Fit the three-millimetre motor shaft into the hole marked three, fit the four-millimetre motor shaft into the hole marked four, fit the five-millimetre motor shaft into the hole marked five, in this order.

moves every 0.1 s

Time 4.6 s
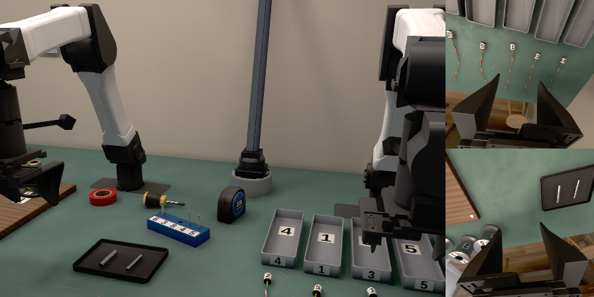C518 R422580412502600502596499472075 L563581372499600501596501473075

R500500500500500500460
R506501501498497499460
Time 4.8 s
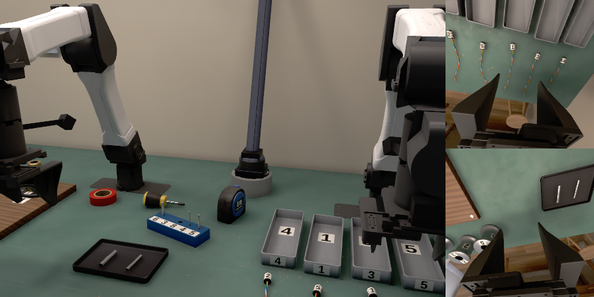C518 R422580412502600501596499472057 L563581372499600501596501473075

R515501502496492499460
R523502503494487498468
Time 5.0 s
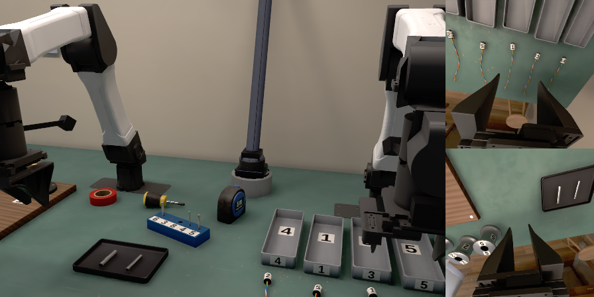C518 R423581413502600502596499474021 L563581372499600501596501473075

R529500504492484498500
R537497504489480497500
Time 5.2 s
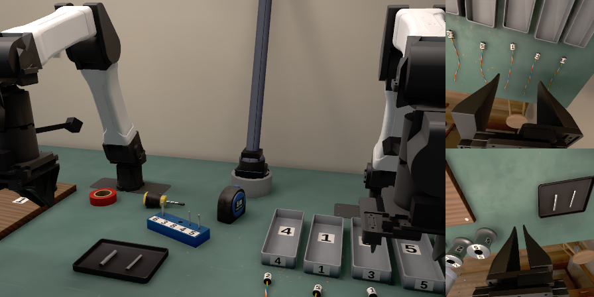C518 R427582414503600501598498481014 L563581372499600501596501473075

R543496506486477497500
R550497510485475497500
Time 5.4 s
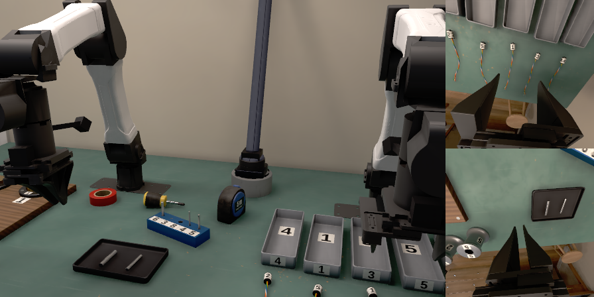C518 R432582416504600497599496490014 L563581372499600501596501473075

R555498513486473497500
R558498513486472496500
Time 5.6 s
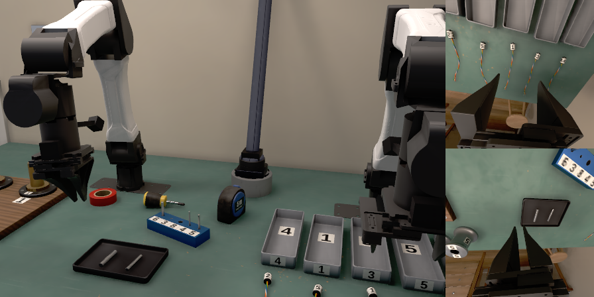C518 R440582419505600493600495503014 L563581372499600501596501473075

R557499513486472496500
R555501513486473496500
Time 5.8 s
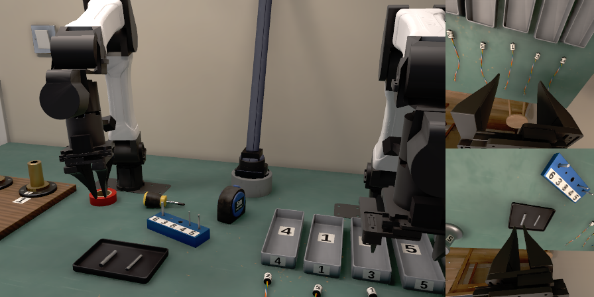C518 R448582421508599489598494517014 L563581372499600501596501473075

R555502515486473496500
R556502515486474496500
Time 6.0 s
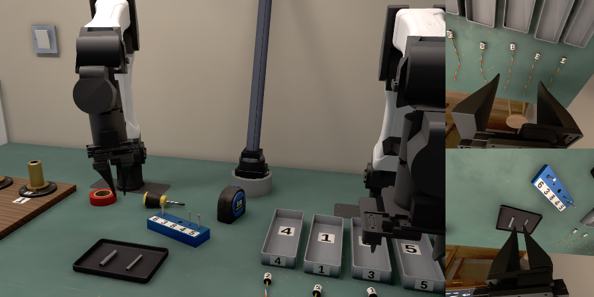C518 R456582424511598485595494530014 L563581372499600501596501473075

R557503513486474496500
R554504512487474497500
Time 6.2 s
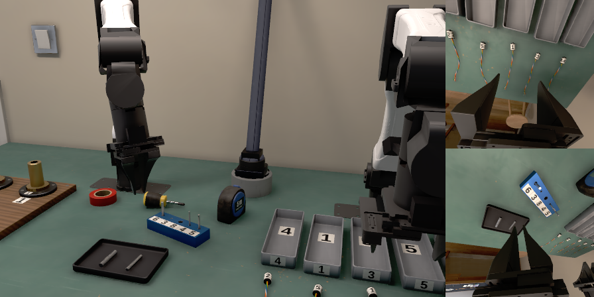C518 R464583427514597481591495542014 L563581372499600501596501473075

R550506510487475499500
R545507510488477499500
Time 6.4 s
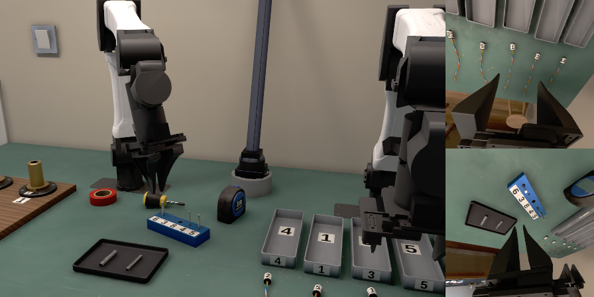C518 R471584430518596479585496553014 L563581372499600501596501473075

R539507510489480500500
R531506508490484500500
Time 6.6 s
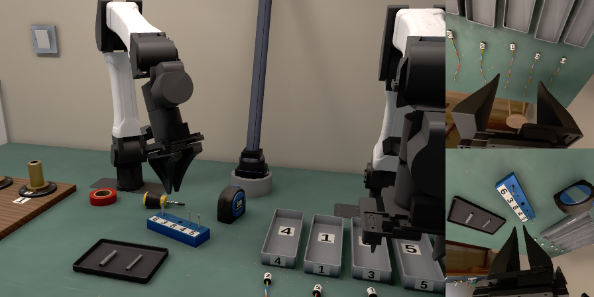C518 R477585432520595478579497562014 L563581372499600501596501473075

R523504505492488500500
R516503503493491500500
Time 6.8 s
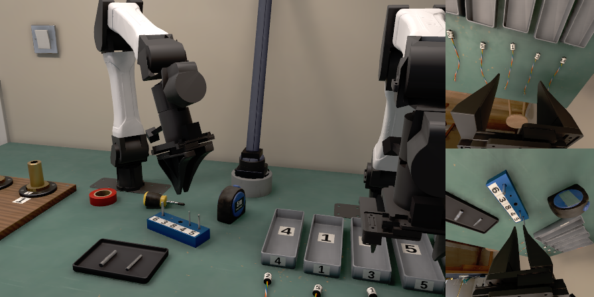C518 R481586433522595477575499566014 L563581372499600501596501473075

R512502501494493500500
R509501501495494500500
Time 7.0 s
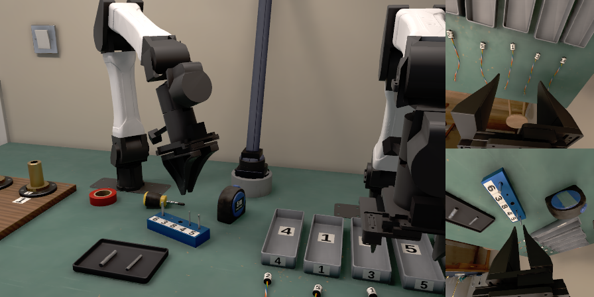C518 R483586434523594476573500568014 L563581372499600501596501473075

R508501502496495500500
R506501502496496500500
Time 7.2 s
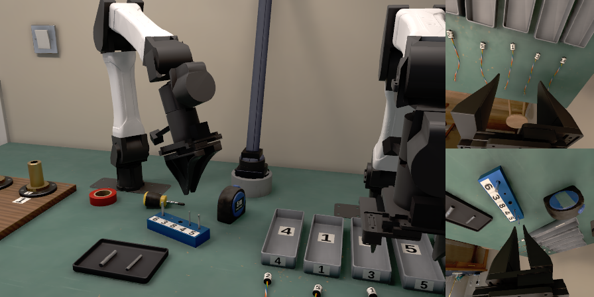C518 R484586434523594476572500570014 L563581372499600501596501473075

R503500502
R501500501498498500500
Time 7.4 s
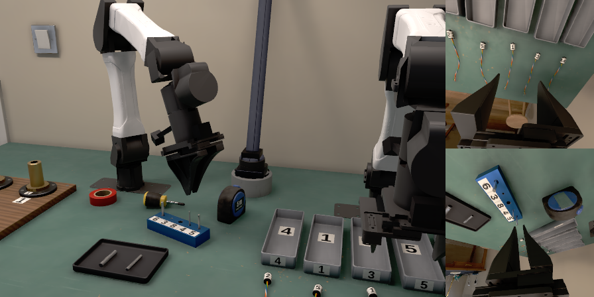C518 R485587434523594476571500570014 L563581372499600501596501473075

hold
R500499499498500500500
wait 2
R500501489497500500500
R499505480496501501500
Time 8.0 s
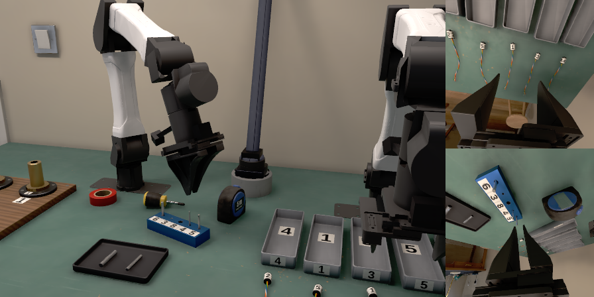C518 R485587434524594476571500570014 L563581372499600501596501473075

R497517477497501502500
R494531477499502504500
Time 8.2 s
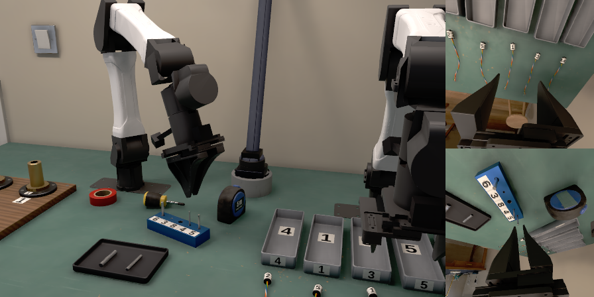C518 R485588432523594475572501570014 L563581372499600501596501473075

R493538483500501504500
R494540491
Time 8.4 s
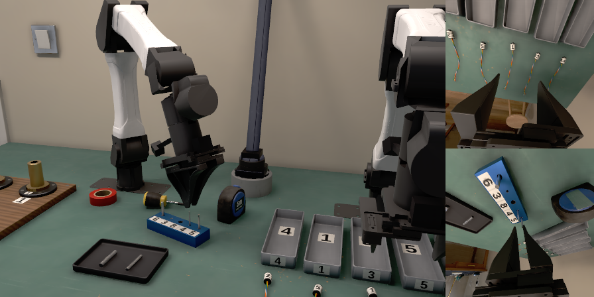C518 R484593429521595475572502569014 L563581372499600501596501473075

R494535498501500503500
R495526500501500502500
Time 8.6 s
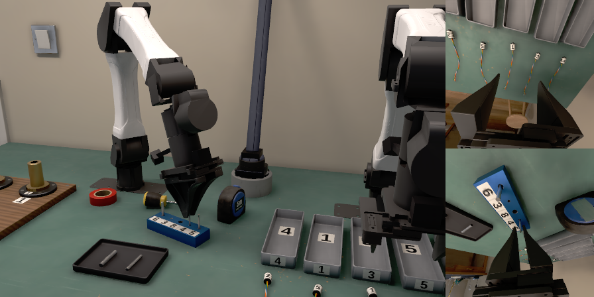C518 R483598430520595477572501569014 L563581372499600501596501473075

R497517498500500502500
R497512497
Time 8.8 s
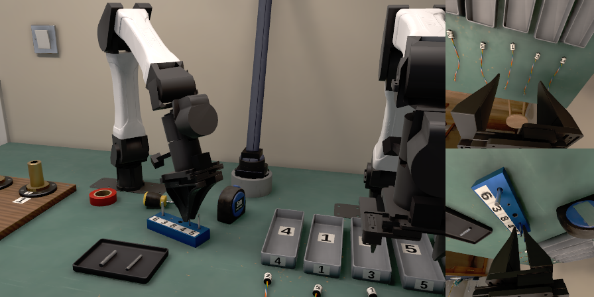C518 R483599430520595477572502569014 L563581372499600501596501473075

hold
hold
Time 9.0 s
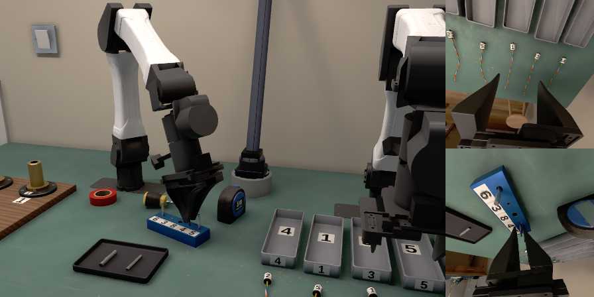C518 R483599430520595476572502569014 L563581372499600501596501473075

R497507500
R498505500501500501500
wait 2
R500502500500500500486
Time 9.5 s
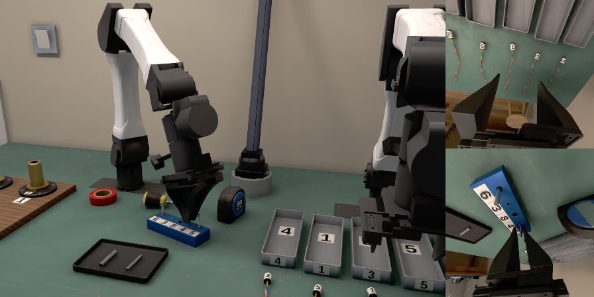C518 R484599430520595476572502569014 L563581372499600501596501473075

R501500499
R501499499
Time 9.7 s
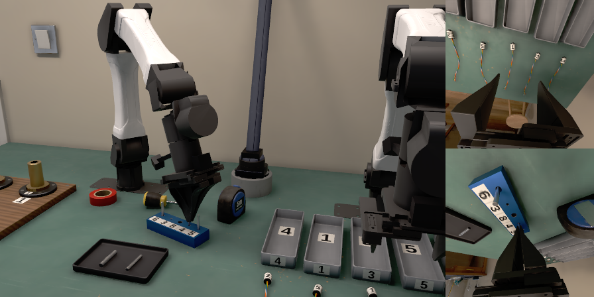C518 R484599430521595477572501569002 L563581372499600501596501473075

R500499499499500500500
hold
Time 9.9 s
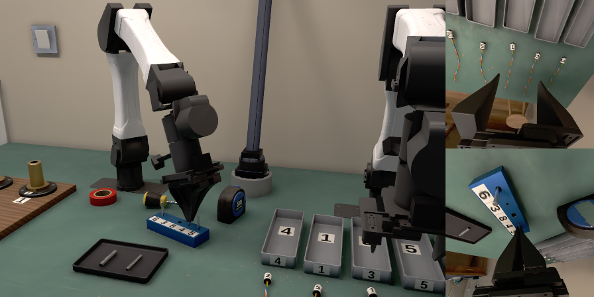C518 R484599430521595477572501569002 L563581372499600501596501473075

hold
hold
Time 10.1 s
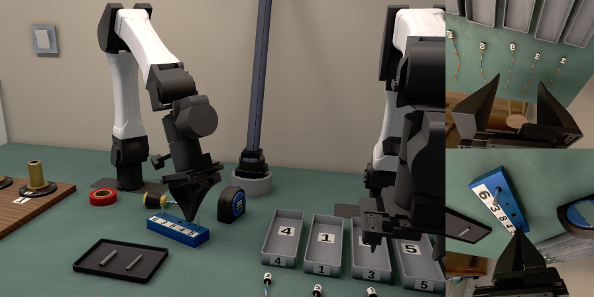C518 R484599430521595477572501569002 L563581372499600501596501473075

hold
hold
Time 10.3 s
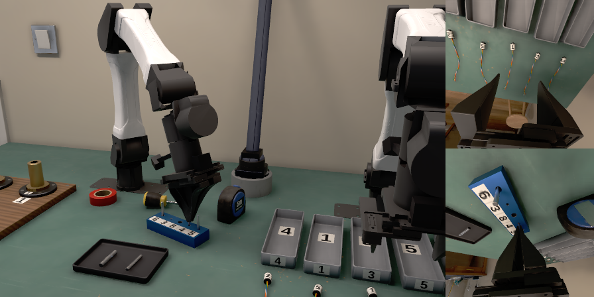C518 R484599430521595477572501569002 L563581372499600501596501473075

hold
hold
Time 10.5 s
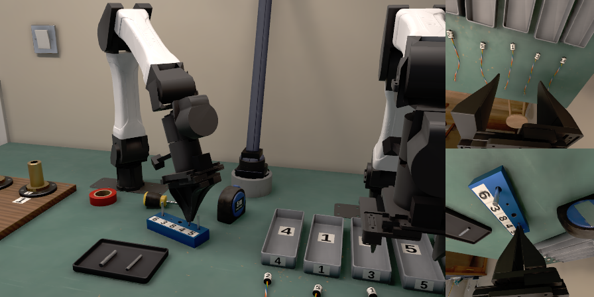C518 R484599430521595477572501569002 L563581372499600501596501473075

hold
hold
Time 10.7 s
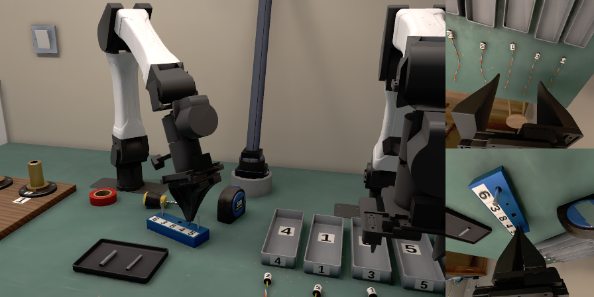C518 R484599430521595477572501569002 L563581372499600501596501473075

hold
hold
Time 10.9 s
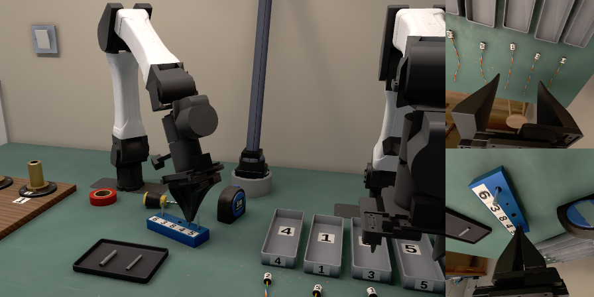C518 R484599430521595477572501569002 L563581372499600501596501473075

hold
hold
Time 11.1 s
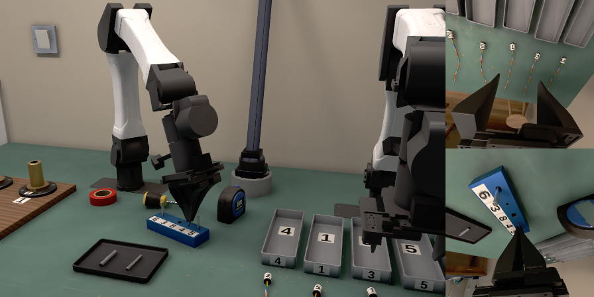C518 R484599430521595477572501569002 L563581372499600501596501473075

R499491498
R499484497
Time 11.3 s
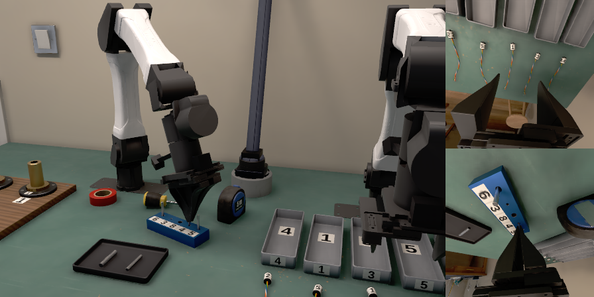C518 R484599430521595477572501569002 L563581372499600501596501473075

R499478498
R498473500
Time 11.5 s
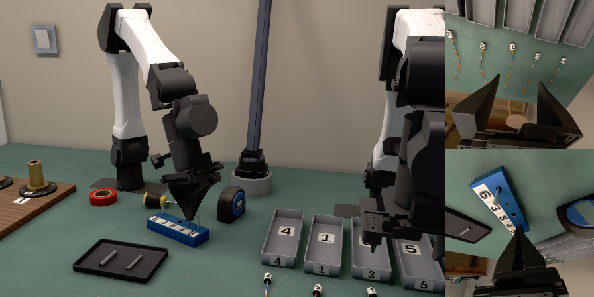C518 R484599430521595477572501569002 L563581372499600501596501473075

R496471501499499499500
R491472505499498498500
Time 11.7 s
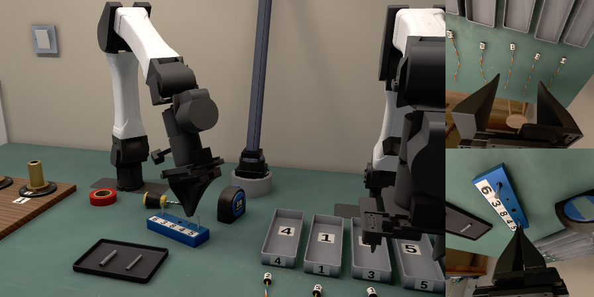C518 R484596430521595477572501569002 L563581372499600501596501473075

R481481514
R472491522500497499500
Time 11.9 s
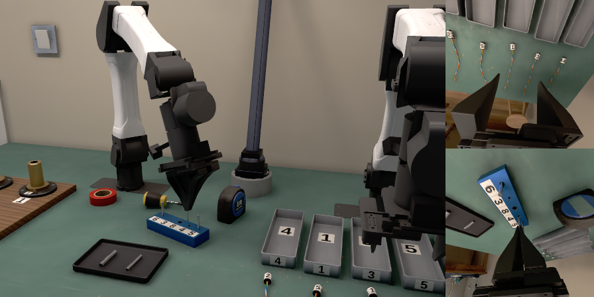C518 R482593431521595476572501569002 L563581372499600501596501473075

R471498523499498498500
R474505523499498499500
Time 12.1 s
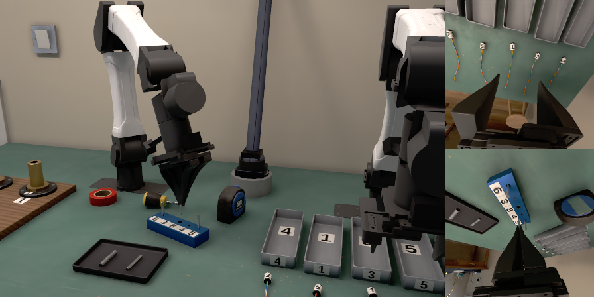C518 R479591432523594474572502569002 L563581372499600501596501473075

R482509517500499499500
R490508509
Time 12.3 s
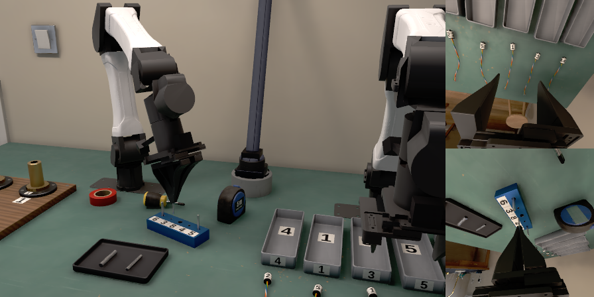C518 R475592436522594474572502569002 L563581372499600501596501473075

R496506505
R499505502
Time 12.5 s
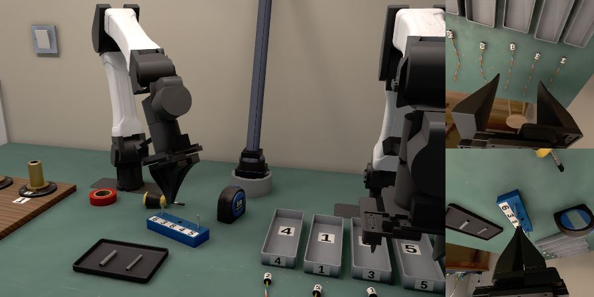C518 R474593437522594475572502569002 L563581372499600501596501473075

hold
R500501500
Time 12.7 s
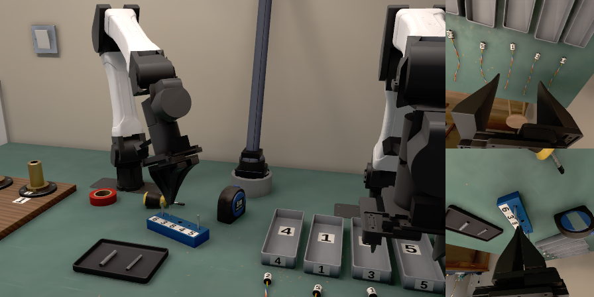C518 R474594437522594475572502569002 L563581372499600501596501473075

R501499500
R501499500499500499500
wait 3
R503502499501499498500
R504504499
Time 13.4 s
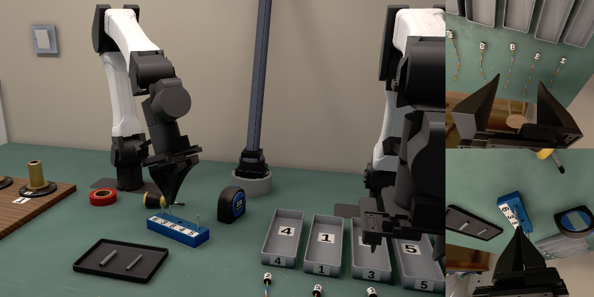C518 R474594437522594475572502569002 L563581372499600501596501473075

R505506500502499498500
R504508500503499499500
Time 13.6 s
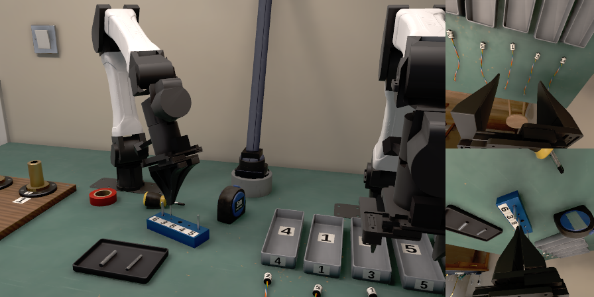C518 R474594437523594475572501570002 L563581372499600501596501473075

R503510501504499500500
R502511501
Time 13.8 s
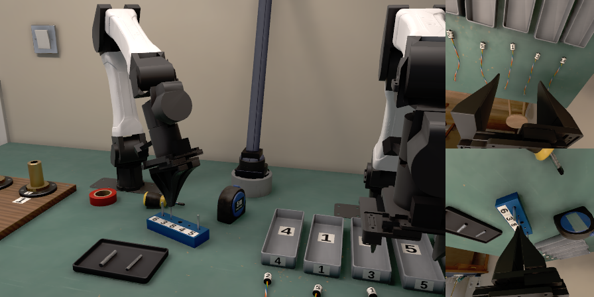C518 R474595437522595477572500570002 L563581372499600501596501473075

R500511502504500501500
R499510503504500502500
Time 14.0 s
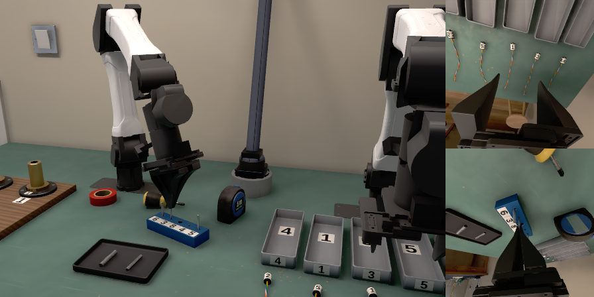C518 R474596437521595478572500570002 L563581372499600501596501473075

hold
hold
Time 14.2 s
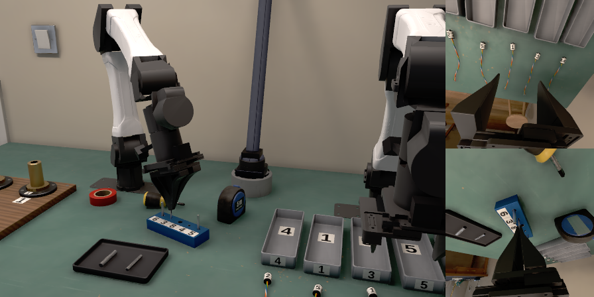C518 R474597437521596479572500570002 L563581372499600501596501473075

R498506503
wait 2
R500504501498499500500
R501505499495499500500
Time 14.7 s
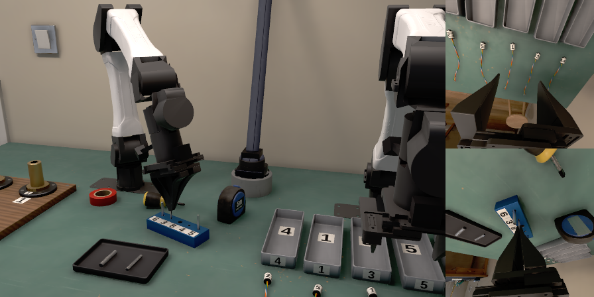C518 R474597437521596479572500570002 L563581372499600501596501473075

R501510500496500500500
R500514502498501501500
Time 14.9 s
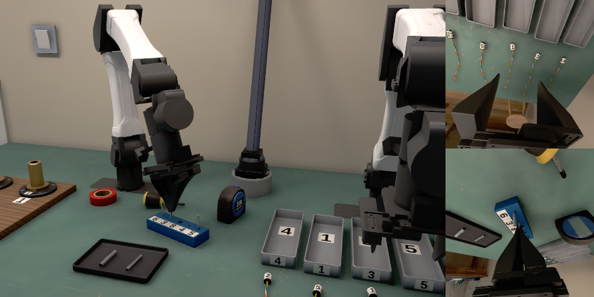C518 R474598437521595478571500570002 L563581372499600501596501473075

R500513502
R500512502500501501500
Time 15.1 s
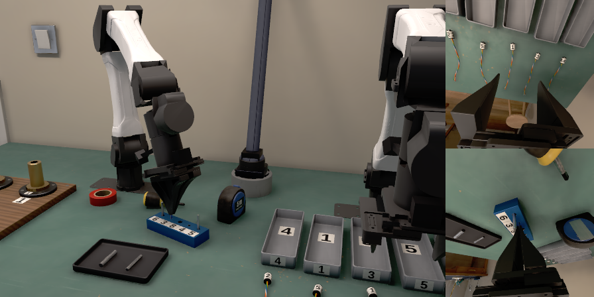C518 R474599438521595477571501570002 L563581372499600501596501473075

R499510503
R499509503
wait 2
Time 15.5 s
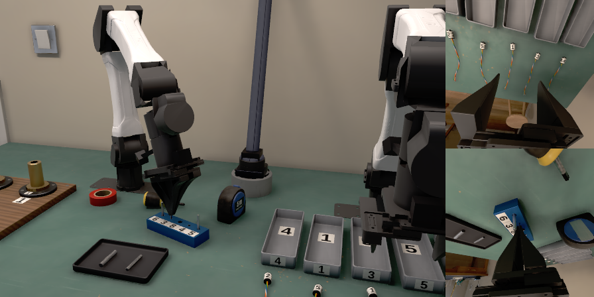C518 R474600438521595477572501570002 L563581372499600501596501473075

R499506502500501501512
R500504501500500500500
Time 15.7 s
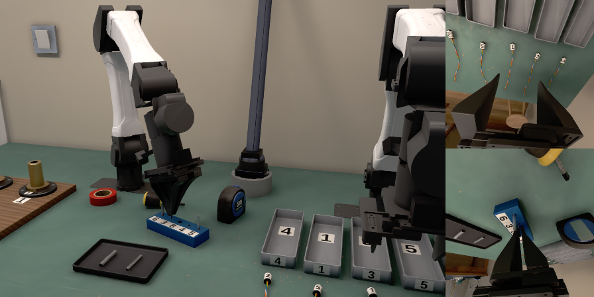C518 R474600438521595477572501570013 L563581372499600501596501473075

R500502501
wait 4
R500491502
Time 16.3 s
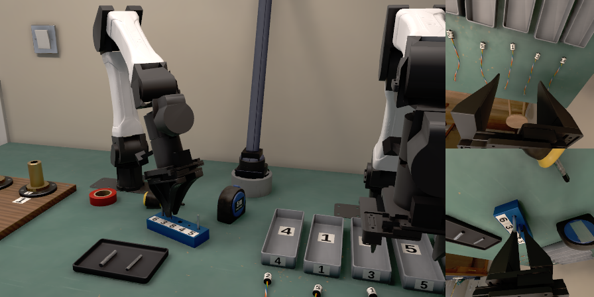C518 R474600438521595477572501570014 L563581372499600501596501473075

R500481503501501501500
R502469502501502500500
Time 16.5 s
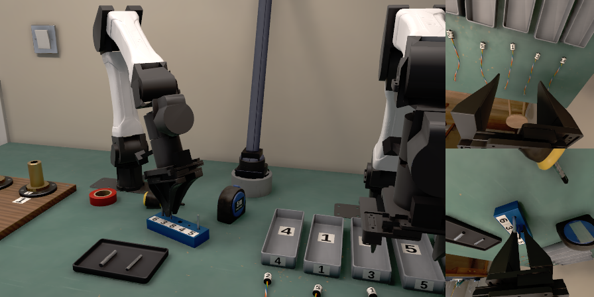C518 R474600439520596479572501570014 L563581372499600501596501473075

R508458496500503499500
R522462482498504499500
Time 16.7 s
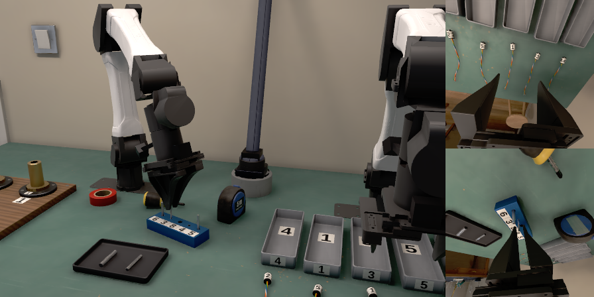C518 R475594437520595478572500569014 L563581372499600501596501473075

R534474470498504500500
R541490465498504501500
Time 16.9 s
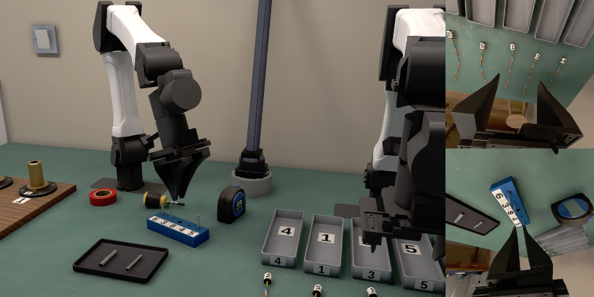C518 R480589433522594475573501569014 L563581372499600501596501473075

R540503466499503502500
R531508474
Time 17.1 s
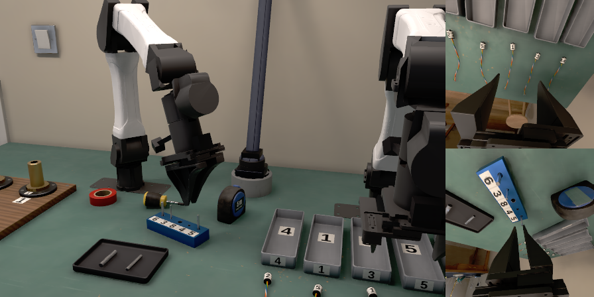C518 R485591429520595477573501568014 L563581372499600501596501473075

R522506480498502500500
R512506489498501500500
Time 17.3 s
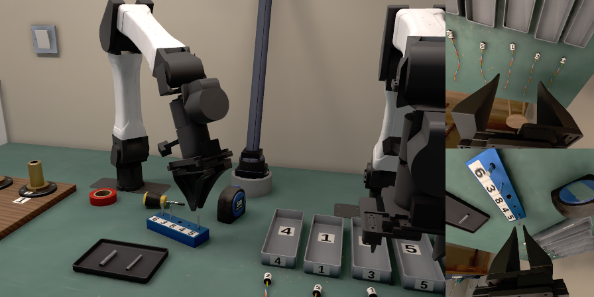C518 R488592427519595477573501568014 L563581372499600501596501473075

R505509497500501501500
R502509501
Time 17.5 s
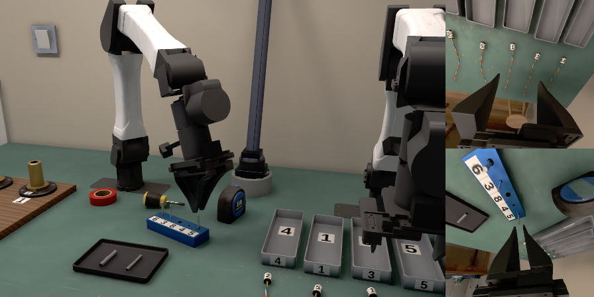C518 R488592427520595477573501568014 L563581372499600501596501473075

R501508502
R500506501
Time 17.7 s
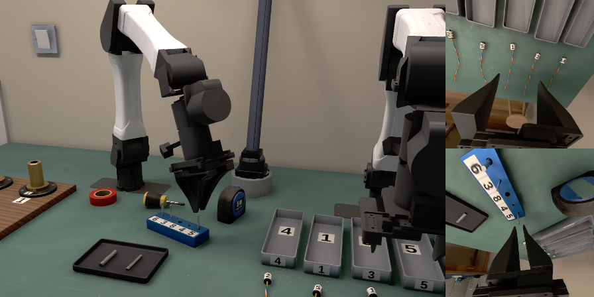C518 R489592427520595477573501568014 L563581372499600501596501473075

R500503501500500501500
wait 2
R500510499500499501500
R501517498499498501500
R501524498
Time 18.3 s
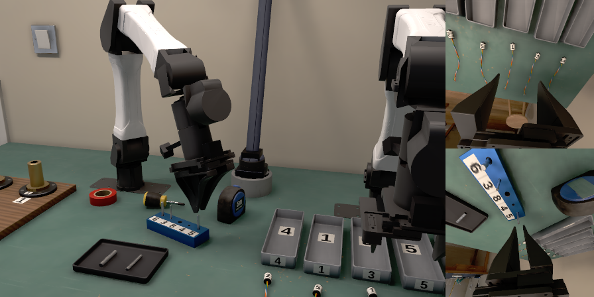C518 R489592426520595476573501568014 L563581372499600501596501473075

R500530499
R499529501501498502500
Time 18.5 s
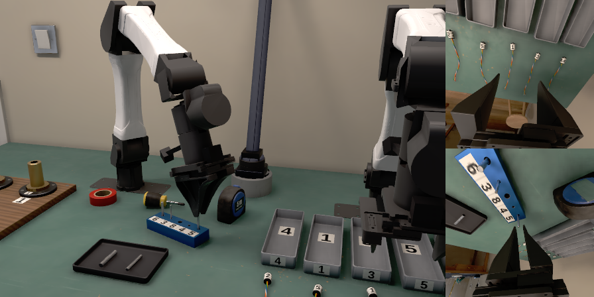C518 R489595427520595476573501568014 L563581372499600501596501473075

R499525501
R499518500
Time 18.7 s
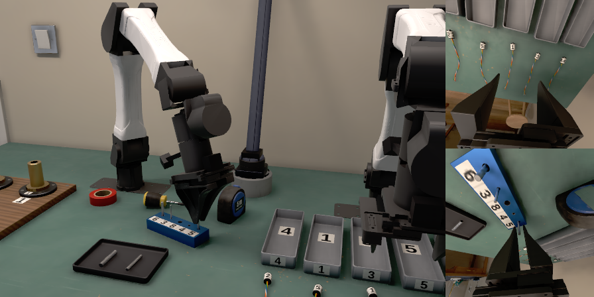C518 R489599427519595478573501569014 L563581372499600501596501473075

R499513500500499501500
hold
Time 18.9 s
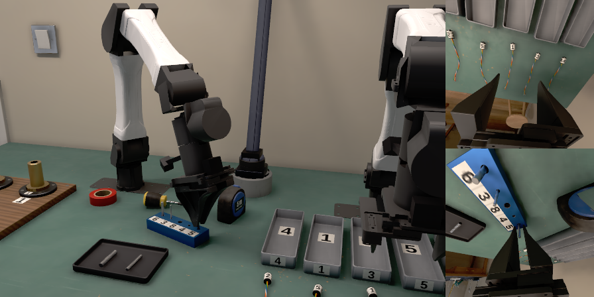C518 R489600427520595477573501569014 L563581372499600501596501473075

R499508501
R500506501
R500504501
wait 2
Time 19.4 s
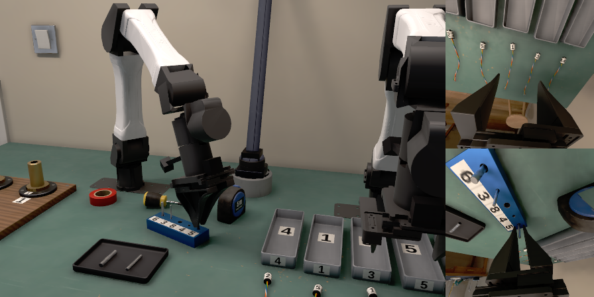C518 R489600427520595477573502569014 L563581372499600501596501473075

R501502501500500501486
R501500501500500500500
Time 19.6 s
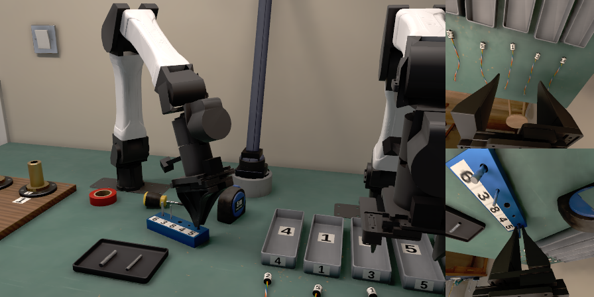C518 R489600427520595477573502569003 L563581372499600501596501473075

hold
hold
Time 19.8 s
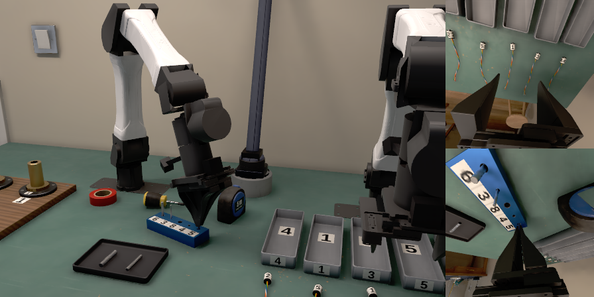C518 R489600427520595477573502569003 L563581372499600501596501473075

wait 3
R501492500
R501484501
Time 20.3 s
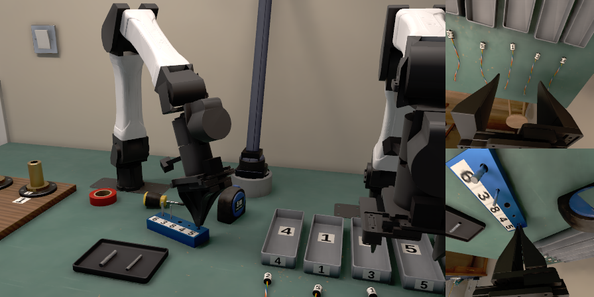C518 R489600427520595477573502569003 L563581372499600501596501473075

R500478501
R500473502
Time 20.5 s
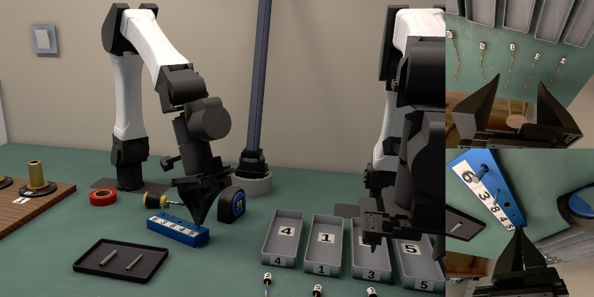C518 R489599427520595477573501569003 L563581372499600501596501473075

R497470502499500498500
R493471504498499497500
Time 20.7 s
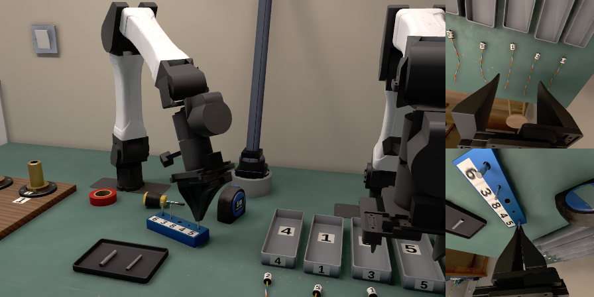C518 R489596427519595477573501569003 L563581372499600501596501473075

R488480507497499496500
R486491510
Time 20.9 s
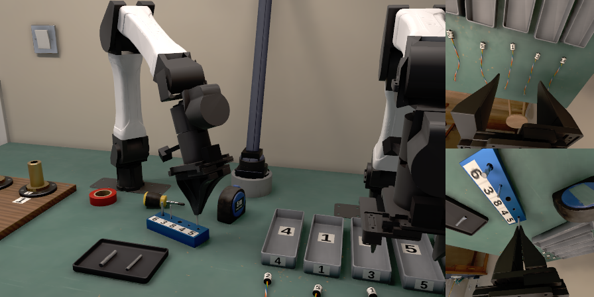C518 R488593427520595476573501568003 L563581372499600501596501473075

R486501510498499497500
R487510511
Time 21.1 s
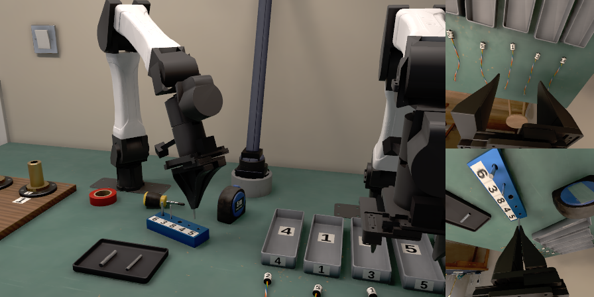C518 R485592428522594474573502568003 L563581372499600501596501473075

R492515508502499500500
R497513503502499500500
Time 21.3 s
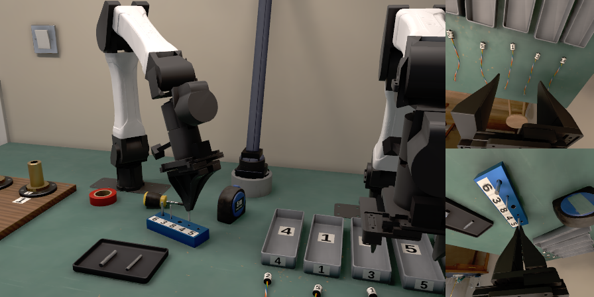C518 R483594431521595476573501568003 L563581372499600501596501473075

R500509500
hold
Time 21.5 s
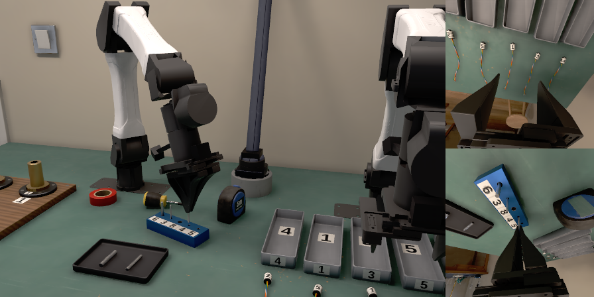C518 R483595431521595476573501568003 L563581372499600501596501473075

R501506500
R500504500501500500500
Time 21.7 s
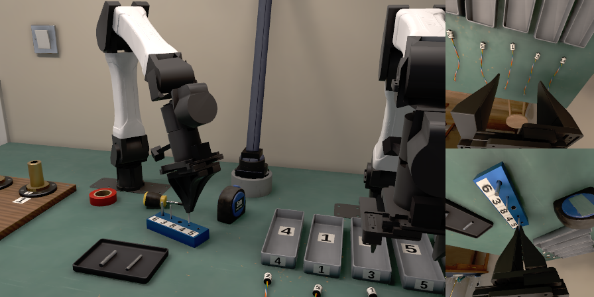C518 R484595430521595476573501568003 L563581372499600501596501473075

R500503500
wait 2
R501504500
R502505499
R501506499
R501508499
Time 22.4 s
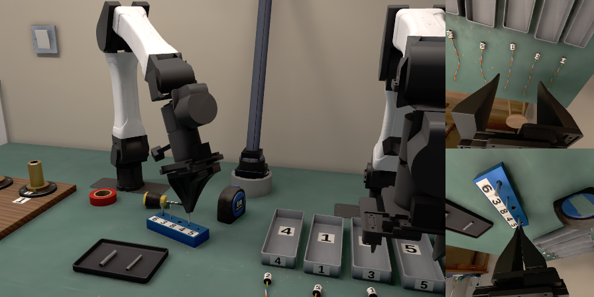C518 R484595430521595476573501568003 L563581372499600501596501473075

R501509500502500501500
R500510500502500501500
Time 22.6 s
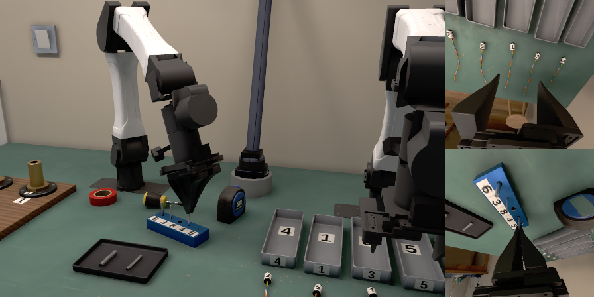C518 R484595430521595476573501568003 L563581372499600501596501473075

R499512502504500502500
R498512503504500503500
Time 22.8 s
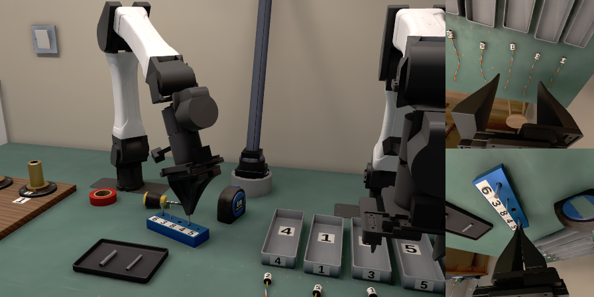C518 R484596430520595477573501568003 L563581372499600501596501473075

R498510503
R498509503
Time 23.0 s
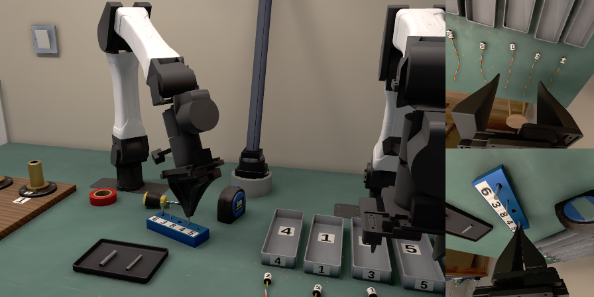C518 R484597430519596478573501568003 L563581372499600501596501473075

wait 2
R500505500500500499500
R502505499498499497500
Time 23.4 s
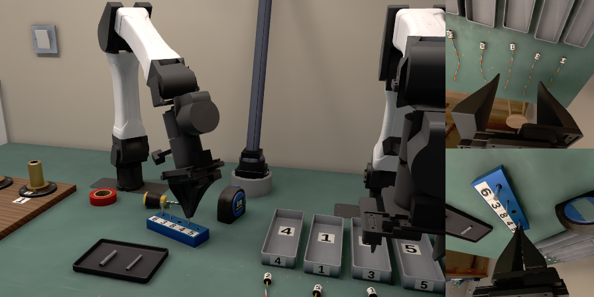C518 R484597430519596478573501568003 L563581372499600501596501473075

R502511499499499497500
R501517501500499498500
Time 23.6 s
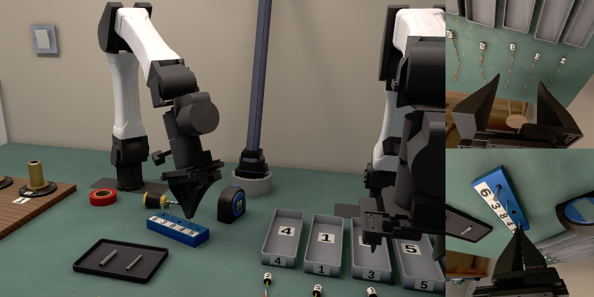C518 R484598430520596478573501568003 L563581372499600501596501473075

R501517501
R500515502501499499500
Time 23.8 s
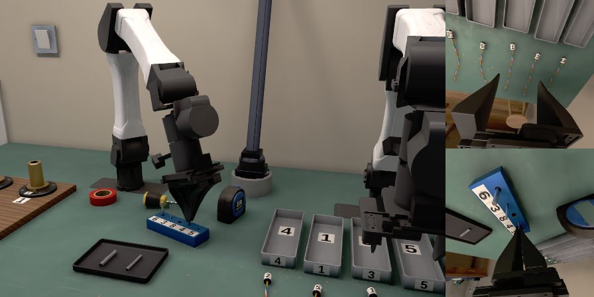C518 R484600430520595478573501568003 L563581372499600501596501473075

hold
hold
hold
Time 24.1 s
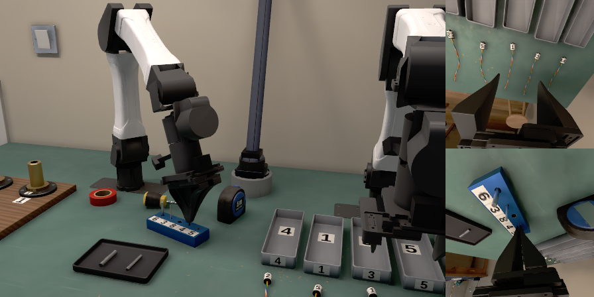C518 R484600430520595477573501568003 L563581372499600501596501473075

R500508501501500500512
R500505501
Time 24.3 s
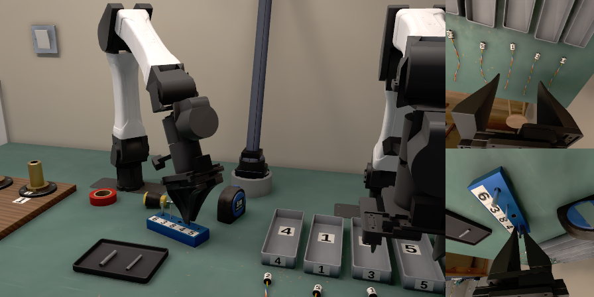C518 R484600430520595477573501568015 L563581372499600501596501473075

R500503501
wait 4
R499491502
R498480503
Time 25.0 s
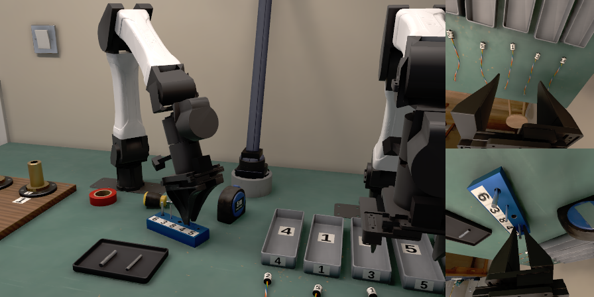C518 R484600430520595477573501568015 L563581372499600501596501473075

R495468505501499501500
R491458506500498500500
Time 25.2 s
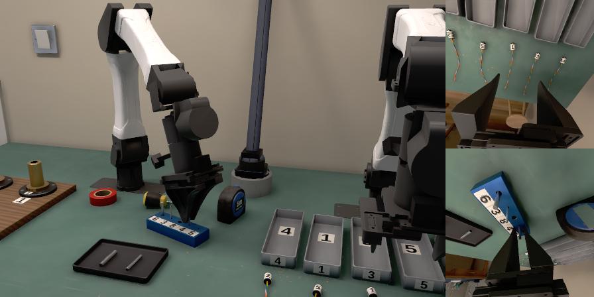C518 R483599431519596479573500568015 L563581372499600501596501473075

R480461517500497499500
R466473530501496499500
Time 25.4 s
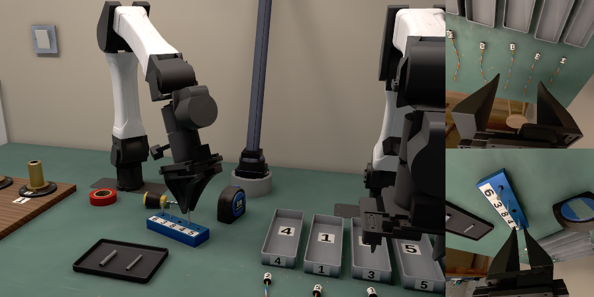C518 R482593431520595478572501569015 L563581372499600501596501473075

R459487537
R458500539504498500500
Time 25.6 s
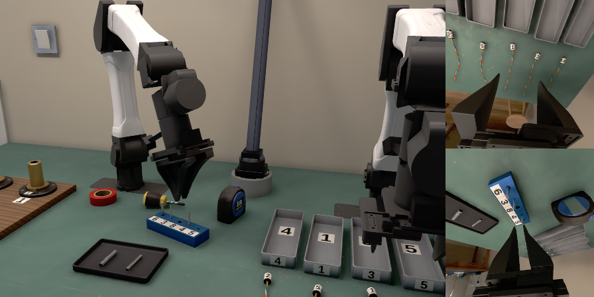C518 R478589434522594475572502569015 L563581372499600501596501473075

R468509532504499501500
R480510519502499499500
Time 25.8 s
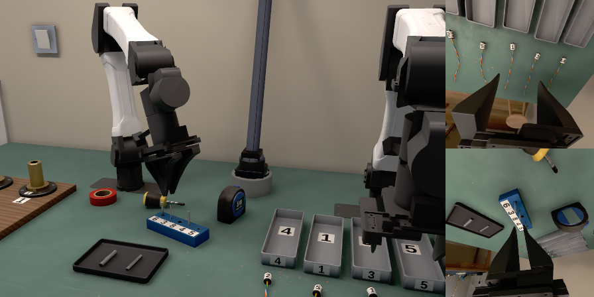C518 R472589439521595477573501569015 L563581372499600501596501473075

R490508509500499499500
R496507504
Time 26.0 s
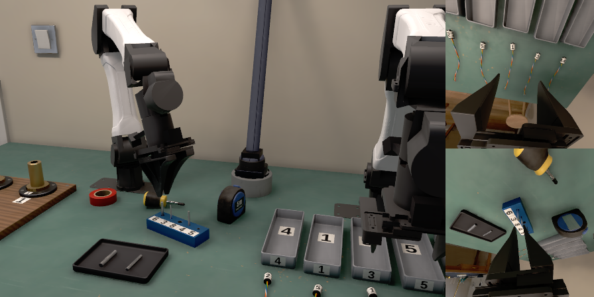C518 R469591441520595477573501569015 L563581372499600501596501473075

hold
R501503500
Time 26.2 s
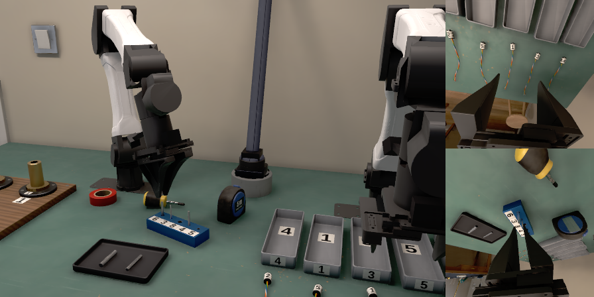C518 R469591442520595478573501569015 L563581372499600501596501473075

hold
R501501499499500499500
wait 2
R501508498500500499500
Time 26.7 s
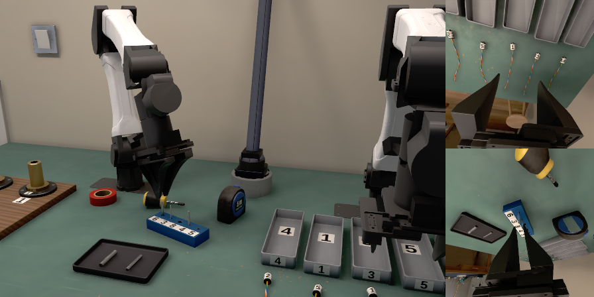C518 R469591441520595477573501569015 L563581372499600501596501473075

R501516497
R502524498500501499500
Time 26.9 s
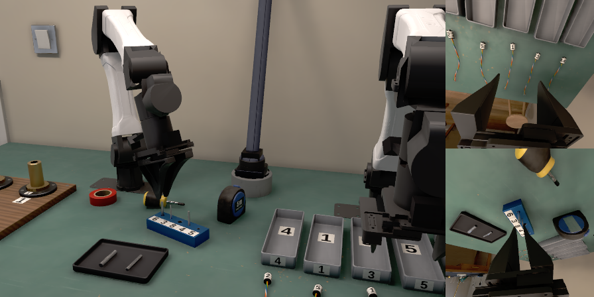C518 R469592441521595477573501569015 L563581372499600501596501473075

R501531500501502499500
R500529501502502499500
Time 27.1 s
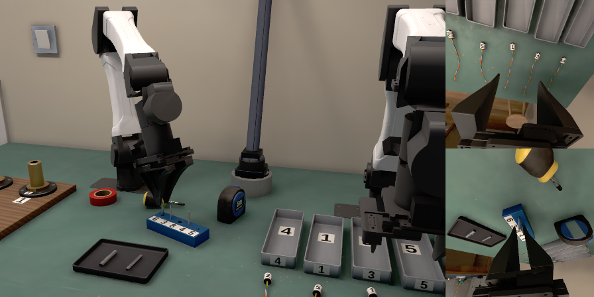C518 R469597442520595478573501569015 L563581372499600501596501473075

R500522501501502499500
R501515499501502499500
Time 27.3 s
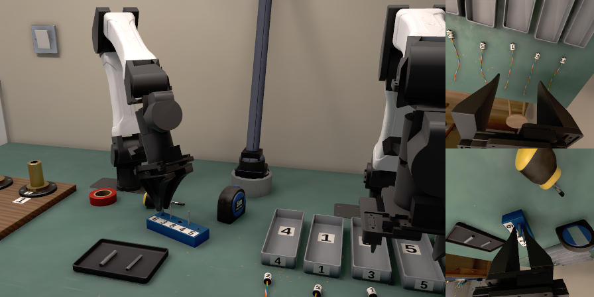C518 R469599442520596479573500569015 L563581372499600501596501473075

R501510499
R500508500
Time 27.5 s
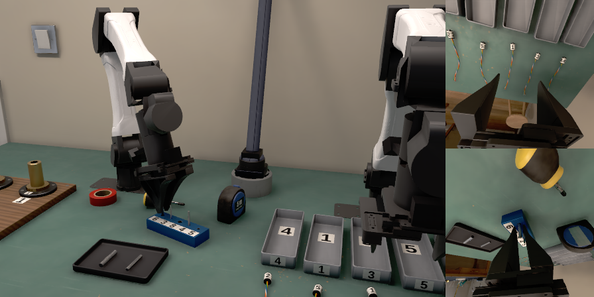C518 R469600441520596478573501568015 L563581372499600501596501473075

R499507502
R499505502
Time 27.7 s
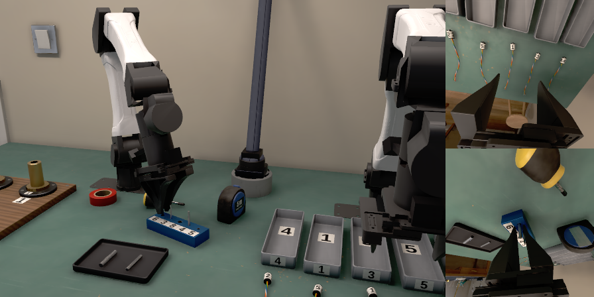C518 R469600441520595478573501568015 L563581372499600501596501473075

R499502502501501499500
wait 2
R500500500500500500485
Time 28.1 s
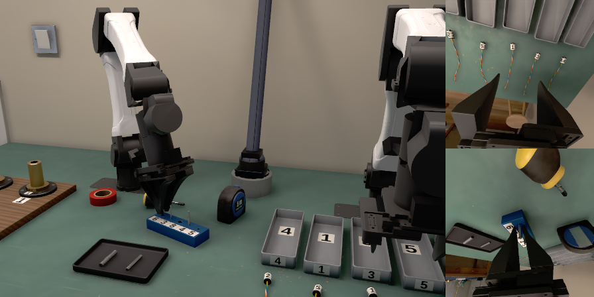C518 R469600441520595478573501568015 L563581372499600501596501473075

hold
R499500499
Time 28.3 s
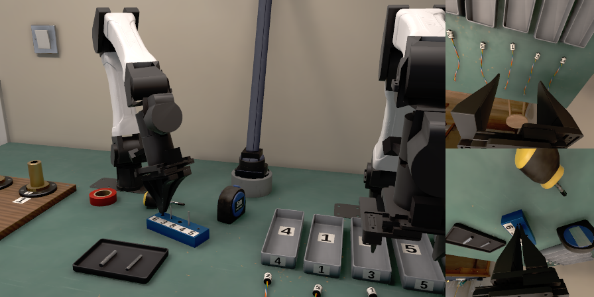C518 R469600441520595478573501568004 L563581372499600501596501473075

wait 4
R499493500
R499486500
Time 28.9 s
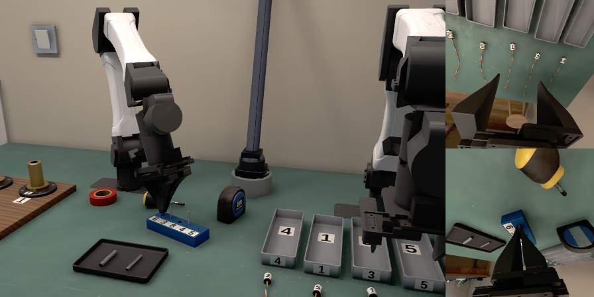C518 R469600441520595478573501568004 L563581372499600501596501473075

R499480501
R499474501
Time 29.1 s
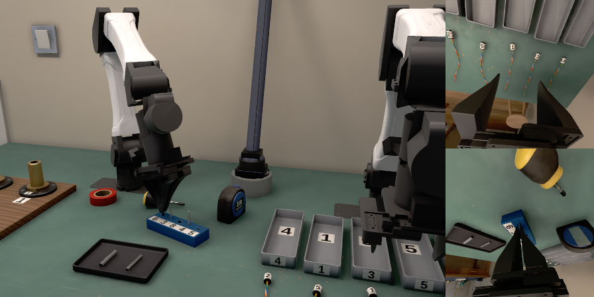C518 R469599442520596478573500568004 L563581372499600501596501473075

R499470502500500500500
R499467502
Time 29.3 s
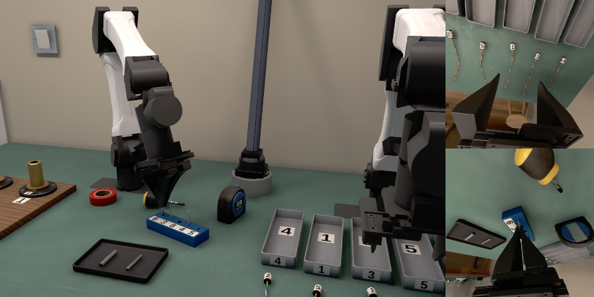C518 R469596441520596478573501568004 L563581372499600501596501473075

R503461499499501500500
R508457494497503500500
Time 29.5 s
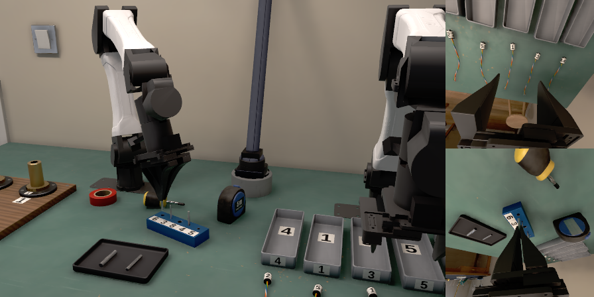C518 R469592441520596478573500569004 L563581372499600501596501473075

R516465487496503500500
R524478481496503500500
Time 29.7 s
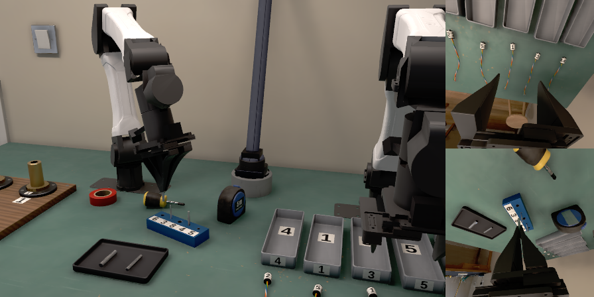C518 R471586439521595476573502568004 L563581372499600501596501473075

R529492477498503500500
R531503473500504501500
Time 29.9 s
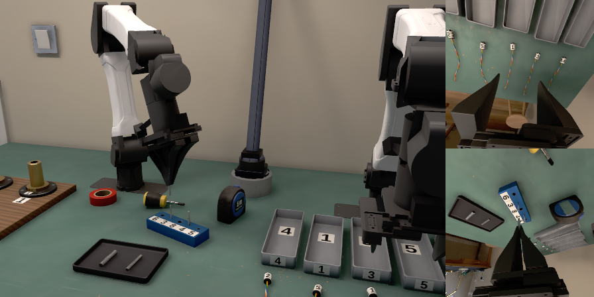C518 R475584437521594474573502568004 L563581372499600501596501473075

R538505466498503500500
R544503460495502498500
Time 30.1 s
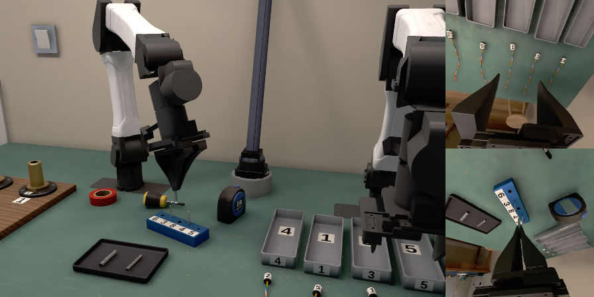C518 R478586435519595477574501568004 L563581372499600501596501473075

R544506460493501497500
R538512466494500497500
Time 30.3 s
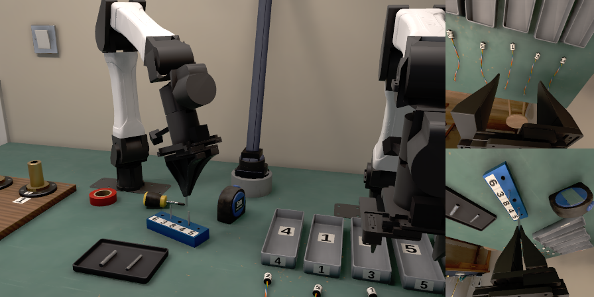C518 R484586430520595476573502568004 L563581372499600501596501473075

R523522481497500499500
R510529494499500501500
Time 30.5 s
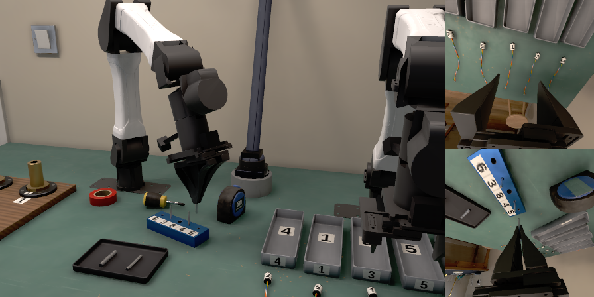C518 R488589427521595475573502568004 L563581372499600501596501473075

R503526500500500501500
R499524504501500502500
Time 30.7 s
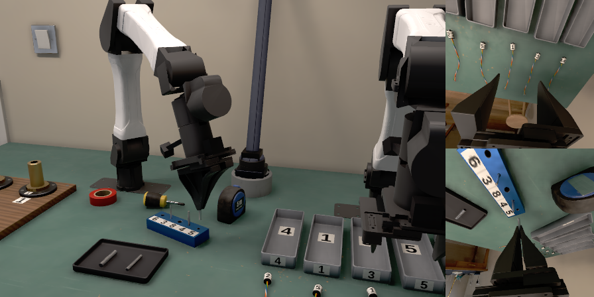C518 R489592426521594474573502569004 L563581372499600501596501473075

R497520505
hold
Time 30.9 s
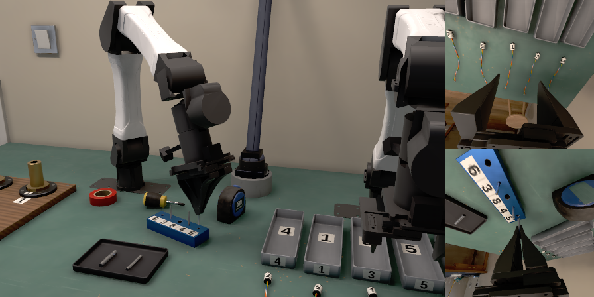C518 R489594427520595476573502569004 L563581372499600501596501473075

hold
hold
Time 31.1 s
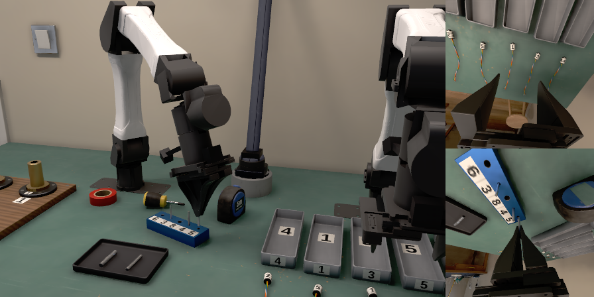C518 R489595427520595476573502569004 L563581372499600501596501473075

R500505500
R500504500
R500503500
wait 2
R498505500
R497506499500501502500
R497507499501501503500
R497508500
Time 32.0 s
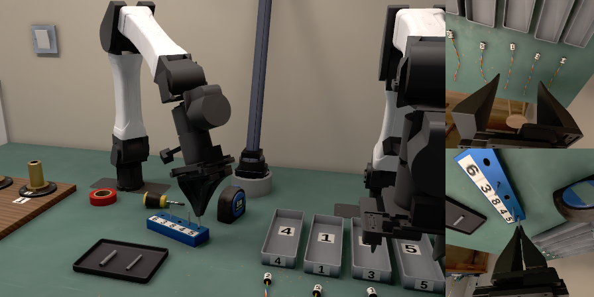C518 R489595427520595475573502569004 L563581372499600501596501473075

R497510500502501503500
R498510501502501503500
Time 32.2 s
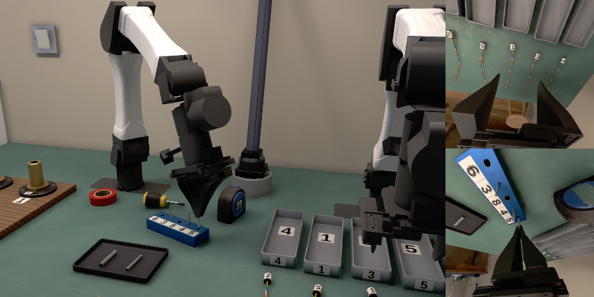C518 R489595427520595476573503568004 L563581372499600501596501473075

R498511502503500503500
R499511502503500502500
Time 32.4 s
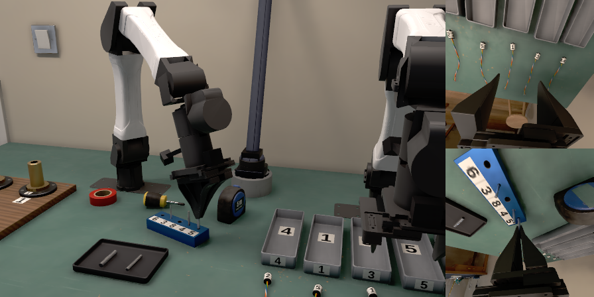C518 R488596427519595476573502569004 L563581372499600501596501473075

R499509502503500502500
R499508502
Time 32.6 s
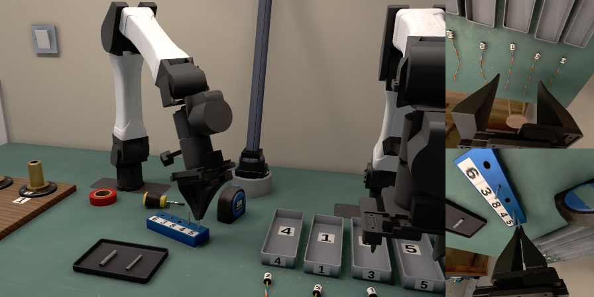C518 R488597427519596477573502569004 L563581372499600501596501473075

hold
hold
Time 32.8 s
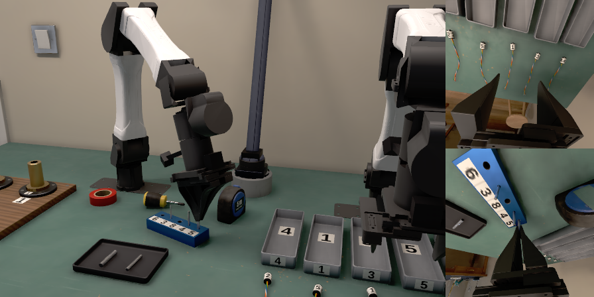C518 R488597427518596477573502568004 L563581372499600501596501473075

hold
R500504500500500498500
R500505498499499496500
R500511499500499496500
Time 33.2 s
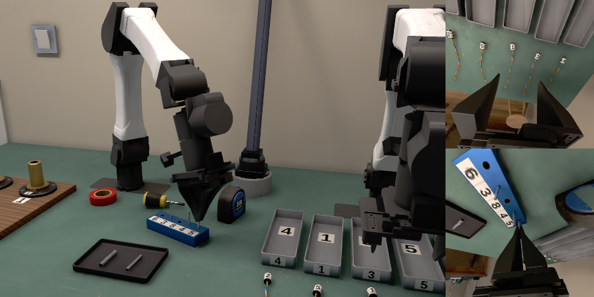C518 R488598427519596477573502568004 L563581372499600501596501473075

R499516500501499497500
R499516501502499498500
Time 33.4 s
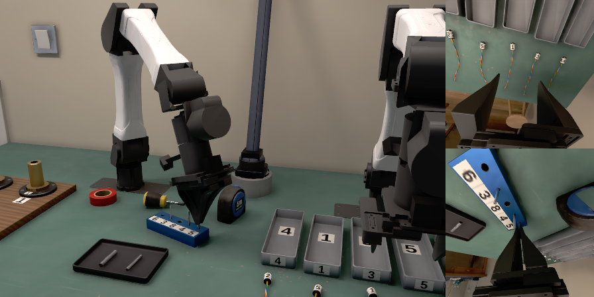C518 R488599427520595477573501568004 L563581372499600501596501473075

R499514501
R499512501502499500500
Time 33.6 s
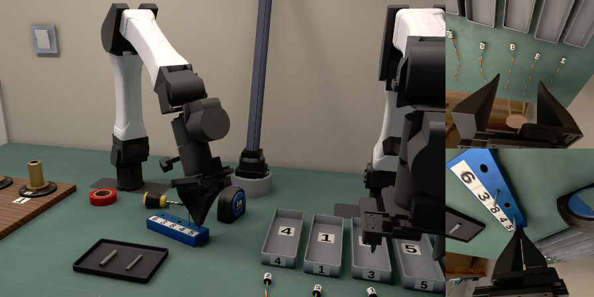C518 R488600427521595478573500569004 L563581372499600501596501473075

hold
R498510502
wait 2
R499507501501500500512
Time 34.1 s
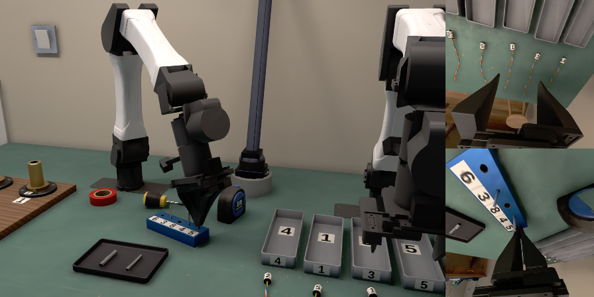C518 R488600427521595478573500569004 L563581372499600501596501473075

R499505500
R499504500
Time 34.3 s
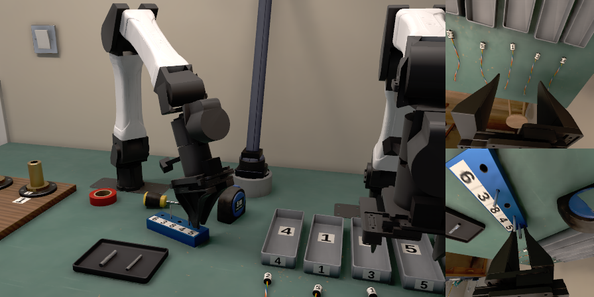C518 R488600427521595477573500568016 L563581372499600501596501473075

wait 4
R498493501
R497483502
R496471504
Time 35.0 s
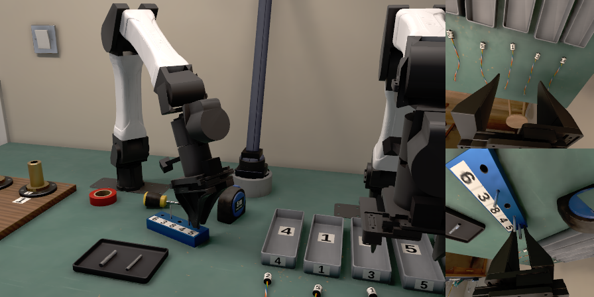C518 R488600427520595478573500568016 L563581372499600501596501473075

R496459505501500500500
R495447505500499499500
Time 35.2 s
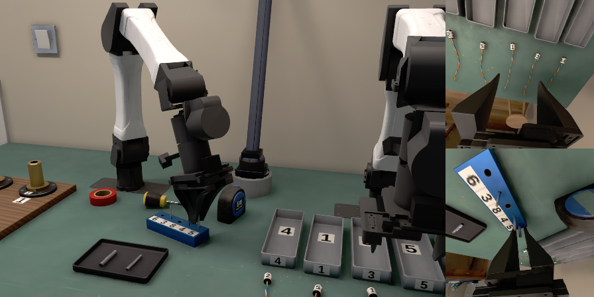C518 R487597428519596480573500568016 L563581372499600501596501473075

R493440507
R490443510500499498500
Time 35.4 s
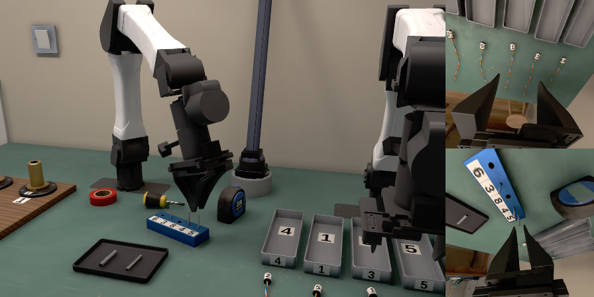C518 R488590428520595478573500569016 L563581372499600501596501473075

R489452511500499498500
R489465510500499499500
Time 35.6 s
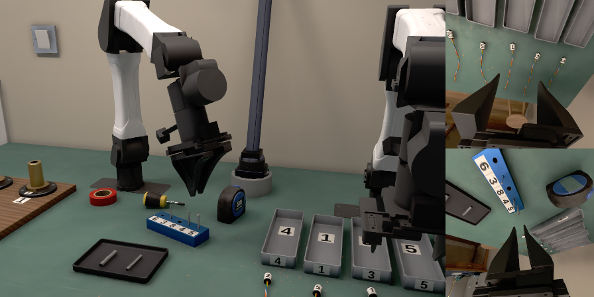C518 R487583428521595477573500569016 L563581372499600501596501473075

R492476508500499499500
R496484504
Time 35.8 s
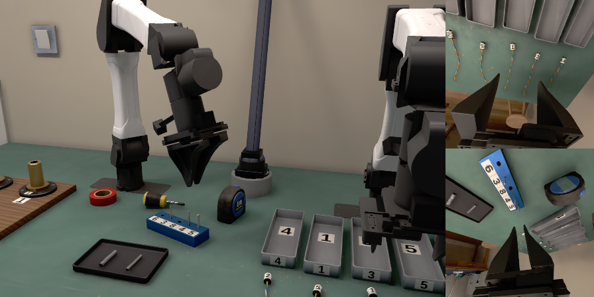C518 R485580429521595477573500569016 L563581372499600501596501473075

hold
hold
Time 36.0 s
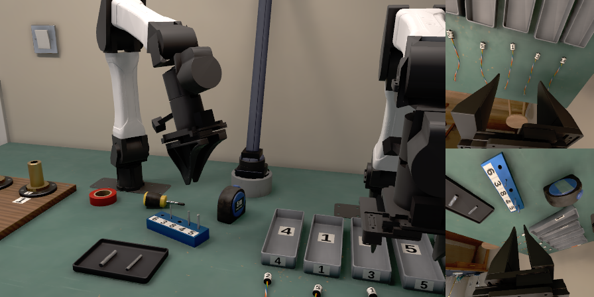C518 R485579430521595478573500569016 L563581372499600501596501473075

hold
hold
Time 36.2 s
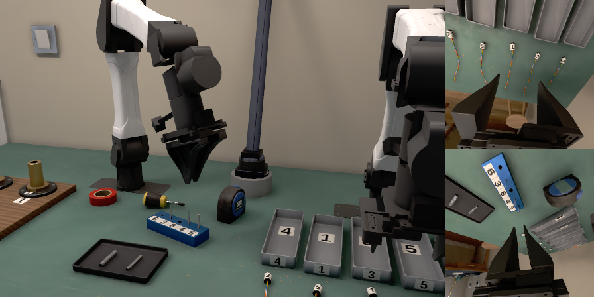C518 R485579430521595478573500569016 L563581372499600501596501473075

hold
hold
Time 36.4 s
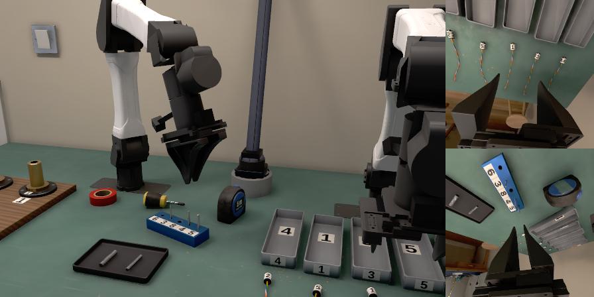C518 R485579430521595478573500569016 L563581372499600501596501473075

hold
hold
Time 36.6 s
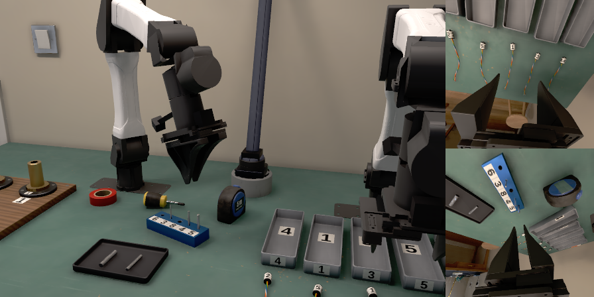C518 R485579430521595478573500569016 L563581372499600501596501473075

hold
hold
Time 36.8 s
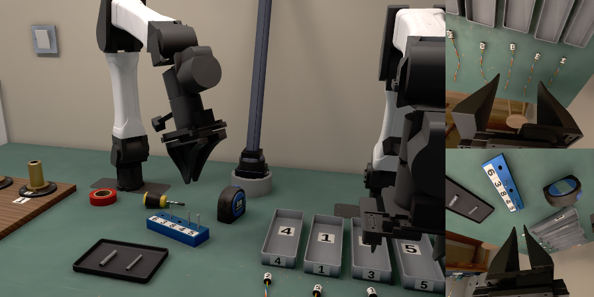C518 R485579430521595478573500569016 L563581372499600501596501473075

done
